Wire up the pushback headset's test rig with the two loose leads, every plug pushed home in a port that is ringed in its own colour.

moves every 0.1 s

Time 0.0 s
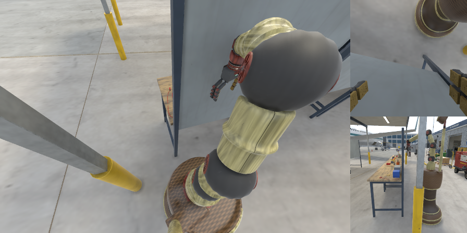C555 R568634382500600500415500447132e539529288 E468555

R500498498
E508500
E528499
E557498
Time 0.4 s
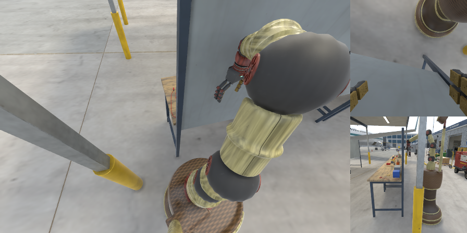C555 R577634378500600500412500452132e542530285 E472555

E589496
E618495
E639495
E653494
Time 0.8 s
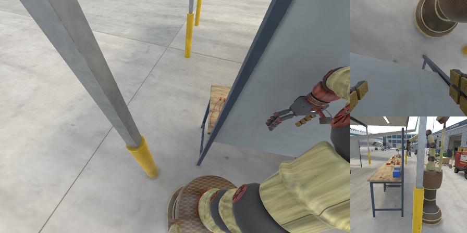C554 R639634321500600500400500501132e564530258 E501554

E656494
E650494
E635495
E611496
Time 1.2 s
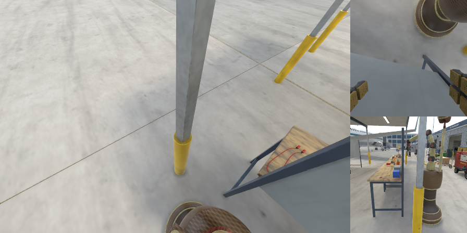C553 R666634220500600500420500560132e567530214 E538552

E580497
E546498
hold
hold
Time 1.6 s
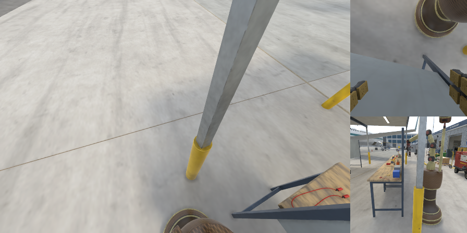C552 R660635186500600500435500576132e562531200 E550552

hold
hold
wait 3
B499502498
B498505496
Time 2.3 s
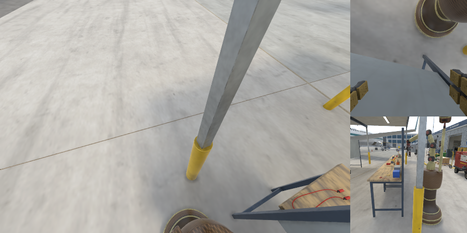C552 R660635185500600500435500576132e562531200 E550552

B496509493
R497498501 B495513490
B493516487
B492519485
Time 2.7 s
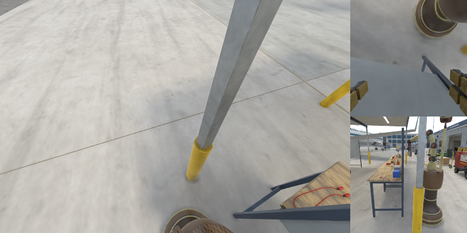C552 R659635185500600500435500576132e561531200 E550552

B491523483
B490526480
B488529477
B487533474
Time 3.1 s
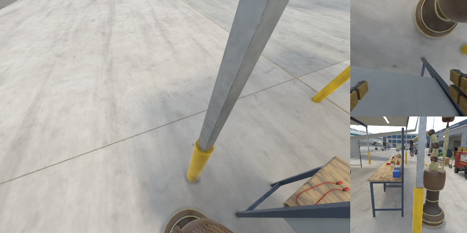C552 R659635185500600500435500576132e561531200 E550552

B486536472
B485538470
B484541468
B483544466
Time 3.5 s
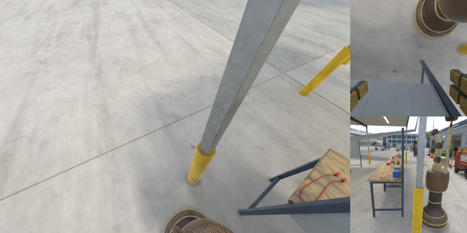C552 R659635185500600500435500576132e562531200 E550552

B482546465
B481548463
B480550461
B480552459
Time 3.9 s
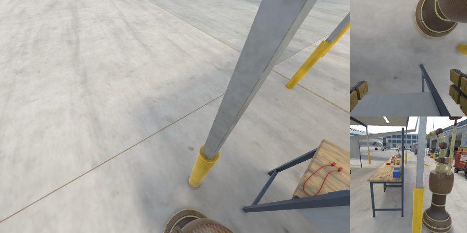C552 R659635185500600500435500576132e562531200 E550552

B480554458
B479555457
B478556457
B478558456
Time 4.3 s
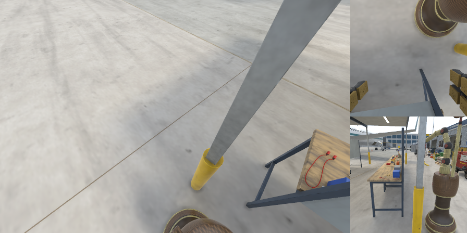C552 R660635185500600500435500576132e559531201 E550552

B478559455
B478559454
B478559454
B478559454
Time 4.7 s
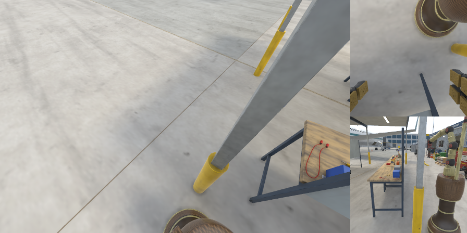C552 R660635185500600500435500576132e562531200 E550552

B477559454
B477559455
B478558455
B479557456
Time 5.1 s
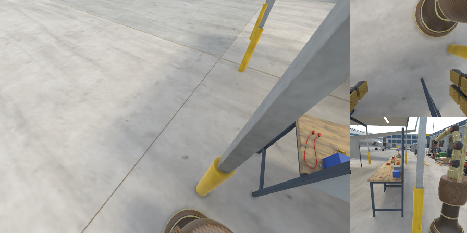C552 R660635185500600500435500576132e563531200 E550552

B479556456
B479555457
B479554458
R498498500 B480552460
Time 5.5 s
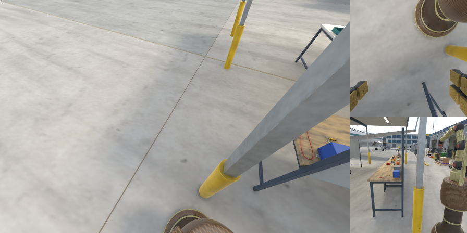C552 R660635185500600500435500576132e560531201 E550552

B481550461
B481548463
B482546464
B483544466
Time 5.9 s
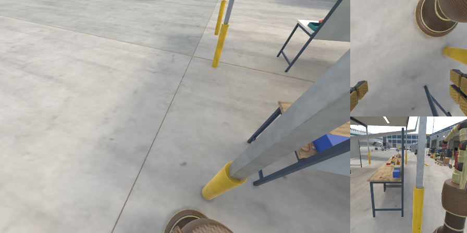C552 R660635185500600500435500576132e560531201 E550552

B484541468
B485538470
B486536473
B487533475
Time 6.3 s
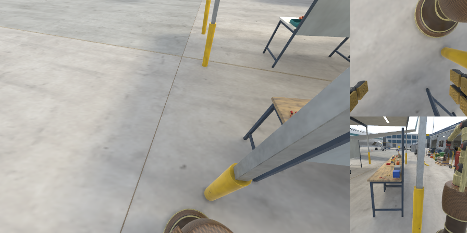C552 R660635185500600500435500576132e563531200 E550552

B488529477
B489526479
B491523482
B492519485
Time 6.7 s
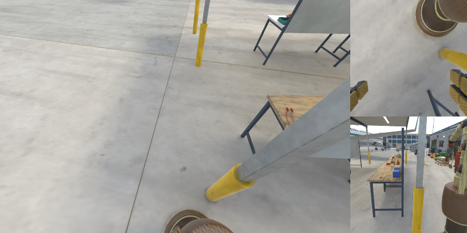C552 R660635185500600500435500576132e563531200 E550552

B494516488
B495513490
B496509493
B498505496
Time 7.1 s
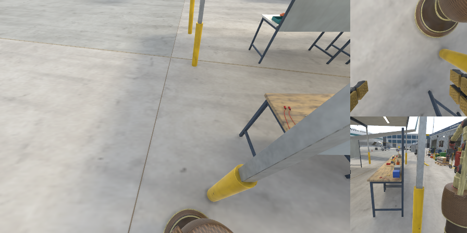C552 R660635185500600500435500576132e563531199 E550552

B499502498
B499503497
B499507493
B498511488
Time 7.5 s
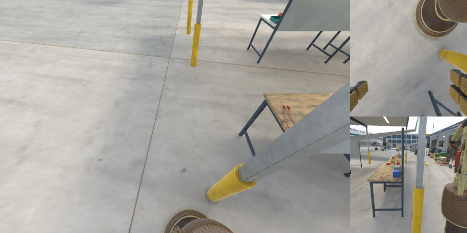C552 R660635185500600500435500576132e562531201 E550552

B497516483
B497521478
B497525473
B496529468
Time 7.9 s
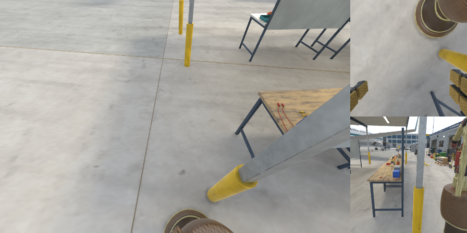C552 R659635185500600500435500576132e562531200 E550552

B495534464
B494538460
B494541456
B494545453
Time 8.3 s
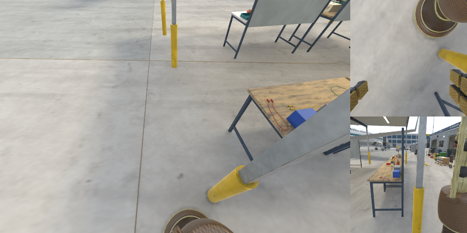C552 R659635185500600500435500576132e561531200 E550552

B494548449
B493551446
B493554443
B493557440
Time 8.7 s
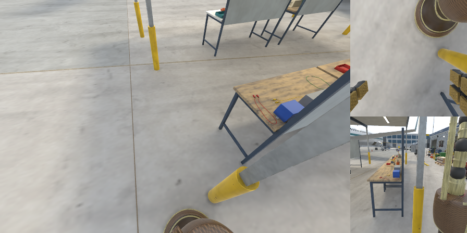C552 R660635185500600500435500576132e562531201 E550552

B493559437
B493561436
B493562434
B493563432
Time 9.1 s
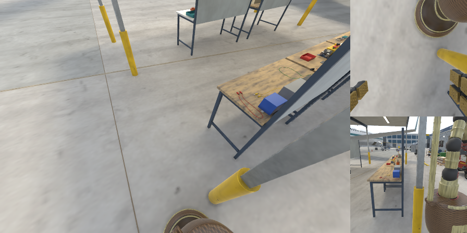C552 R660635185500600500435500576132e562531200 E550552

B492565431
B492565431
B492565431
B493566431
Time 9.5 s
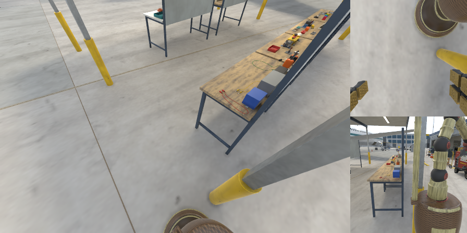C552 R660635185500600500435500576132e563531200 E550552

B493566431
B493564432
B493563433
B493562434
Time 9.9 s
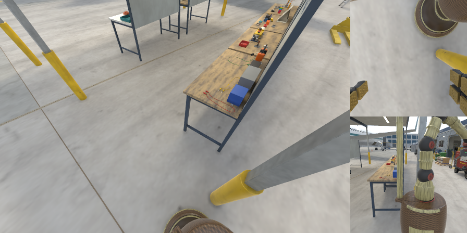C552 R660635185500600500435500576132e560531202 E550552

B492560436
B492558439
B493556441
B494553444
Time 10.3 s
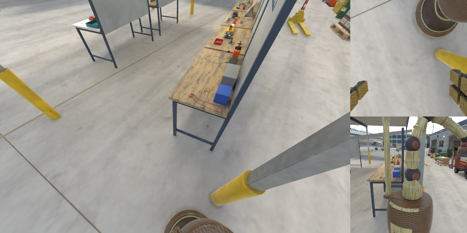C552 R660635185500600500435500576132e563531200 E550552

B494550447
B494547450
B494544453
B494540457
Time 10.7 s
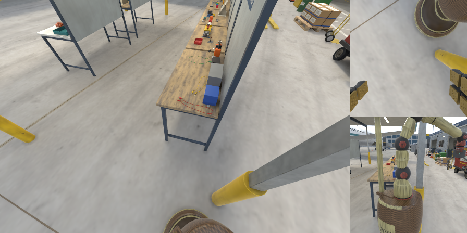C552 R660635185500600500435500576132e561531201 E550552

B495536461
B495532466
B496528470
B496524475
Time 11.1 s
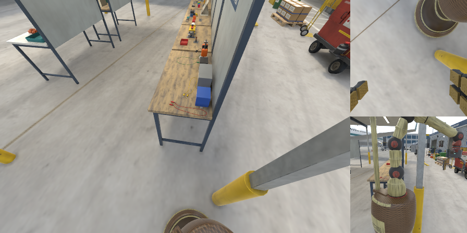C552 R660635185500600500435500576132e562531200 E550552

B497520480
B498515484
B499510489
B499506494
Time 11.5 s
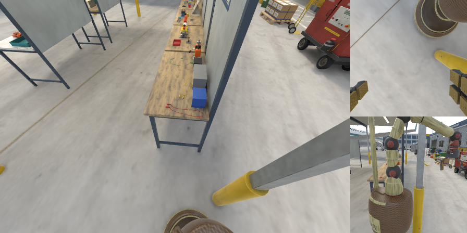C552 R660634185501600500435501576132e563531199 E550552

hold
hold
hold
B500501500
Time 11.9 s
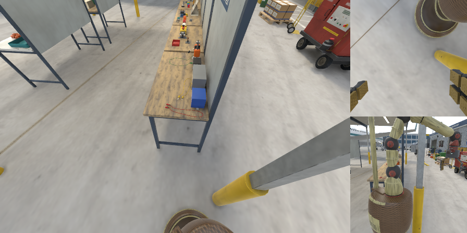C552 R660635185500600500435500576132e562531200 E550552

B499502499
B498505498
B497508498
B497511498
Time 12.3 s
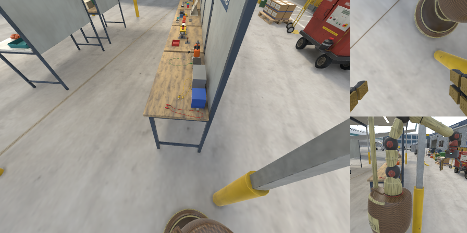C552 R659635185500600500435500576132e561531200 E550552

B496514497
B495517496
B494519495
B493522495
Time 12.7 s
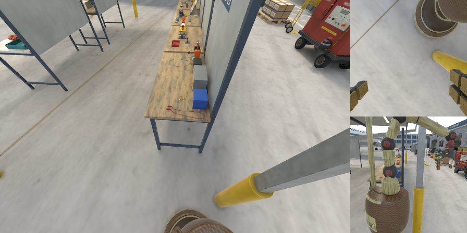C552 R659635185500600500435500576132e561531201 E550552

B492525494
B491527493
B490530493
B490532493
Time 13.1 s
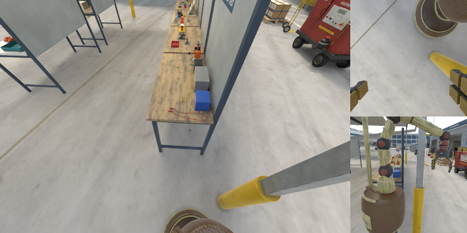C552 R659635185500600500435500576132e561531200 E550552

B489535492
B489537491
B488539490
B487542490
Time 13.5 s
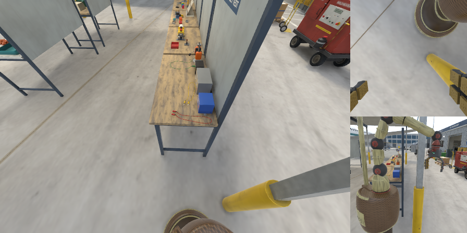C552 R659635185500600500435500576132e562531200 E550552

B486544489
B486546489
B485547489
B484549488
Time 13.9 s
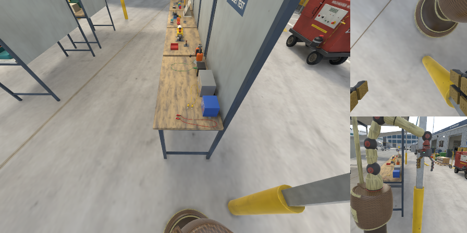C552 R660635185500600500435500576132e562531200 E550552

B484551487
B484553487
B483555487
B483556487
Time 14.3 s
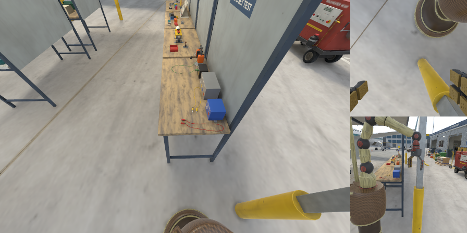C552 R660635185500600500435500576132e562531200 E550552

B483557487
B482558486
B482559486
B482559486
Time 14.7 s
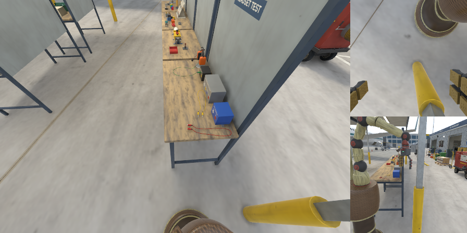C552 R660635185500600500435500576132e562531200 E550552

B481560485
B481561485
B481562485
B481562485
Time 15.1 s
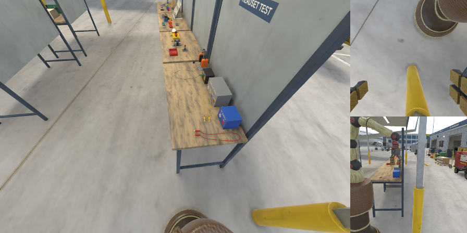C552 R660635185500600500435500576132e562531200 E550552

B481562485
B481562485
B481562485
B481562485
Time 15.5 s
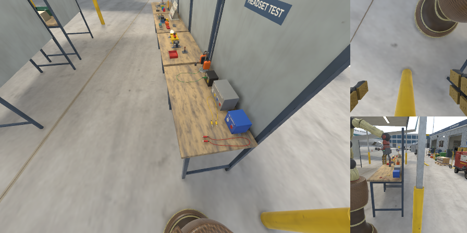C552 R660635185500600500435500576132e562531200 E550552

B481562485
B481562486
B481561486
B481560486
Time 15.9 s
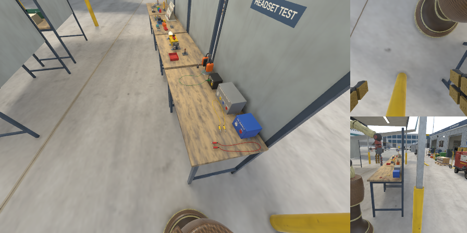C552 R660635185500600500435500576132e562531200 E550552

B482559486
B482558486
B482557486
B483555486
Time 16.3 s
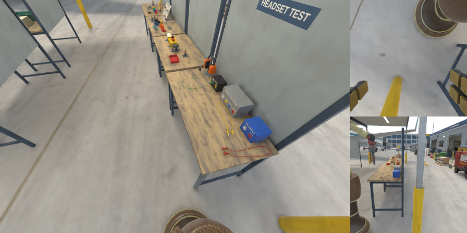C552 R660635185500600500435500576132e560531201 E550552

B484554487
B484553487
B484552488
B484550488
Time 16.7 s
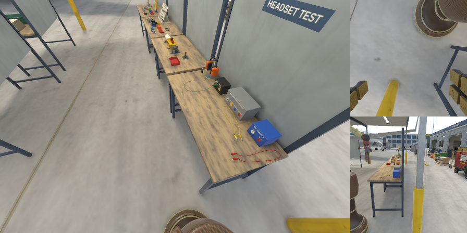C552 R660635185500600500435500576132e560531201 E550552

B485548488
B486545489
B486543490
B487542490
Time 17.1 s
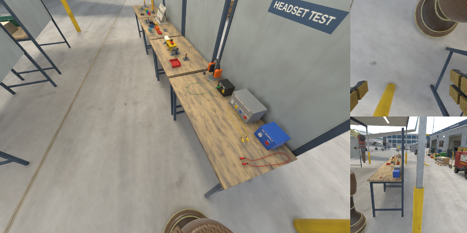C552 R660635185500600500435500576132e561531201 E550552

B488540490
B488537491
B489535492
B490533492
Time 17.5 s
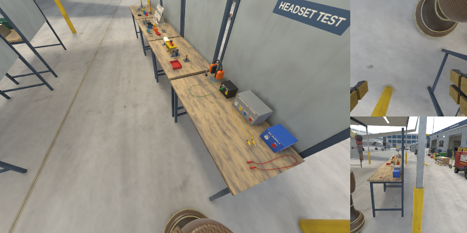C552 R660635185500600500435500576132e561531201 E550552

B490530493
B491527493
B492525494
B493523495
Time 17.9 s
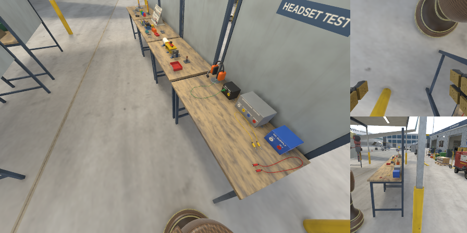C552 R660635185500600500435500576132e563531200 E550552

B494520495
B495516496
B496514497
B496511497
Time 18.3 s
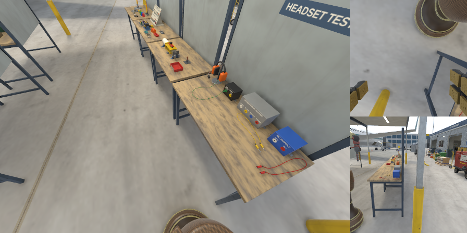C552 R660635185500600500435500576132e563531200 E550552

B497508498
B498505499
B499503499
hold
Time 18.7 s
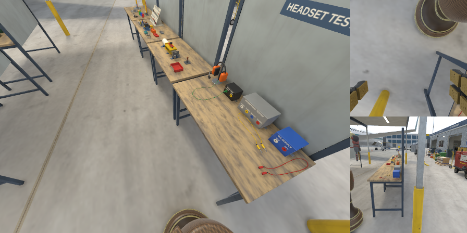C552 R660635185500600500435500576132e563531200 E550552

hold
hold
B500502499
B501508497
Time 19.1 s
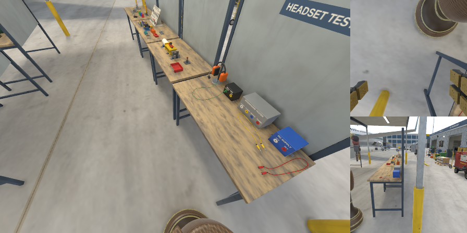C552 R660635185500600500435500576132e562531200 E550552

B502516495
B504523493
B505530491
B506536489
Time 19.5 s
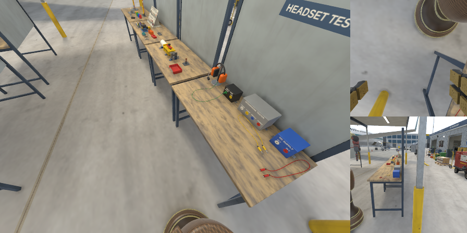C552 R659635186500600500435500576132e561531201 E550552

B507542487
B508548485
B509554483
B510558481
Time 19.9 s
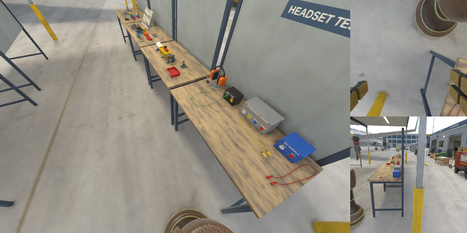C552 R659635186500600500435500576132e561531201 E550552

B510562480
B511565480
B511568479
B512570478
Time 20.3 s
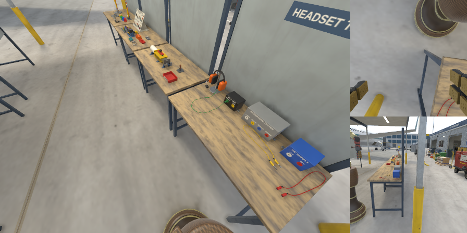C552 R660635185500600500435500576132e560531203 E550552

B512571478
B512571478
B512570478
B512568478
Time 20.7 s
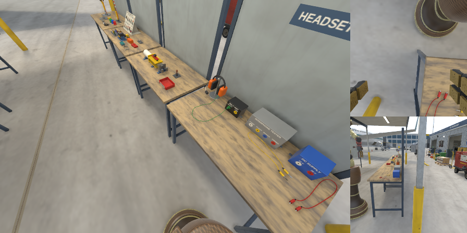C552 R660635185500600500435500576132e563531200 E550552

B511566479
B511564480
B510560481
B509556482
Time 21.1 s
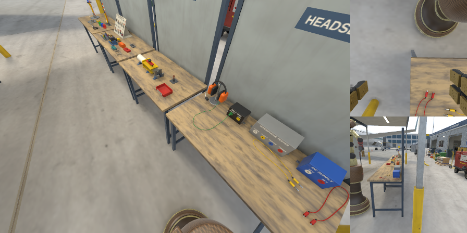C552 R660635185500600500435500576132e561531202 E550552

B508551484
B507545486
B506539488
B506533490
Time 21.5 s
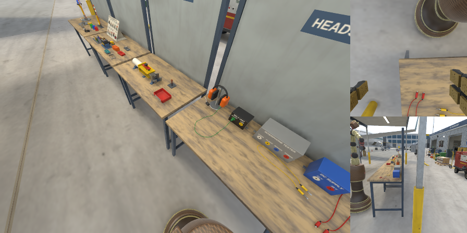C552 R660634185501600500435501576132e563530199 E550552

B505527491
B503519494
B501512496
hold
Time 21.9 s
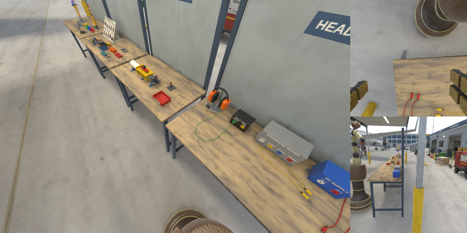C552 R660634184500600499435501576132e562530199 E550552

hold
hold
hold
hold
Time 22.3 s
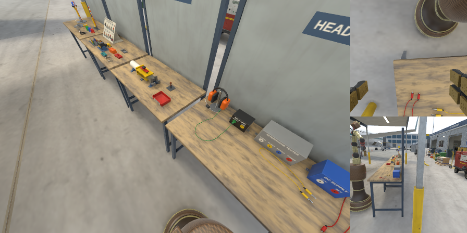C552 R660635185500600500435500576132e562531200 E550552

hold
hold
hold
hold
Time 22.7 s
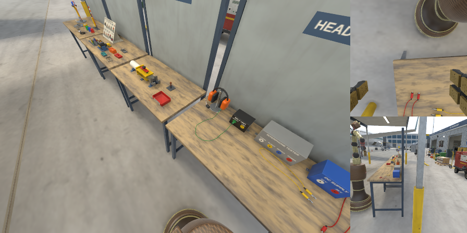C552 R660635185500600500435500576132e562531200 E550552

hold
E498501
E483501
E455502
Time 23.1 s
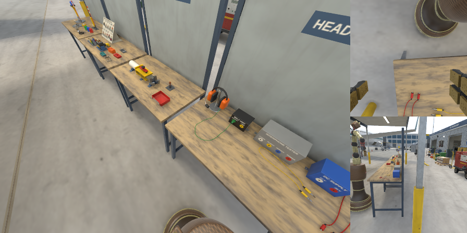C552 R660635188500600500434500575132e563531201 E549552

E421503
E391504
E371505
E365505
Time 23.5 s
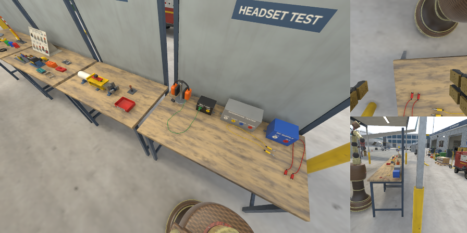C553 R664634255500600500410500543132e569530228 E526553

E373504
E396504
E430502
hold
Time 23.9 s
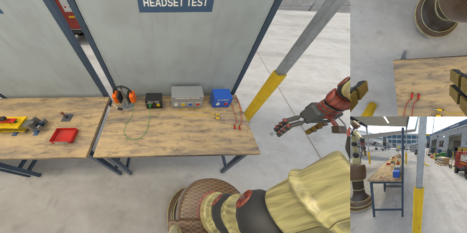C554 R637634324500600500400500499132e563530259 E500554

hold
hold
hold
hold
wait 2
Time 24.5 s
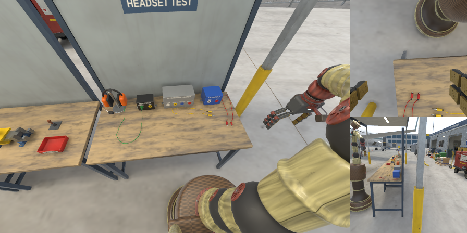C554 R629634335500600500400500490132e560530264 E495554

B504501500
B512504500
B520506500
B523507500
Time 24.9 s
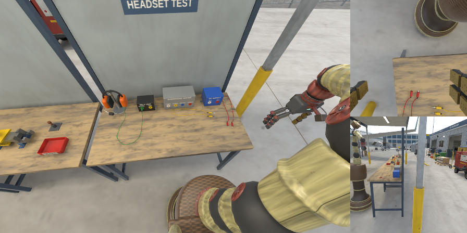C554 R628634336500600500400500490132e560530266 E495554

B520506500
B511503500
hold
hold
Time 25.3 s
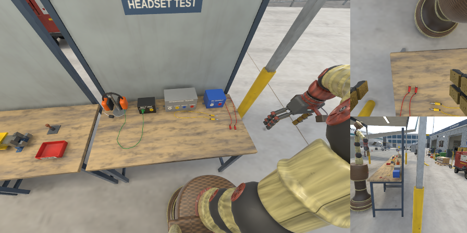C555 R629634334500600500400500490132e561530261 E495554

hold
hold
hold
hold
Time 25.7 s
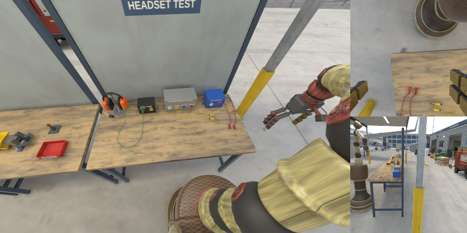C554 R629634336500600500400500490132e560530265 E495554

hold
hold
hold
R492507507500501500468
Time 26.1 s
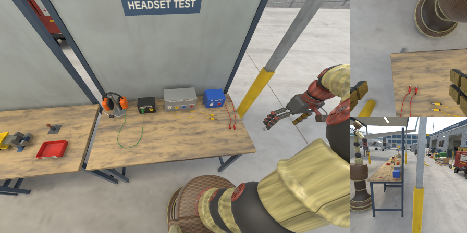C554 R629634335500600500400500490132e560530264 E495554

R484518518500502500500
R478526525500503500500
R475529528500504500500
R474530529501504500500
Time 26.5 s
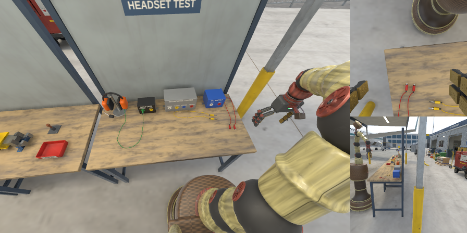C554 R622643344500600499400500494131e562532271 E495554

R474531530501504500500
R474531530501504500500
R473532530501504500500
R473531530502504500500
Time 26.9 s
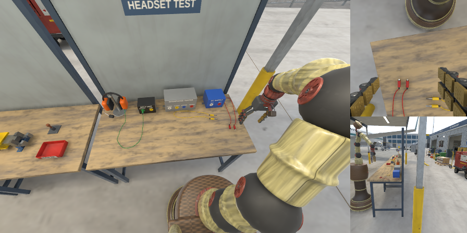C554 R609659359501600499400501502100e565536282 E495554

R474531530502504500500
R474531530501504501500
R474531530501504501500
R474531530501504500500
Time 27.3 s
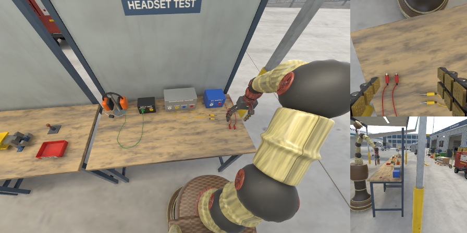C554 R598674372500600499400500508100e566542295 E495554

R473531530501504500500
R474530530502503500500
R475529529502503500500
R479525525501503500500
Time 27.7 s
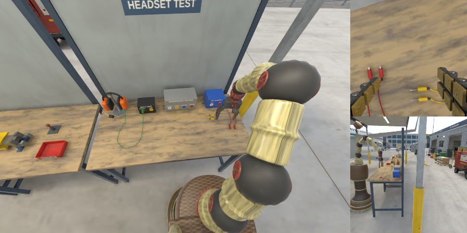C554 R587688385501600499401501513100e564551308 E495554

R484519518501503500500
R491509510
R497501502
hold
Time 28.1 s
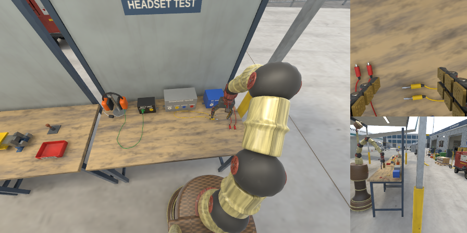C554 R583694390501600500401501516100e563555313 E495554

hold
hold
hold
hold
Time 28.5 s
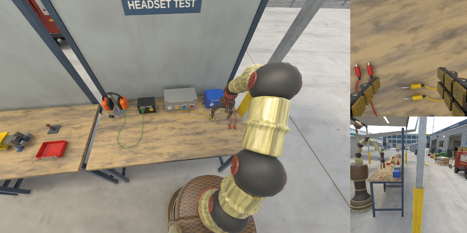C554 R583694390501600500401501516100e563555314 E495554

R499497499
hold
hold
hold
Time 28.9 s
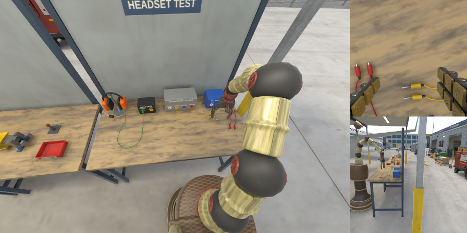C554 R583693391501600500401500516100e563555314 E495554

hold
R498505506500515500460
R497512513500529500460
R496516517500534500460
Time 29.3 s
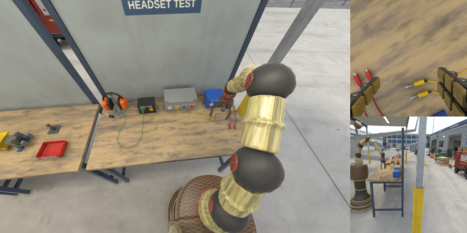C554 R582697395500600500410500543100e563557317 E495554

R496515517500534500500
R496514516501534500500
R497514515501534500460
R496514515501534500460
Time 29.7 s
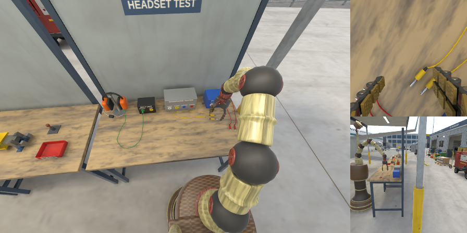C554 R581703401500600499438501578085e564564324 E495554

R496515516501534500460
R496515517501534500460
R496515516501534500462
R496514516501530499500
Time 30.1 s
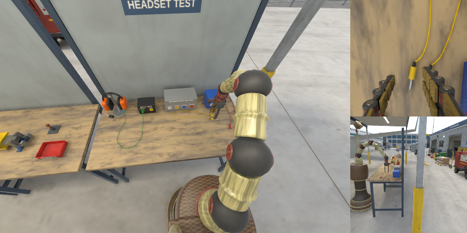C554 R579712409500600500491500600045e564572331 E495554

R497512514501524499500
R498507508501513500500
hold
R499497499
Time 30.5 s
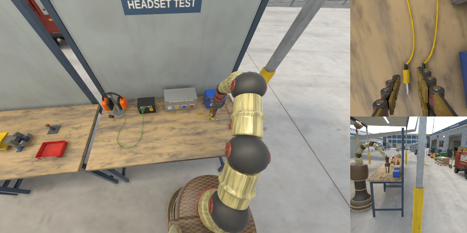C554 R578715412500600500508500600030e564576334 E495554

R499497499500500500500
hold
hold
R501508497
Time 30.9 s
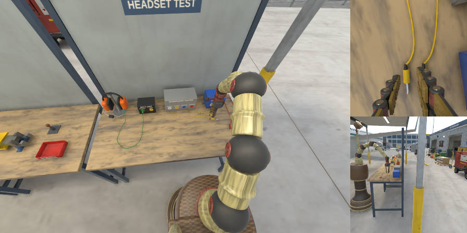C554 R578715413500600500508500600030e563576334 E495554

R502516495
R502521495
R501519497
R500516497
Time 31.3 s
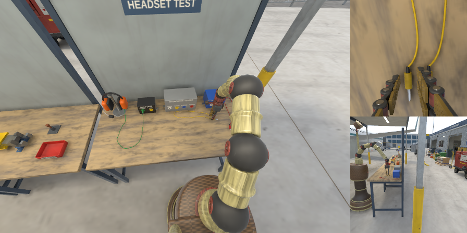C554 R579724411500600500508500600030e564581337 E495554

R500513498
R500510498
R500507499
R500503500
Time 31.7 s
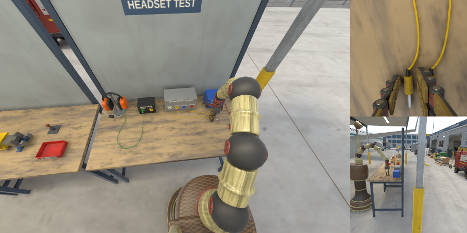C554 R579729411500600500508500600029e565585338 E495554

R499500499
R499499498500501500471
hold
R499499499500500500500
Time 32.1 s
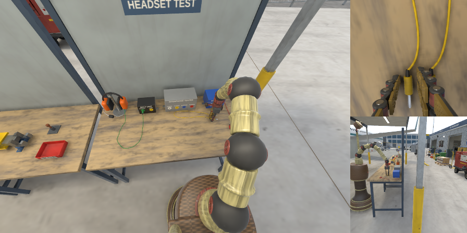C554 R579729411500600500508500600030e565585339 E495554

hold
hold
hold
hold
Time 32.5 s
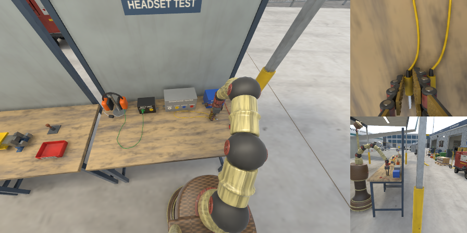C554 R579729411500600500508500600014e565585339 E495554

R500498499
hold
hold
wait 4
R499498498
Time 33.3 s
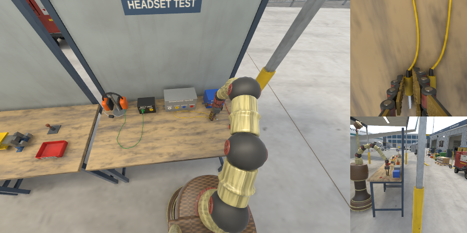C554 R579729411500600500508500600013e565585339 E495554

hold
hold
R500497499
hold
R499496499
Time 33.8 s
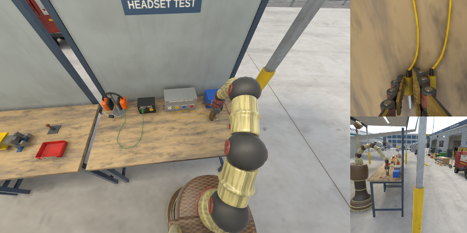C554 R579729411500600500508500600013e565584338 E495554

R495487499
R489475499500498500500
R477469498500490500500
R463471496500482500500
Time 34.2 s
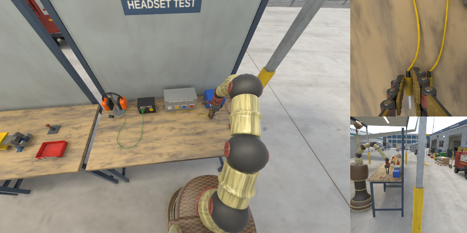C554 R574721411500600501502499600013e561578335 E495554

R453481497500478500500
R447492497500476500500
R445499497499476500500
R445499497500477501500
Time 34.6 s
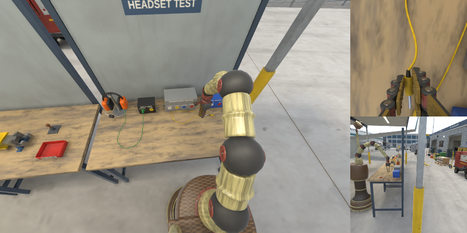C554 R555716410501600501471500596013e550574334 E495554

R446498497500477501500
R446498496500476501500
R446498496500477501500
R446498496500477501500
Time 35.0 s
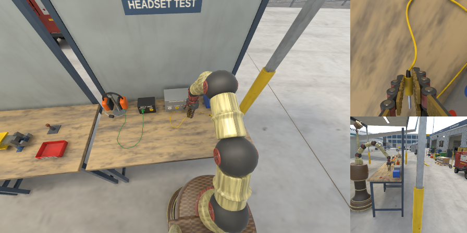C554 R531716409501600500440500580013e537574333 E495554

R446498497500477501500
R447498497500477501500
R447499497500477501500
R447498497500476501500
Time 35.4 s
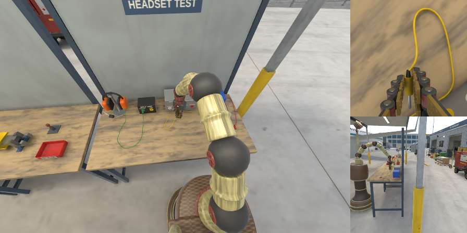C554 R505716407501600500413500550013e525576332 E495554

R447498496500476501500
R447499496500477501500
R447498497500477501500
R447498497500477501500
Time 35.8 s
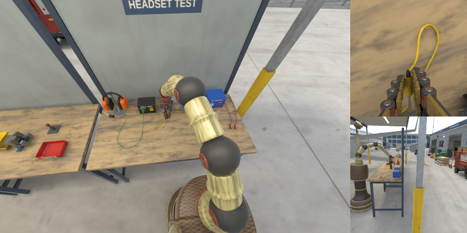C554 R481716406501600500401501516013e513579331 E495554

R447499498500478501500
R448500498500480501500
R455500503500488501500
R463501506
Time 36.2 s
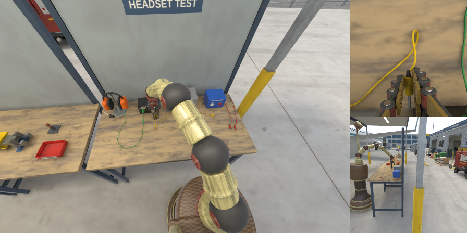C554 R459717406501600500401501488013e501586331 E495554

R473502508
R482502508
R491500505501500501500
hold
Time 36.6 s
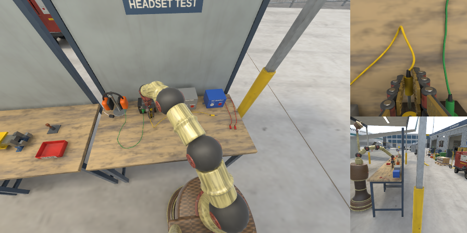C554 R450718409500600499401500488013e497593333 E495554

hold
R502498498
hold
hold
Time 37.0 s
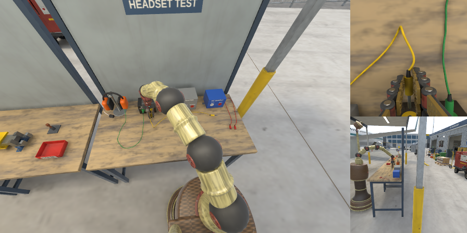C554 R449718409500600500401500488013e497592333 E495554

hold
R503499499
hold
R502498499
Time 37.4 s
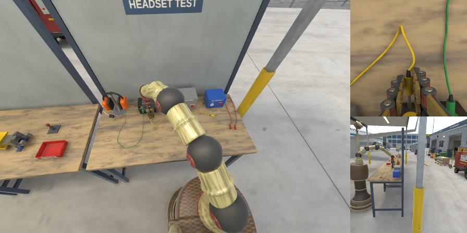C554 R450719409500600500401500488013e497592333 E495554

hold
hold
R500498502
R500497505
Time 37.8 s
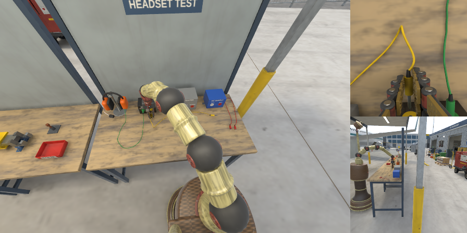C554 R450718410500600500401500488013e497593333 E495554

R501497506
R501497505
R500497505
R500497505500499500500
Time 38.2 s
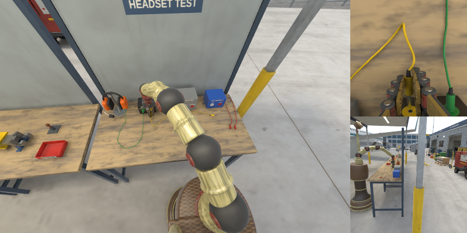C554 R450718412500600500401500488013e497595334 E495554

R500498504
R500498503
R501498502
R501498502
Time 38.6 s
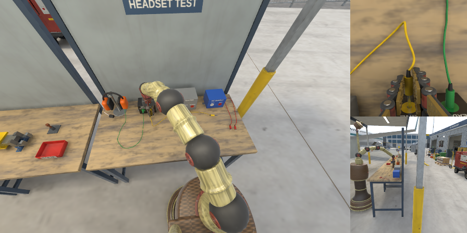C554 R449718414500600500401500488013e497597335 E495554

R501498503
R500498503
hold
R501498500
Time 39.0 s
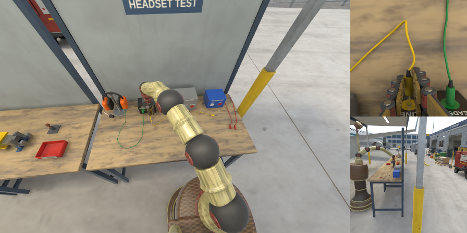C554 R449718416500600500401500488013e496598336 E495554

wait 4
R501498498
R501497498
hold
hold
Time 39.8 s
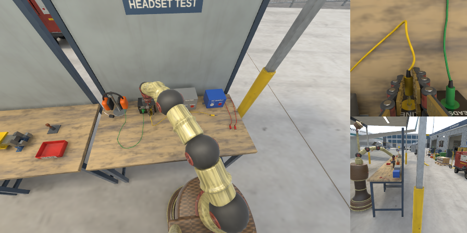C554 R449718416500600500401500488013e496598336 E495554

hold
R501497503501500501500
R500496507502500501500
R500496509
R500496510
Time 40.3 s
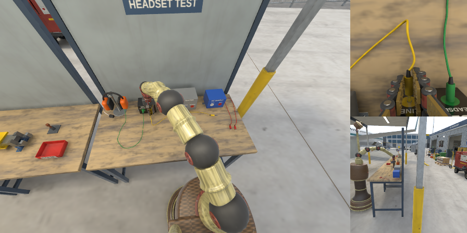C554 R449718418500600500401500488013e497600337 E495554

R500496510
R500496510
R499495512
R499495512503500501500
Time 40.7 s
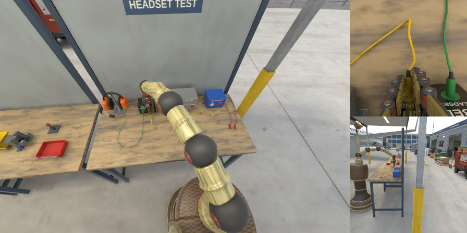C554 R448718421500600499401500488013e496603340 E495554

R500495510
R500494509504499501500
hold
hold
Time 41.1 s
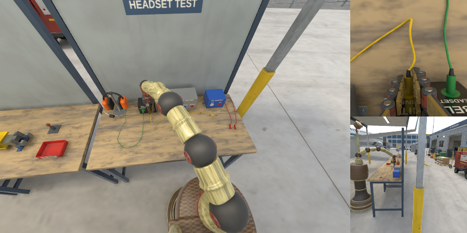C554 R448718423500600500401500487013e496604340 E495554

R500495506502500501500
R500496503501500501500
R501498501500500500500
R501499499
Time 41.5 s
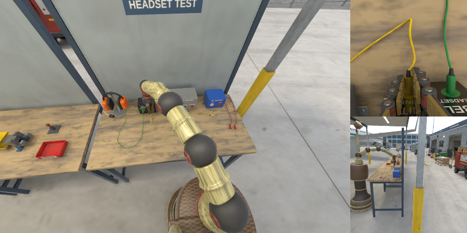C554 R448718422500600500401500488014e496604340 E495554

R501499498500500500500
hold
hold
R502499497499500500500
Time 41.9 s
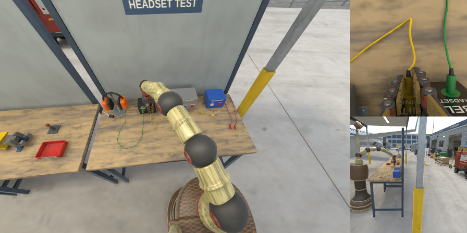C554 R448718421500600500401500488013e496603339 E495554

R502500496
hold
hold
R501497498500500500500
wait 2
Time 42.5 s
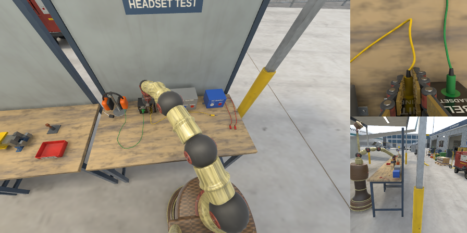C555 R448718421500600500401500488013e496603338 E495554

hold
R501497498500500500516
hold
hold
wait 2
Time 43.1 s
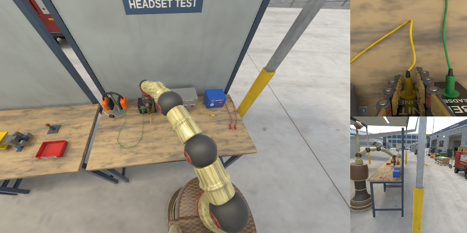C554 R448718421500600500401500488027e496603338 E495554

R502499499
hold
hold
hold
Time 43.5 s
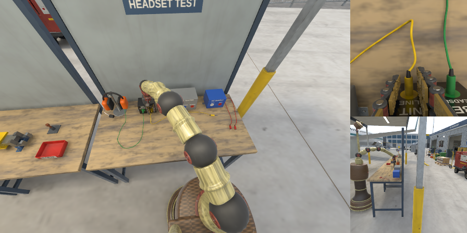C554 R448718421500600499401500488030e496603338 E495554

R504485494499500500500
R510473491499501500500
R526471493500507500500
R543480495500513500500
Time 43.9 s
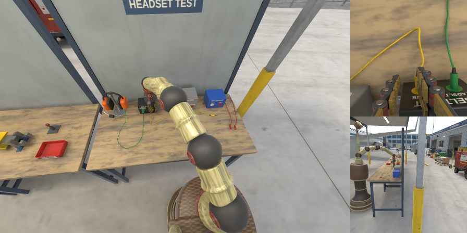C554 R456709419500600499400500495030e500594336 E495554

R553490498500518500500
R555497500500521500500
R554500500500522500500
R554499500500522500500
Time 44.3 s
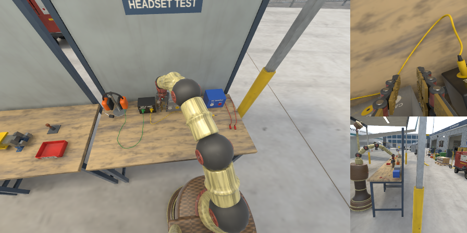C554 R479709419499600499403499526030e512585336 E495554

R555498499500522499500
R555498499500522499500
R554499499500522499500
R555499500500522500500
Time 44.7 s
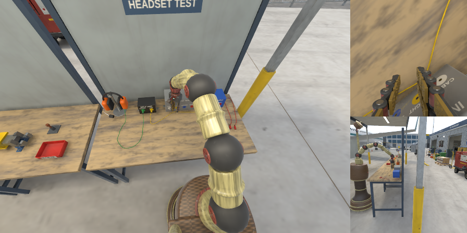C554 R502709419499600500418500557030e523579336 E495554

R555499500500522500500
R555499500500521499500
R554499499500521499500
R554498500500522499500
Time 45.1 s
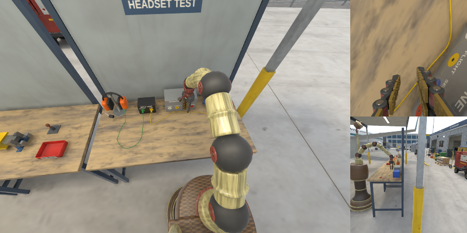C554 R526709420499600500441499581030e535577336 E495554

R555499500500522499500
R555500499500522499500
R555500499500522499500
R554499500500522499500
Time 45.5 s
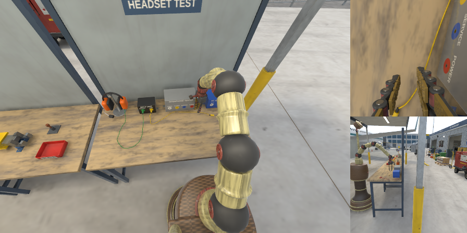C554 R550710420499600500471500596030e547577336 E495554

R554500500500522499500
R553502500500521499500
R549508499500519500500
R543512499501516500500
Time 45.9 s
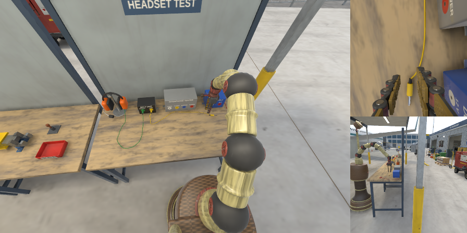C554 R569712421499600500498500600030e559579337 E495554

R534514499501509499500
R523513499500503499500
R511507499
hold
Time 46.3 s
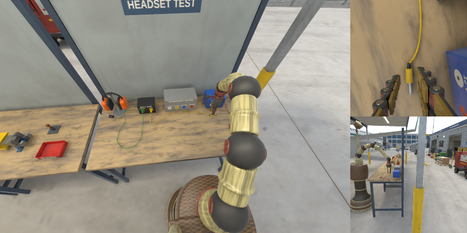C554 R580718421499600500507500600030e565584339 E495554

R499497499
hold
hold
hold
R498499499
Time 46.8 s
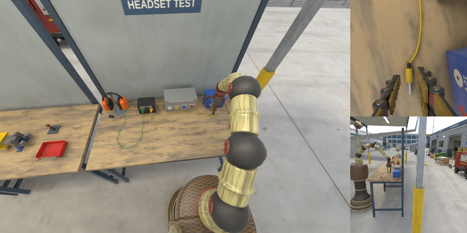C554 R580718421500600500507500600030e565584339 E495554

hold
R498498499
hold
hold
hold
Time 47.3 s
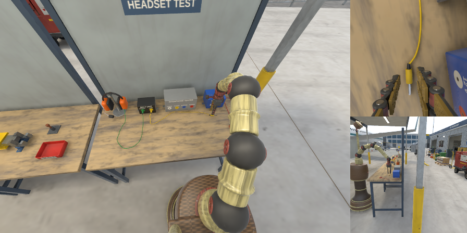C554 R580718421500600500507500600030e564584339 E495554

R499509499
R499518499500501500500
R499521499
R500516500
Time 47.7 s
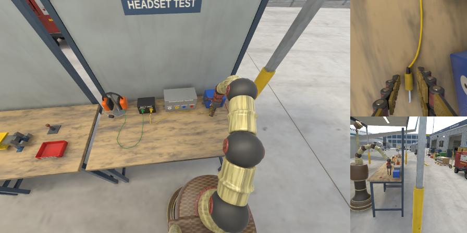C554 R580725421500600500508500600030e565588341 E495554

R500512499
R499509498
hold
R499499499
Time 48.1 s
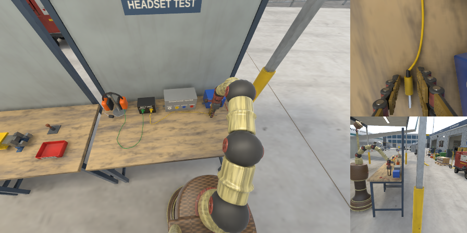C554 R580729421500600500507500600030e565591342 E495554

R499499499500500500470
hold
hold
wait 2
R500499498
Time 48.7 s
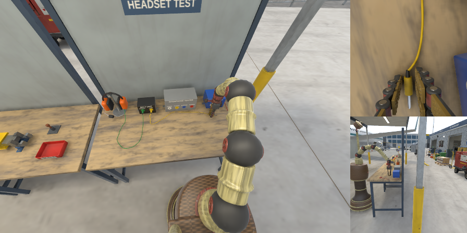C554 R580729422500600500507500600020e565591342 E495554

hold
hold
hold
hold
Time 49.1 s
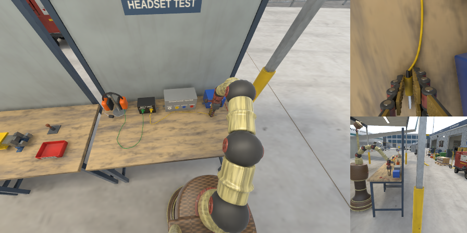C554 R580729421500600500507500600014e565591342 E495554

hold
hold
R496487499
R491476498501498499500
R481469498501487499500
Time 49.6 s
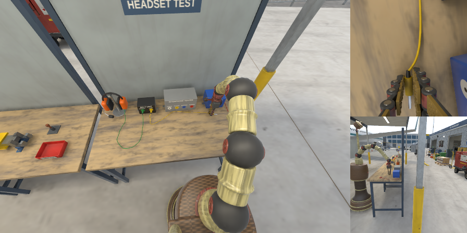C555 R577723421500600501504499600014e563587340 E495554

R472472495500475500500
R464481495499470500500
R459491494499469500500
R458497493499468501500
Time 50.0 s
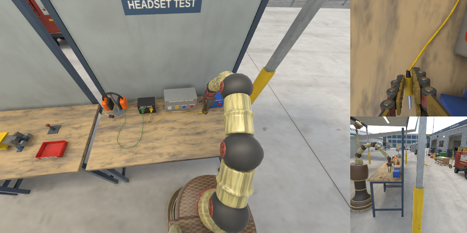C554 R561717419501600500459500591014e556580338 E495554

R458497492500468501500
R458498492500469501500
R457498493500469501500
R457499492500469501500
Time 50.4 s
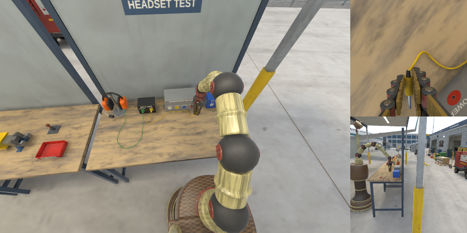C554 R543717416500600500422500562014e546578336 E495554

R458498493500468500500
R459498493500468500500
R458498493500469501500
R458499494500469501500
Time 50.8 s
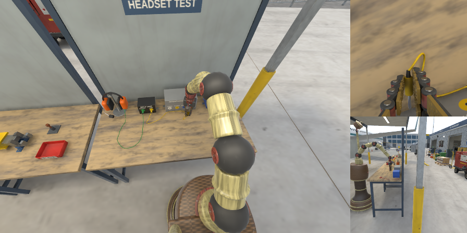C554 R527716413500600500403500525014e537577335 E495554

R459499497500470501500
R463501501500477501500
R469502505500486501500
R476502507500494501500
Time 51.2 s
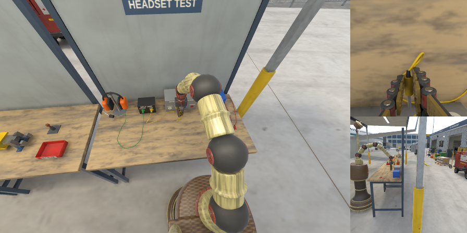C554 R509718414500600500401500489014e528580336 E495554

R483502507
R492500504
R498499500
hold
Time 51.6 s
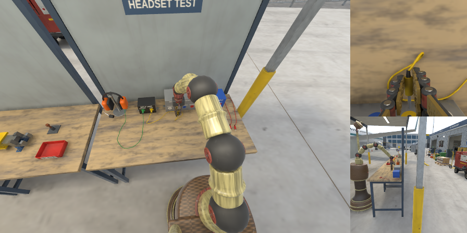C554 R505719416500600500401500489014e526582337 E495554

hold
hold
hold
R502498499
R503498499
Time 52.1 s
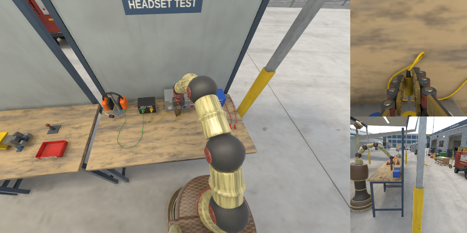C554 R505718416500600500401500489014e526582337 E495554

hold
hold
hold
R501498502
R501497505
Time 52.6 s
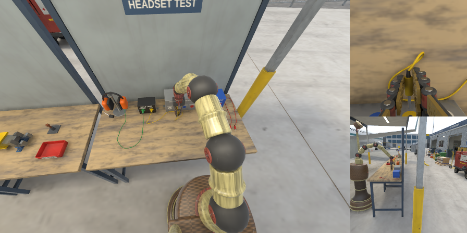C554 R506719416500600500401500489014e526582337 E495554

R500497505
R500498505
R500498505
R501498505
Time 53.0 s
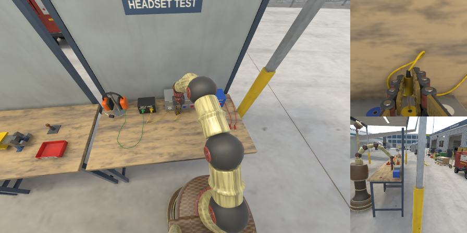C554 R505718419500600500401500489014e526584338 E495554

R501498503
R501498502
R500498503
R500498503
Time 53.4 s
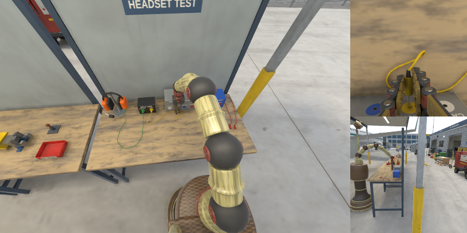C554 R505718421500600500401500489014e526585339 E495554

R501499504
R501499503
hold
R501498500
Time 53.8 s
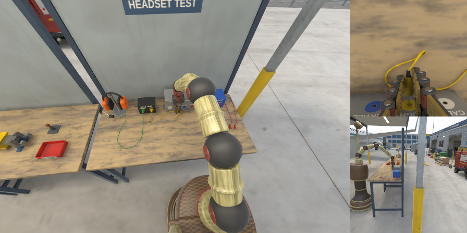C554 R505718422500600500401500489014e526586340 E495554

hold
hold
R500497503501500500500
R500496507502500500500
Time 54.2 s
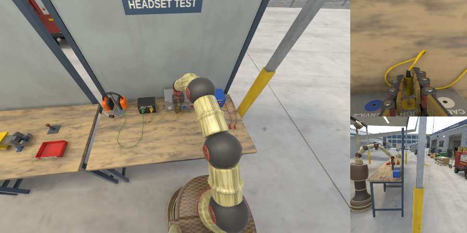C554 R505718423500600500401500489014e525586340 E495554

R500496509
R500496511
R500496511
R499496512
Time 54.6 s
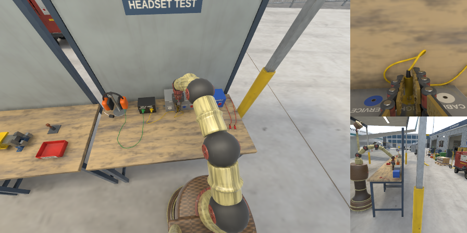C554 R504718426500600500401500488014e525589343 E495554

R499496513
R499495513503500501500
R499495510
R500494509503500501500
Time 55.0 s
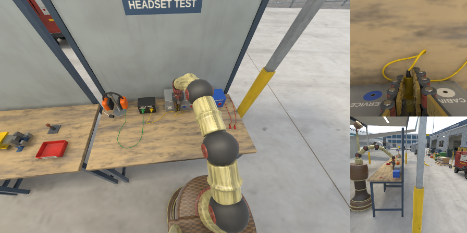C554 R504718429500600500401500489014e525591344 E495554

R500494510
hold
R499494510504500500500
hold
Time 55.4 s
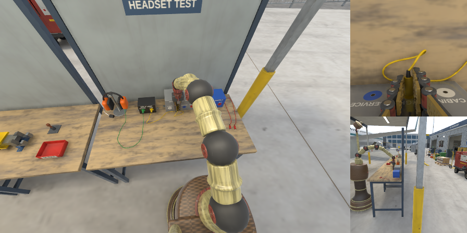C554 R504718429500600500401500488014e525591345 E495554

hold
R500496507503500501500
R500497503501500500500
R501498500500500500500
R501500497499501500500
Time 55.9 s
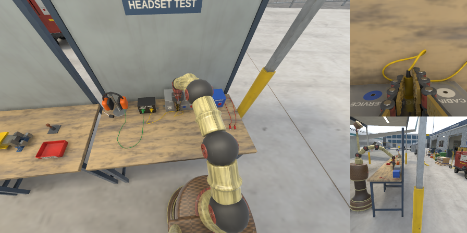C554 R504718428500600499401500488014e525591344 E495554

hold
hold
R501500496499500500500
R501500495
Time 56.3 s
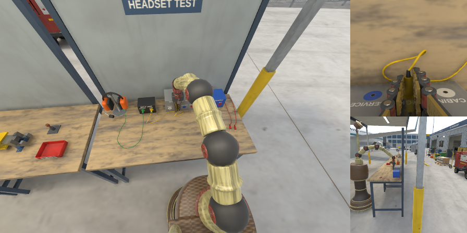C554 R504718428500600499401500489014e525590343 E495554

hold
hold
R501497498500500500500
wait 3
R501498498500500500516
hold
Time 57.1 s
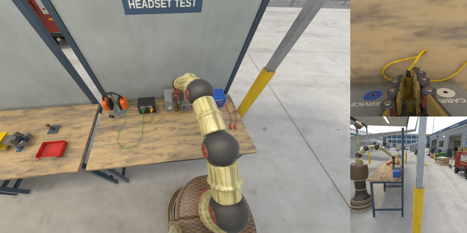C555 R504718427500600499401500489014e525590342 E495554

hold
hold
hold
R501498499
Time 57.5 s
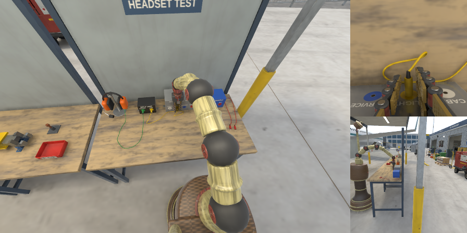C554 R504718427500600499401500489030e525590342 E495554

hold
hold
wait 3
R504485493499500500500
R510472488499502500500
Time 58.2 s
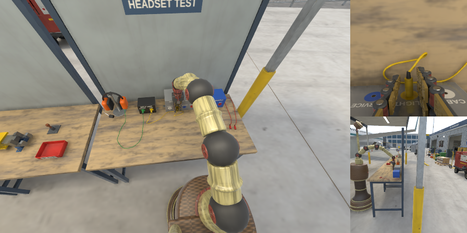C555 R505717426501600498401500489030e525588341 E495554

R521472486500512501500
R532482485500522500500
R537492486499529500500
R538497488499533500500
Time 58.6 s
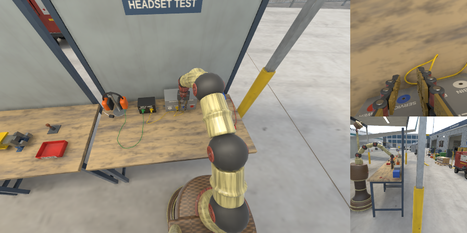C554 R516708421500600499402500518030e532579337 E495554

R538500488500534500500
R538499488500534499500
R538499487500534499500
R538498488500534500500
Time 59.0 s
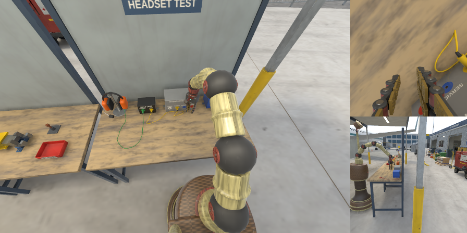C554 R533709416499600499424500564030e540574334 E495554

R538499487500534500500
R538499488500534499500
R537499488500534499500
R537498488500534499500
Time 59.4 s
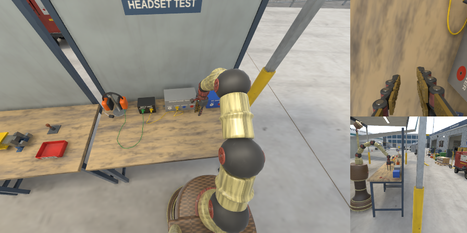C554 R549709412499600500466499594030e549571331 E495554

R538499487499534499500
R538499488500534499500
R537500488500534499500
R537499488500534500500
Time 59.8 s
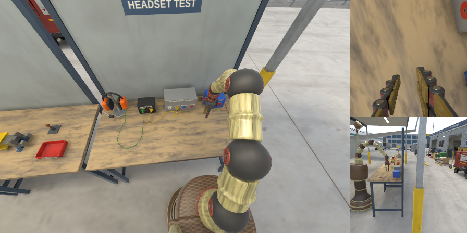C554 R565710407499600500517500599030e557570329 E495554

R537498488500534500500
R537499488500535499500
R536499488499535499500
R536499488499534499500
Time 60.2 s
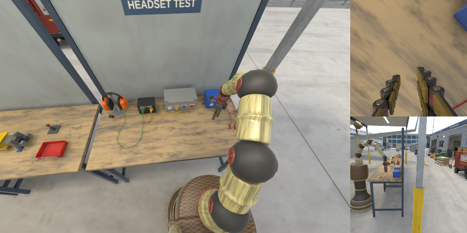C554 R581710402499600500565500576030e565569327 E495554

R537499488500533499500
R537499487500534499500
R536500487500534499500
R535502488499534499500
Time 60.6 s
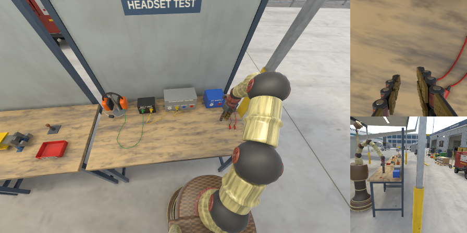C554 R596710398499600500592500540030e573569324 E495554

R534507488499534499500
R532511489500531499500
R527514490500519499500
R521513492
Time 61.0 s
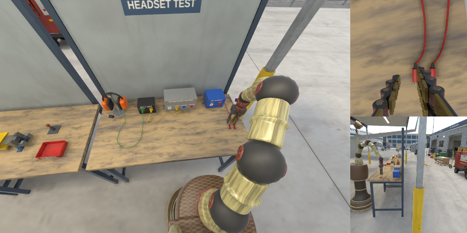C554 R612716393500600500600500493030e581573324 E495554

R511507495
hold
R499498498
hold
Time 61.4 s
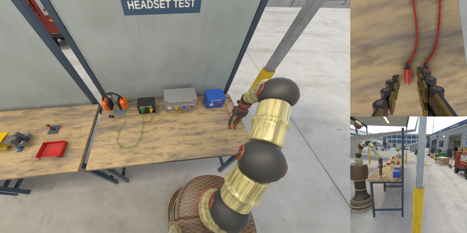C554 R615718392500600500600500492030e583575324 E495554

hold
hold
R498498499
R497498499
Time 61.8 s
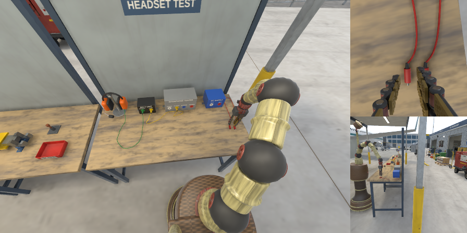C554 R615718392500600500600500492030e583575324 E495554

hold
hold
hold
R499508499500501500500
R499518499
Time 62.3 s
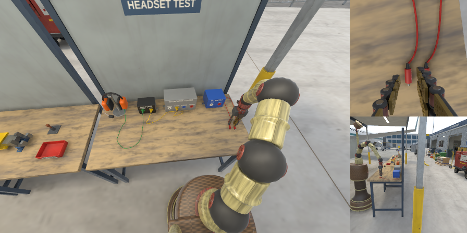C554 R615719392500600500600500492030e583575325 E495554

R499521499
R500516501
R499511500
R499507499
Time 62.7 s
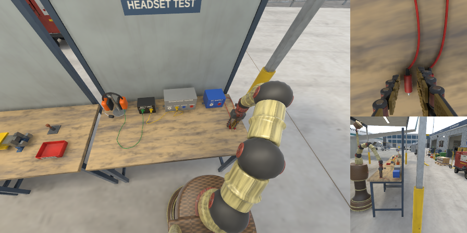C554 R614727392500600499600500492030e584581328 E495554

R499503499
R499500499
hold
R499498499500500500470
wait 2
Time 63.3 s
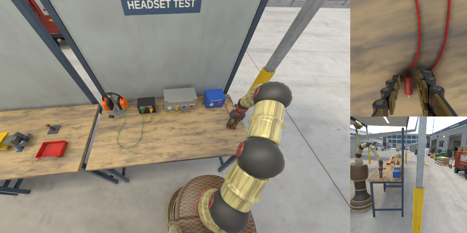C554 R614729392500600499600500492030e584582328 E495554

hold
hold
hold
hold
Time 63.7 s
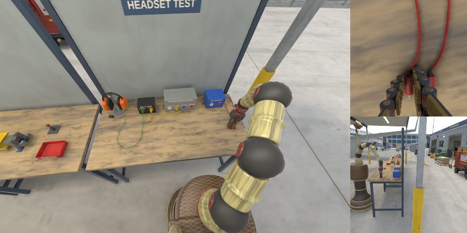C554 R614729392500600499600500492014e584582328 E495554

hold
hold
hold
hold
hold
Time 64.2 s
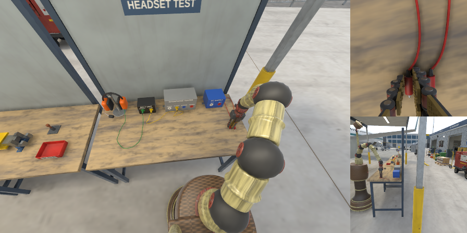C554 R614729392500600499600500492014e584582328 E495554

R496487500
R492476502501497500500
R488473504501485500500
R485477504500474500500
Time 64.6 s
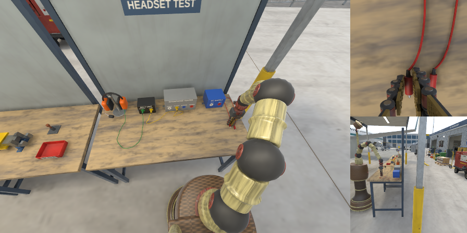C554 R611721394500600501600500507014e582577326 E495554

R482483506499469500500
R480487509500467500500
R478492509500467501500
R476495508500467501500
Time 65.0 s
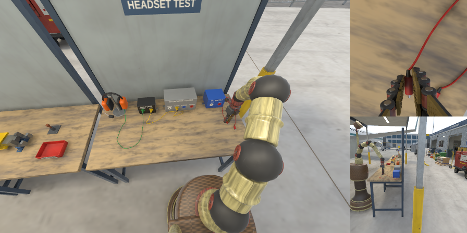C554 R602716398500600500585500553014e576574326 E495554

R475497508500467500500
R475498508500467500500
R476498509500468501500
R476498509500468501500
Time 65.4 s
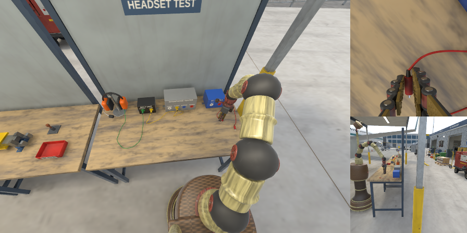C554 R593716401500600500554500584014e571574329 E495554

R476499509501467501500
R475499509501467500500
R476498509500467500500
R476497509500467501500
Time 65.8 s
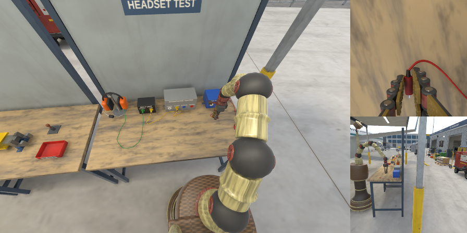C554 R582716406500600500507500600014e566575331 E495554

R476498509500468501500
R476498509501468500500
R476498508501467500500
R476498508500467501500
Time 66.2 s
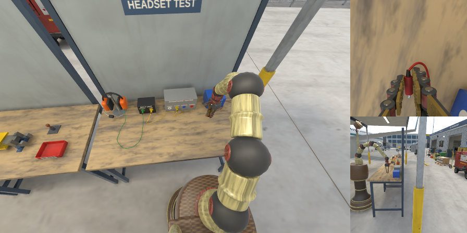C554 R571716410500600500453500588014e560576333 E495554

R476498509500467501500
R476498510500468500500
R476498509500468500500
R476498508501467501500
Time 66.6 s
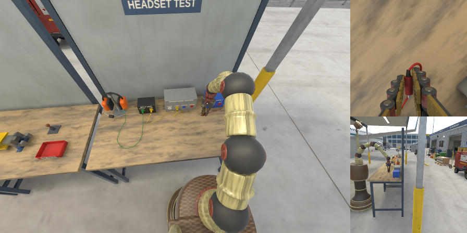C554 R561716414500600500417500555014e555577335 E495554

R476498508501467501500
R477499509500467500500
R477500509500467500500
R477500510500469501500
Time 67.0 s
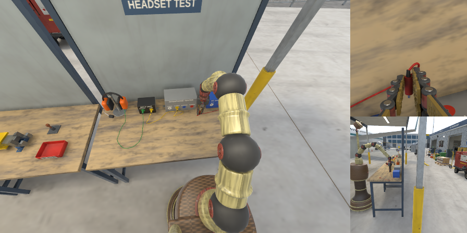C554 R550716419500600500400500508014e550580337 E495554

R475500511500477501500
R475501512501485500500
R478502511501493500500
R483502508
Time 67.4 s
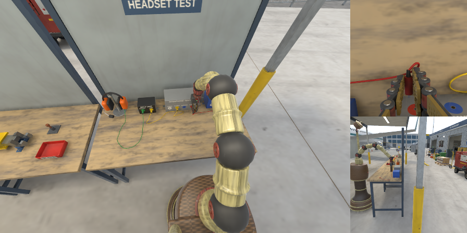C554 R540718424500600500401500489014e544583340 E495554

R490500504
hold
hold
hold
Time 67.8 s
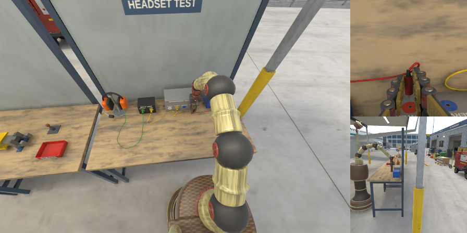C554 R538718425500600500401500489014e543584341 E495554

hold
hold
R501498500
R502498500
hold
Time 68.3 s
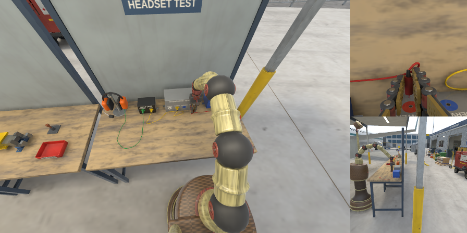C554 R539718425500600500401500489014e543585341 E495554

hold
hold
R500498501500499500500
R499498503
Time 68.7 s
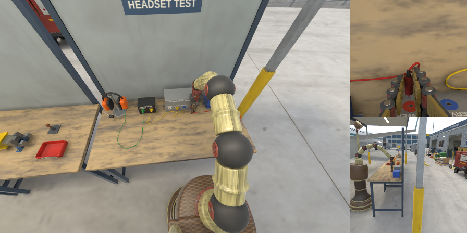C554 R539718426500600500401500488014e543585341 E495554

R499498505
R499498505
R500498504
R500498504
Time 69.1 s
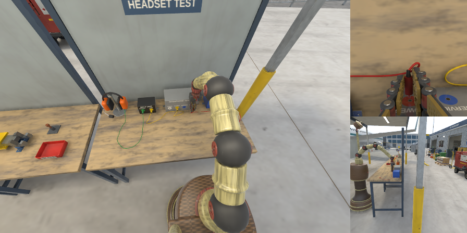C554 R538718428500600500401500488014e543587342 E495554

R500498503
R500498503
R500498503
R500498504501500500500
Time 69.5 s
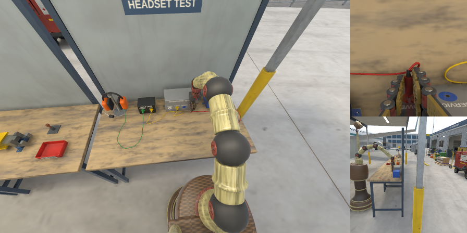C554 R538718429500600499401500488014e543588343 E495554

R500497505
R500497505502500500500
R500497506
R500496507
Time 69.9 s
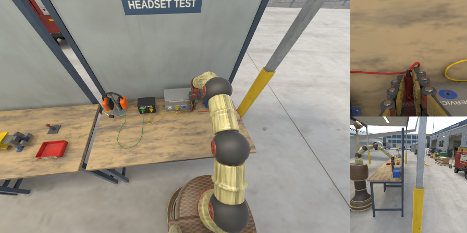C554 R537718431500600500401500488014e542589344 E495554

R500496509502500500500
R500496510
hold
hold
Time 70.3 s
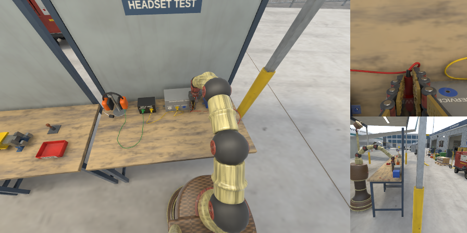C554 R537718433500600500401500488014e542590346 E495554

R501497504
R501498502501500500500
R501499499500500500500
R501500497499500500500
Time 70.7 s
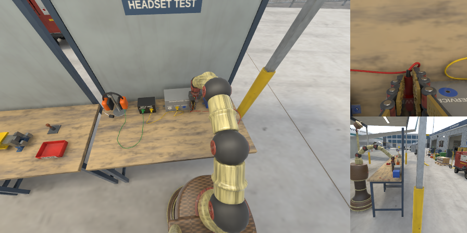C554 R537718432500600500401500488014e542590345 E495554

hold
hold
R501500496
R501500495499500500500
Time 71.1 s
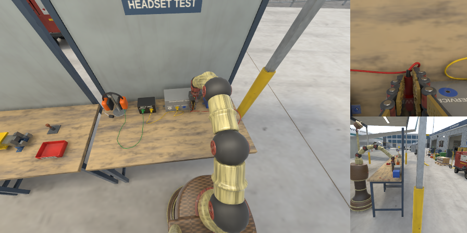C554 R537718431500600500401500488014e542589344 E495554

hold
hold
R501498498500500500500
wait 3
R501498499
hold
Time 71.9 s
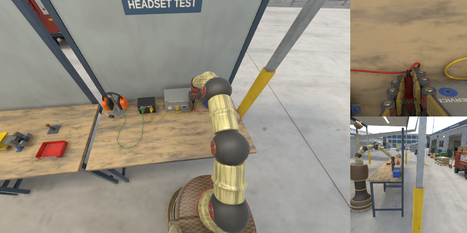C555 R537718431500600500401500488014e542589344 E495554

hold
hold
R501498499500500500516
hold
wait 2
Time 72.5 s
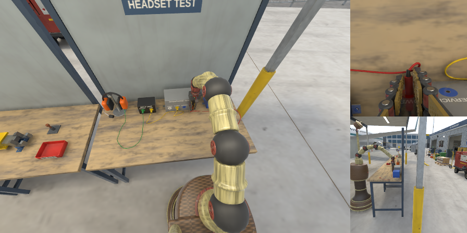C554 R537718432500600500401500488020e542590344 E495554

hold
hold
hold
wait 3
R500498498499500500500
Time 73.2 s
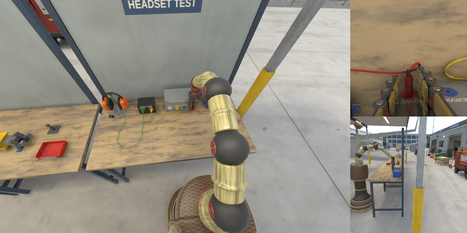C554 R537718431500600499401500488030e542590344 E495554

R500498497
hold
hold
R501496498
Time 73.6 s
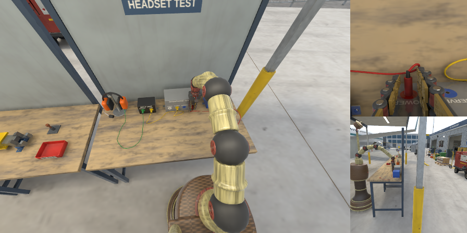C554 R537718431500600499401500488030e542590344 E495554

R504485493
R509474488500502500500
R518474485500512500500
R526483483500523500500
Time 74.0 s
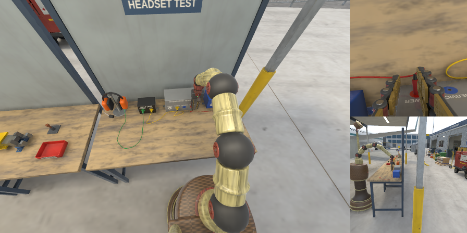C554 R543709426500600499400500500030e545582340 E495554

R530492485500530501500
R530497487499533500500
R529500487499533500500
R529499487500534500500
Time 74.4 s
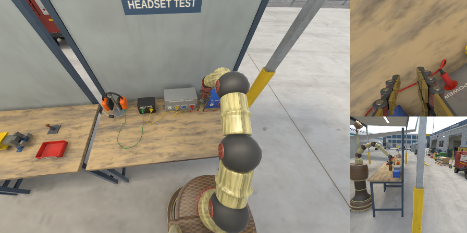C554 R555709421499600499412499548030e551578336 E495554

R529498486500534499500
R529498486500534499500
R529499487500534499500
R529500487500534500500
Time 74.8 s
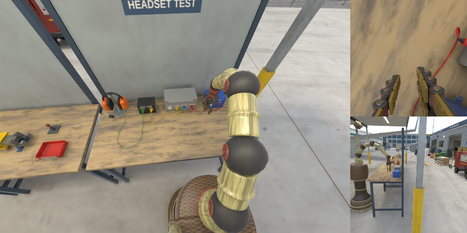C554 R568709416499600500448500585030e557575334 E495554

R529499487500534500500
R528499486500534499500
R528499487500534499500
R528498487500534499500
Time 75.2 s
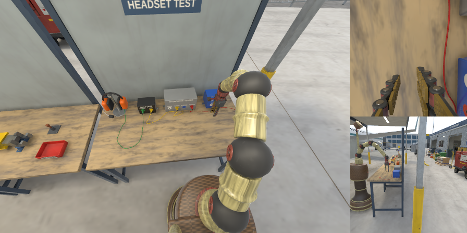C554 R581709411499600500497499600030e564573331 E495554

R528499486499533500500
R528499486499533500500
R529499487500534499500
R528499487500534499500
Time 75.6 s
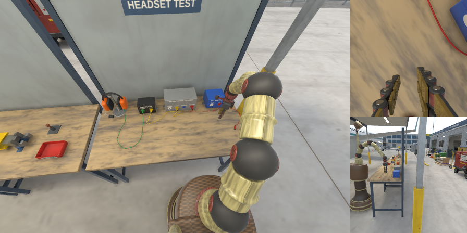C554 R593710405499600500547500588030e570572328 E495554

R527499486500534499500
R528499487500534499500
R528498487500534499500
R528499487499534499500
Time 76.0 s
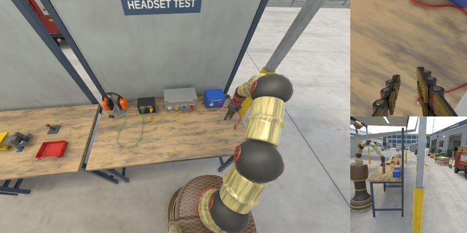C554 R606710400500600501584500554030e576572325 E495554

R527501486499534499500
R527503487500534500500
R526507487500534500500
R525510487500532499500
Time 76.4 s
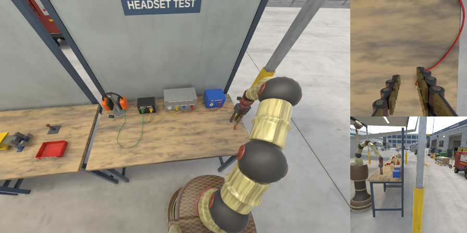C554 R617712395499600500599501511030e583573324 E495554

R522513488500521499500
R518512490500509499500
R510507494
hold
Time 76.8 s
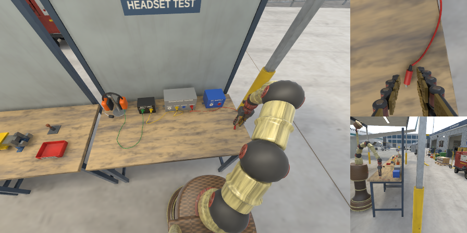C554 R624718392500600500600500491030e588577324 E495554

hold
hold
hold
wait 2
R498498499
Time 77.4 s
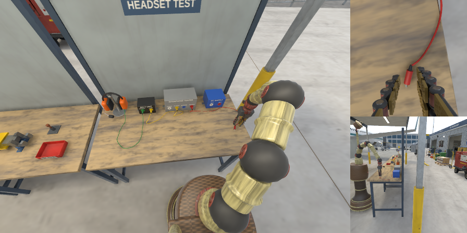C554 R624718392500600500600500491030e588577324 E495554

hold
hold
hold
R500507498500508500500
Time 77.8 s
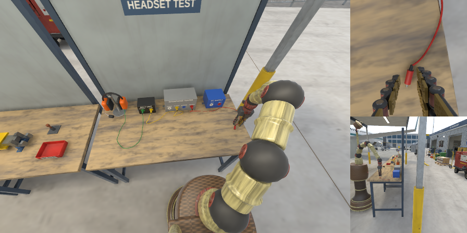C554 R624718392500600500600500491030e588577324 E495554

R500515496500516500500
R500519496500515500500
R500516498500510500500
R499514498500505500500
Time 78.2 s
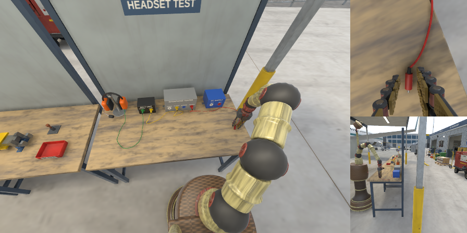C554 R624726391500600500596500472030e589582326 E495554

R499511499
R499505499
hold
hold
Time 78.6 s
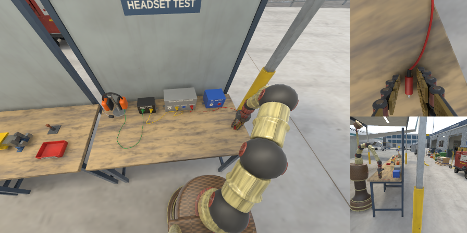C554 R625729391500600500596500471030e590584327 E495554

R499498499500500500470
hold
hold
hold
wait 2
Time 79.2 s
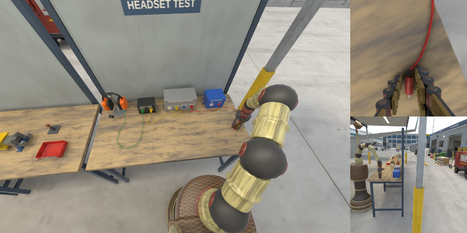C554 R624729391500600500596500471020e590584327 E495554

hold
hold
hold
hold
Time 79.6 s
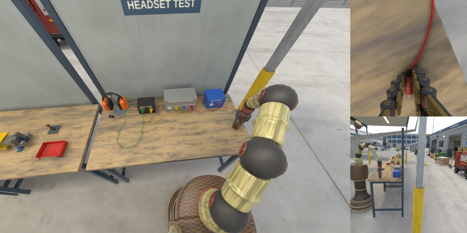C554 R624729391500600500596500471013e590584327 E495554

hold
hold
R498487502500499500500
R496477505500496500500
R495476507500485500500
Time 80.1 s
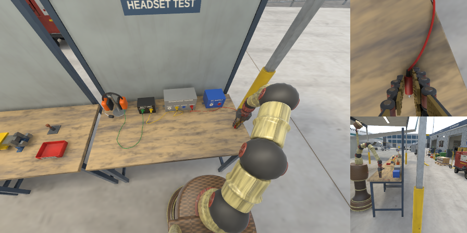C554 R624724392500600500596500473013e588581326 E495554

R495483506500473500500
R496488507500467500500
R496489509500466500500
R495490510500467501500
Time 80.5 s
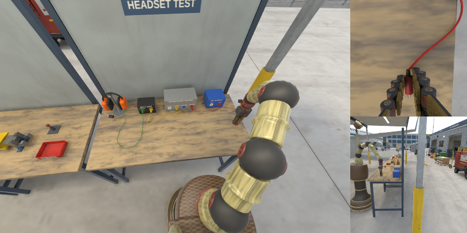C554 R622719396500600500598500518013e587579326 E495554

R494491511501467501500
R493493511501466500500
R493494512501466500500
R494496512500467500500
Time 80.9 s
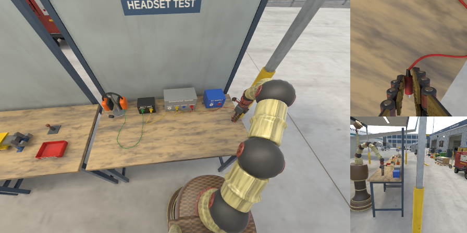C554 R620717400500600500581500559013e585580328 E495554

R494497512500467500500
R493498512500466500500
R493497513501466500500
R493498512501467500500
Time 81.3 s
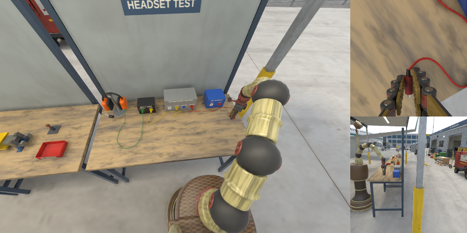C554 R617716407500600500536500593013e583582331 E495554

R494499512501467500500
R494499512500466500500
R493498513500466500500
R493497513500467500500
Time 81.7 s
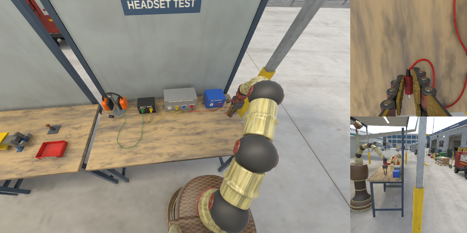C554 R614716413500600500485500599013e582585334 E495554

R494497512501467500500
R494498512501466500500
R493499512500466500500
R493498513500466500500
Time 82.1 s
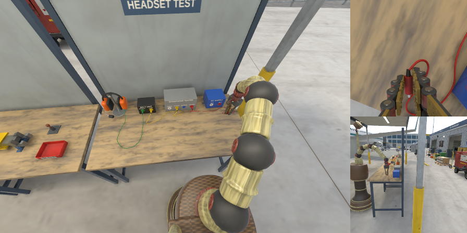C554 R612716419500600500439500579013e581588337 E495554

R493498512500467500500
R493498512501467500500
R493498512501466500500
R492499512500466500500
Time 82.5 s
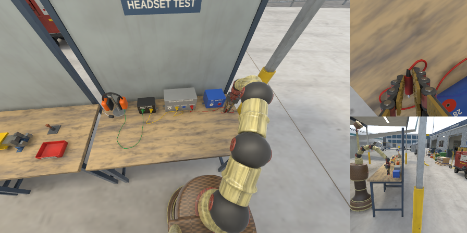C554 R609716424500600500408500539013e579591339 E495554

R491499511500467500500
R490500511500469500500
R489500512501473500500
R487501513501484500500
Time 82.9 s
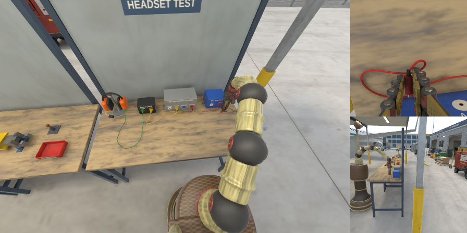C554 R606717429500600500400500498014e577595342 E495554

R486502512
R491501507500499500500
hold
R499497498
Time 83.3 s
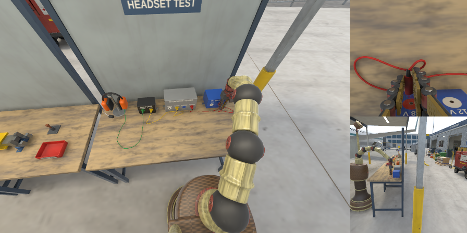C555 R602718434500600500401500489014e576598344 E495554

hold
hold
hold
R498498502
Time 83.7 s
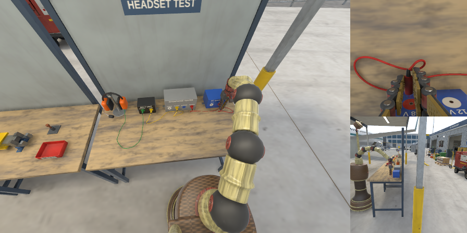C554 R602718434500600500401500489014e576598344 E495554

R497497504
R497497504
R497498503500499500500
R498498503
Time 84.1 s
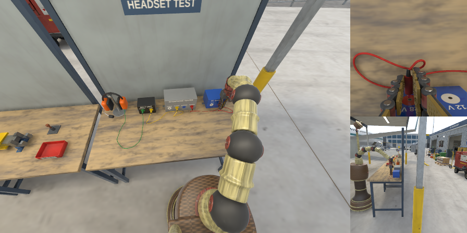C554 R601718436500600500401500488014e575600345 E495554

R498497503
R499497503501500500500
R499497503
R499497504
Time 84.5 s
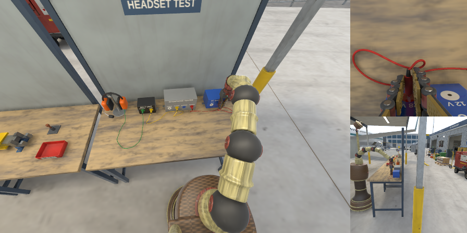C554 R601718437500600500401500488013e575601346 E495554

R499497505
R499496506502500500500
R499496508
R498496509503500499500
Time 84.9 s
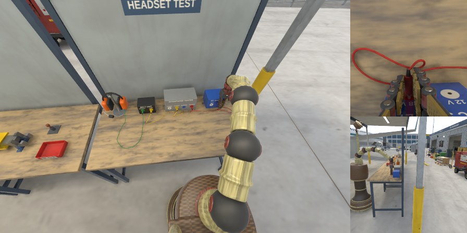C554 R600718439499600499401499488013e575603348 E495554

R498496510
hold
hold
R499496503502500500500
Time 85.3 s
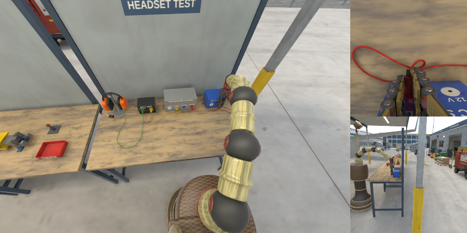C554 R600718440500600500401500488013e574604349 E495554

R500497501501500500500
R500498498500500500500
R500499496499500500500
hold
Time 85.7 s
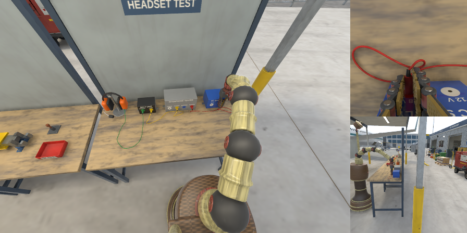C554 R601718439500600500401500488013e575603347 E495554

hold
hold
R499499496
hold
hold
R499497498500500500500
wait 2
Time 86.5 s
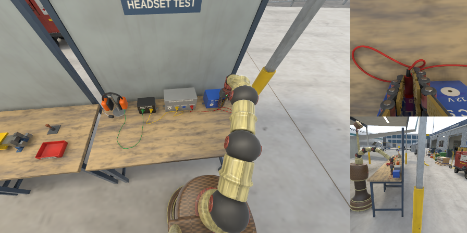C555 R600718439500600500401500488013e575602347 E495554

hold
R499498498500500500516
hold
hold
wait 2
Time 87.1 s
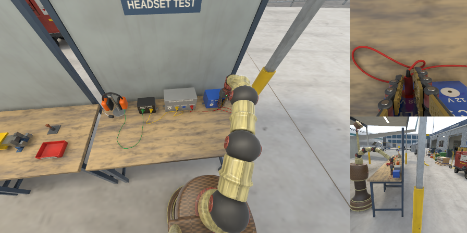C555 R600718439500600500401500488022e575603347 E495554

hold
hold
hold
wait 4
R499497498499500500500
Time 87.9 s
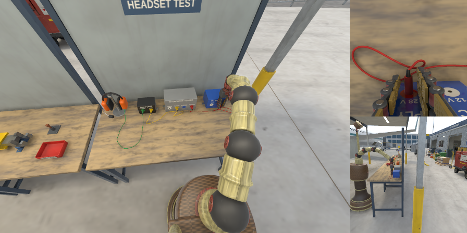C554 R600718439500600499401500488030e575603347 E495554

hold
hold
R499486493
R500472487500501500540
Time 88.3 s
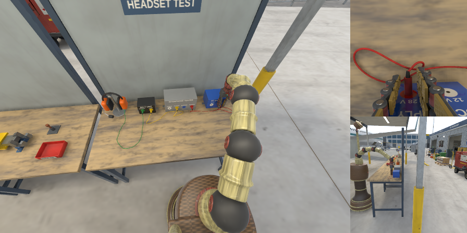C555 R600715436500600498401500488030e575601346 E495554

R502460480500501500540
R502458473500500500540
R502459468500500500540
R503462464499500500540
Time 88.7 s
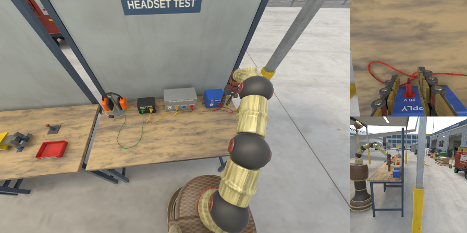C554 R602700427500600500401500488033e574583337 E495554

R504465461499500500540
R504465461499500500540
R503465462499500500540
R503466464499500500540
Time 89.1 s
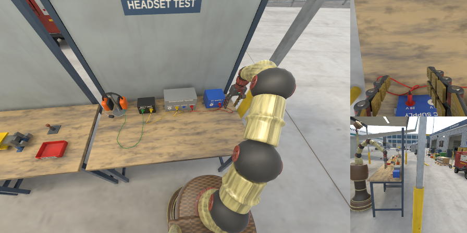C554 R604683410500600500401500488070e573566324 E495554

R502471468499500501534
R502477475
R501487486
hold
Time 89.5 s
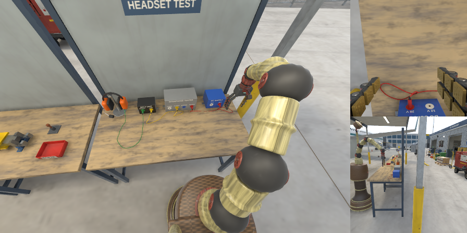C554 R605676402499600499401499488100e572557315 E495554

hold
hold
R499497498
hold
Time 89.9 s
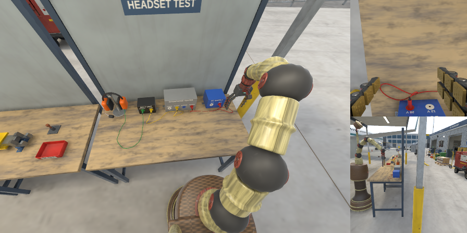C554 R605676401499600499401499488100e572557315 E495554

hold
hold
hold
hold
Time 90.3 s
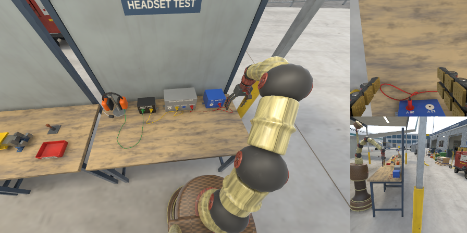C554 R605676401499600499401499488100e572557315 E495554

hold
hold
hold
hold
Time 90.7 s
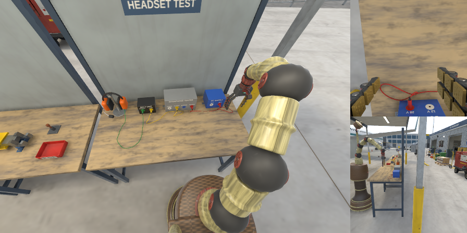C554 R605676401499600499401499488100e572557315 E495554

hold
hold
hold
hold
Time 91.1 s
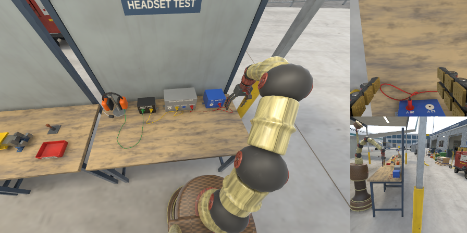C554 R605676401499600499401499488100e572557315 E495554

done
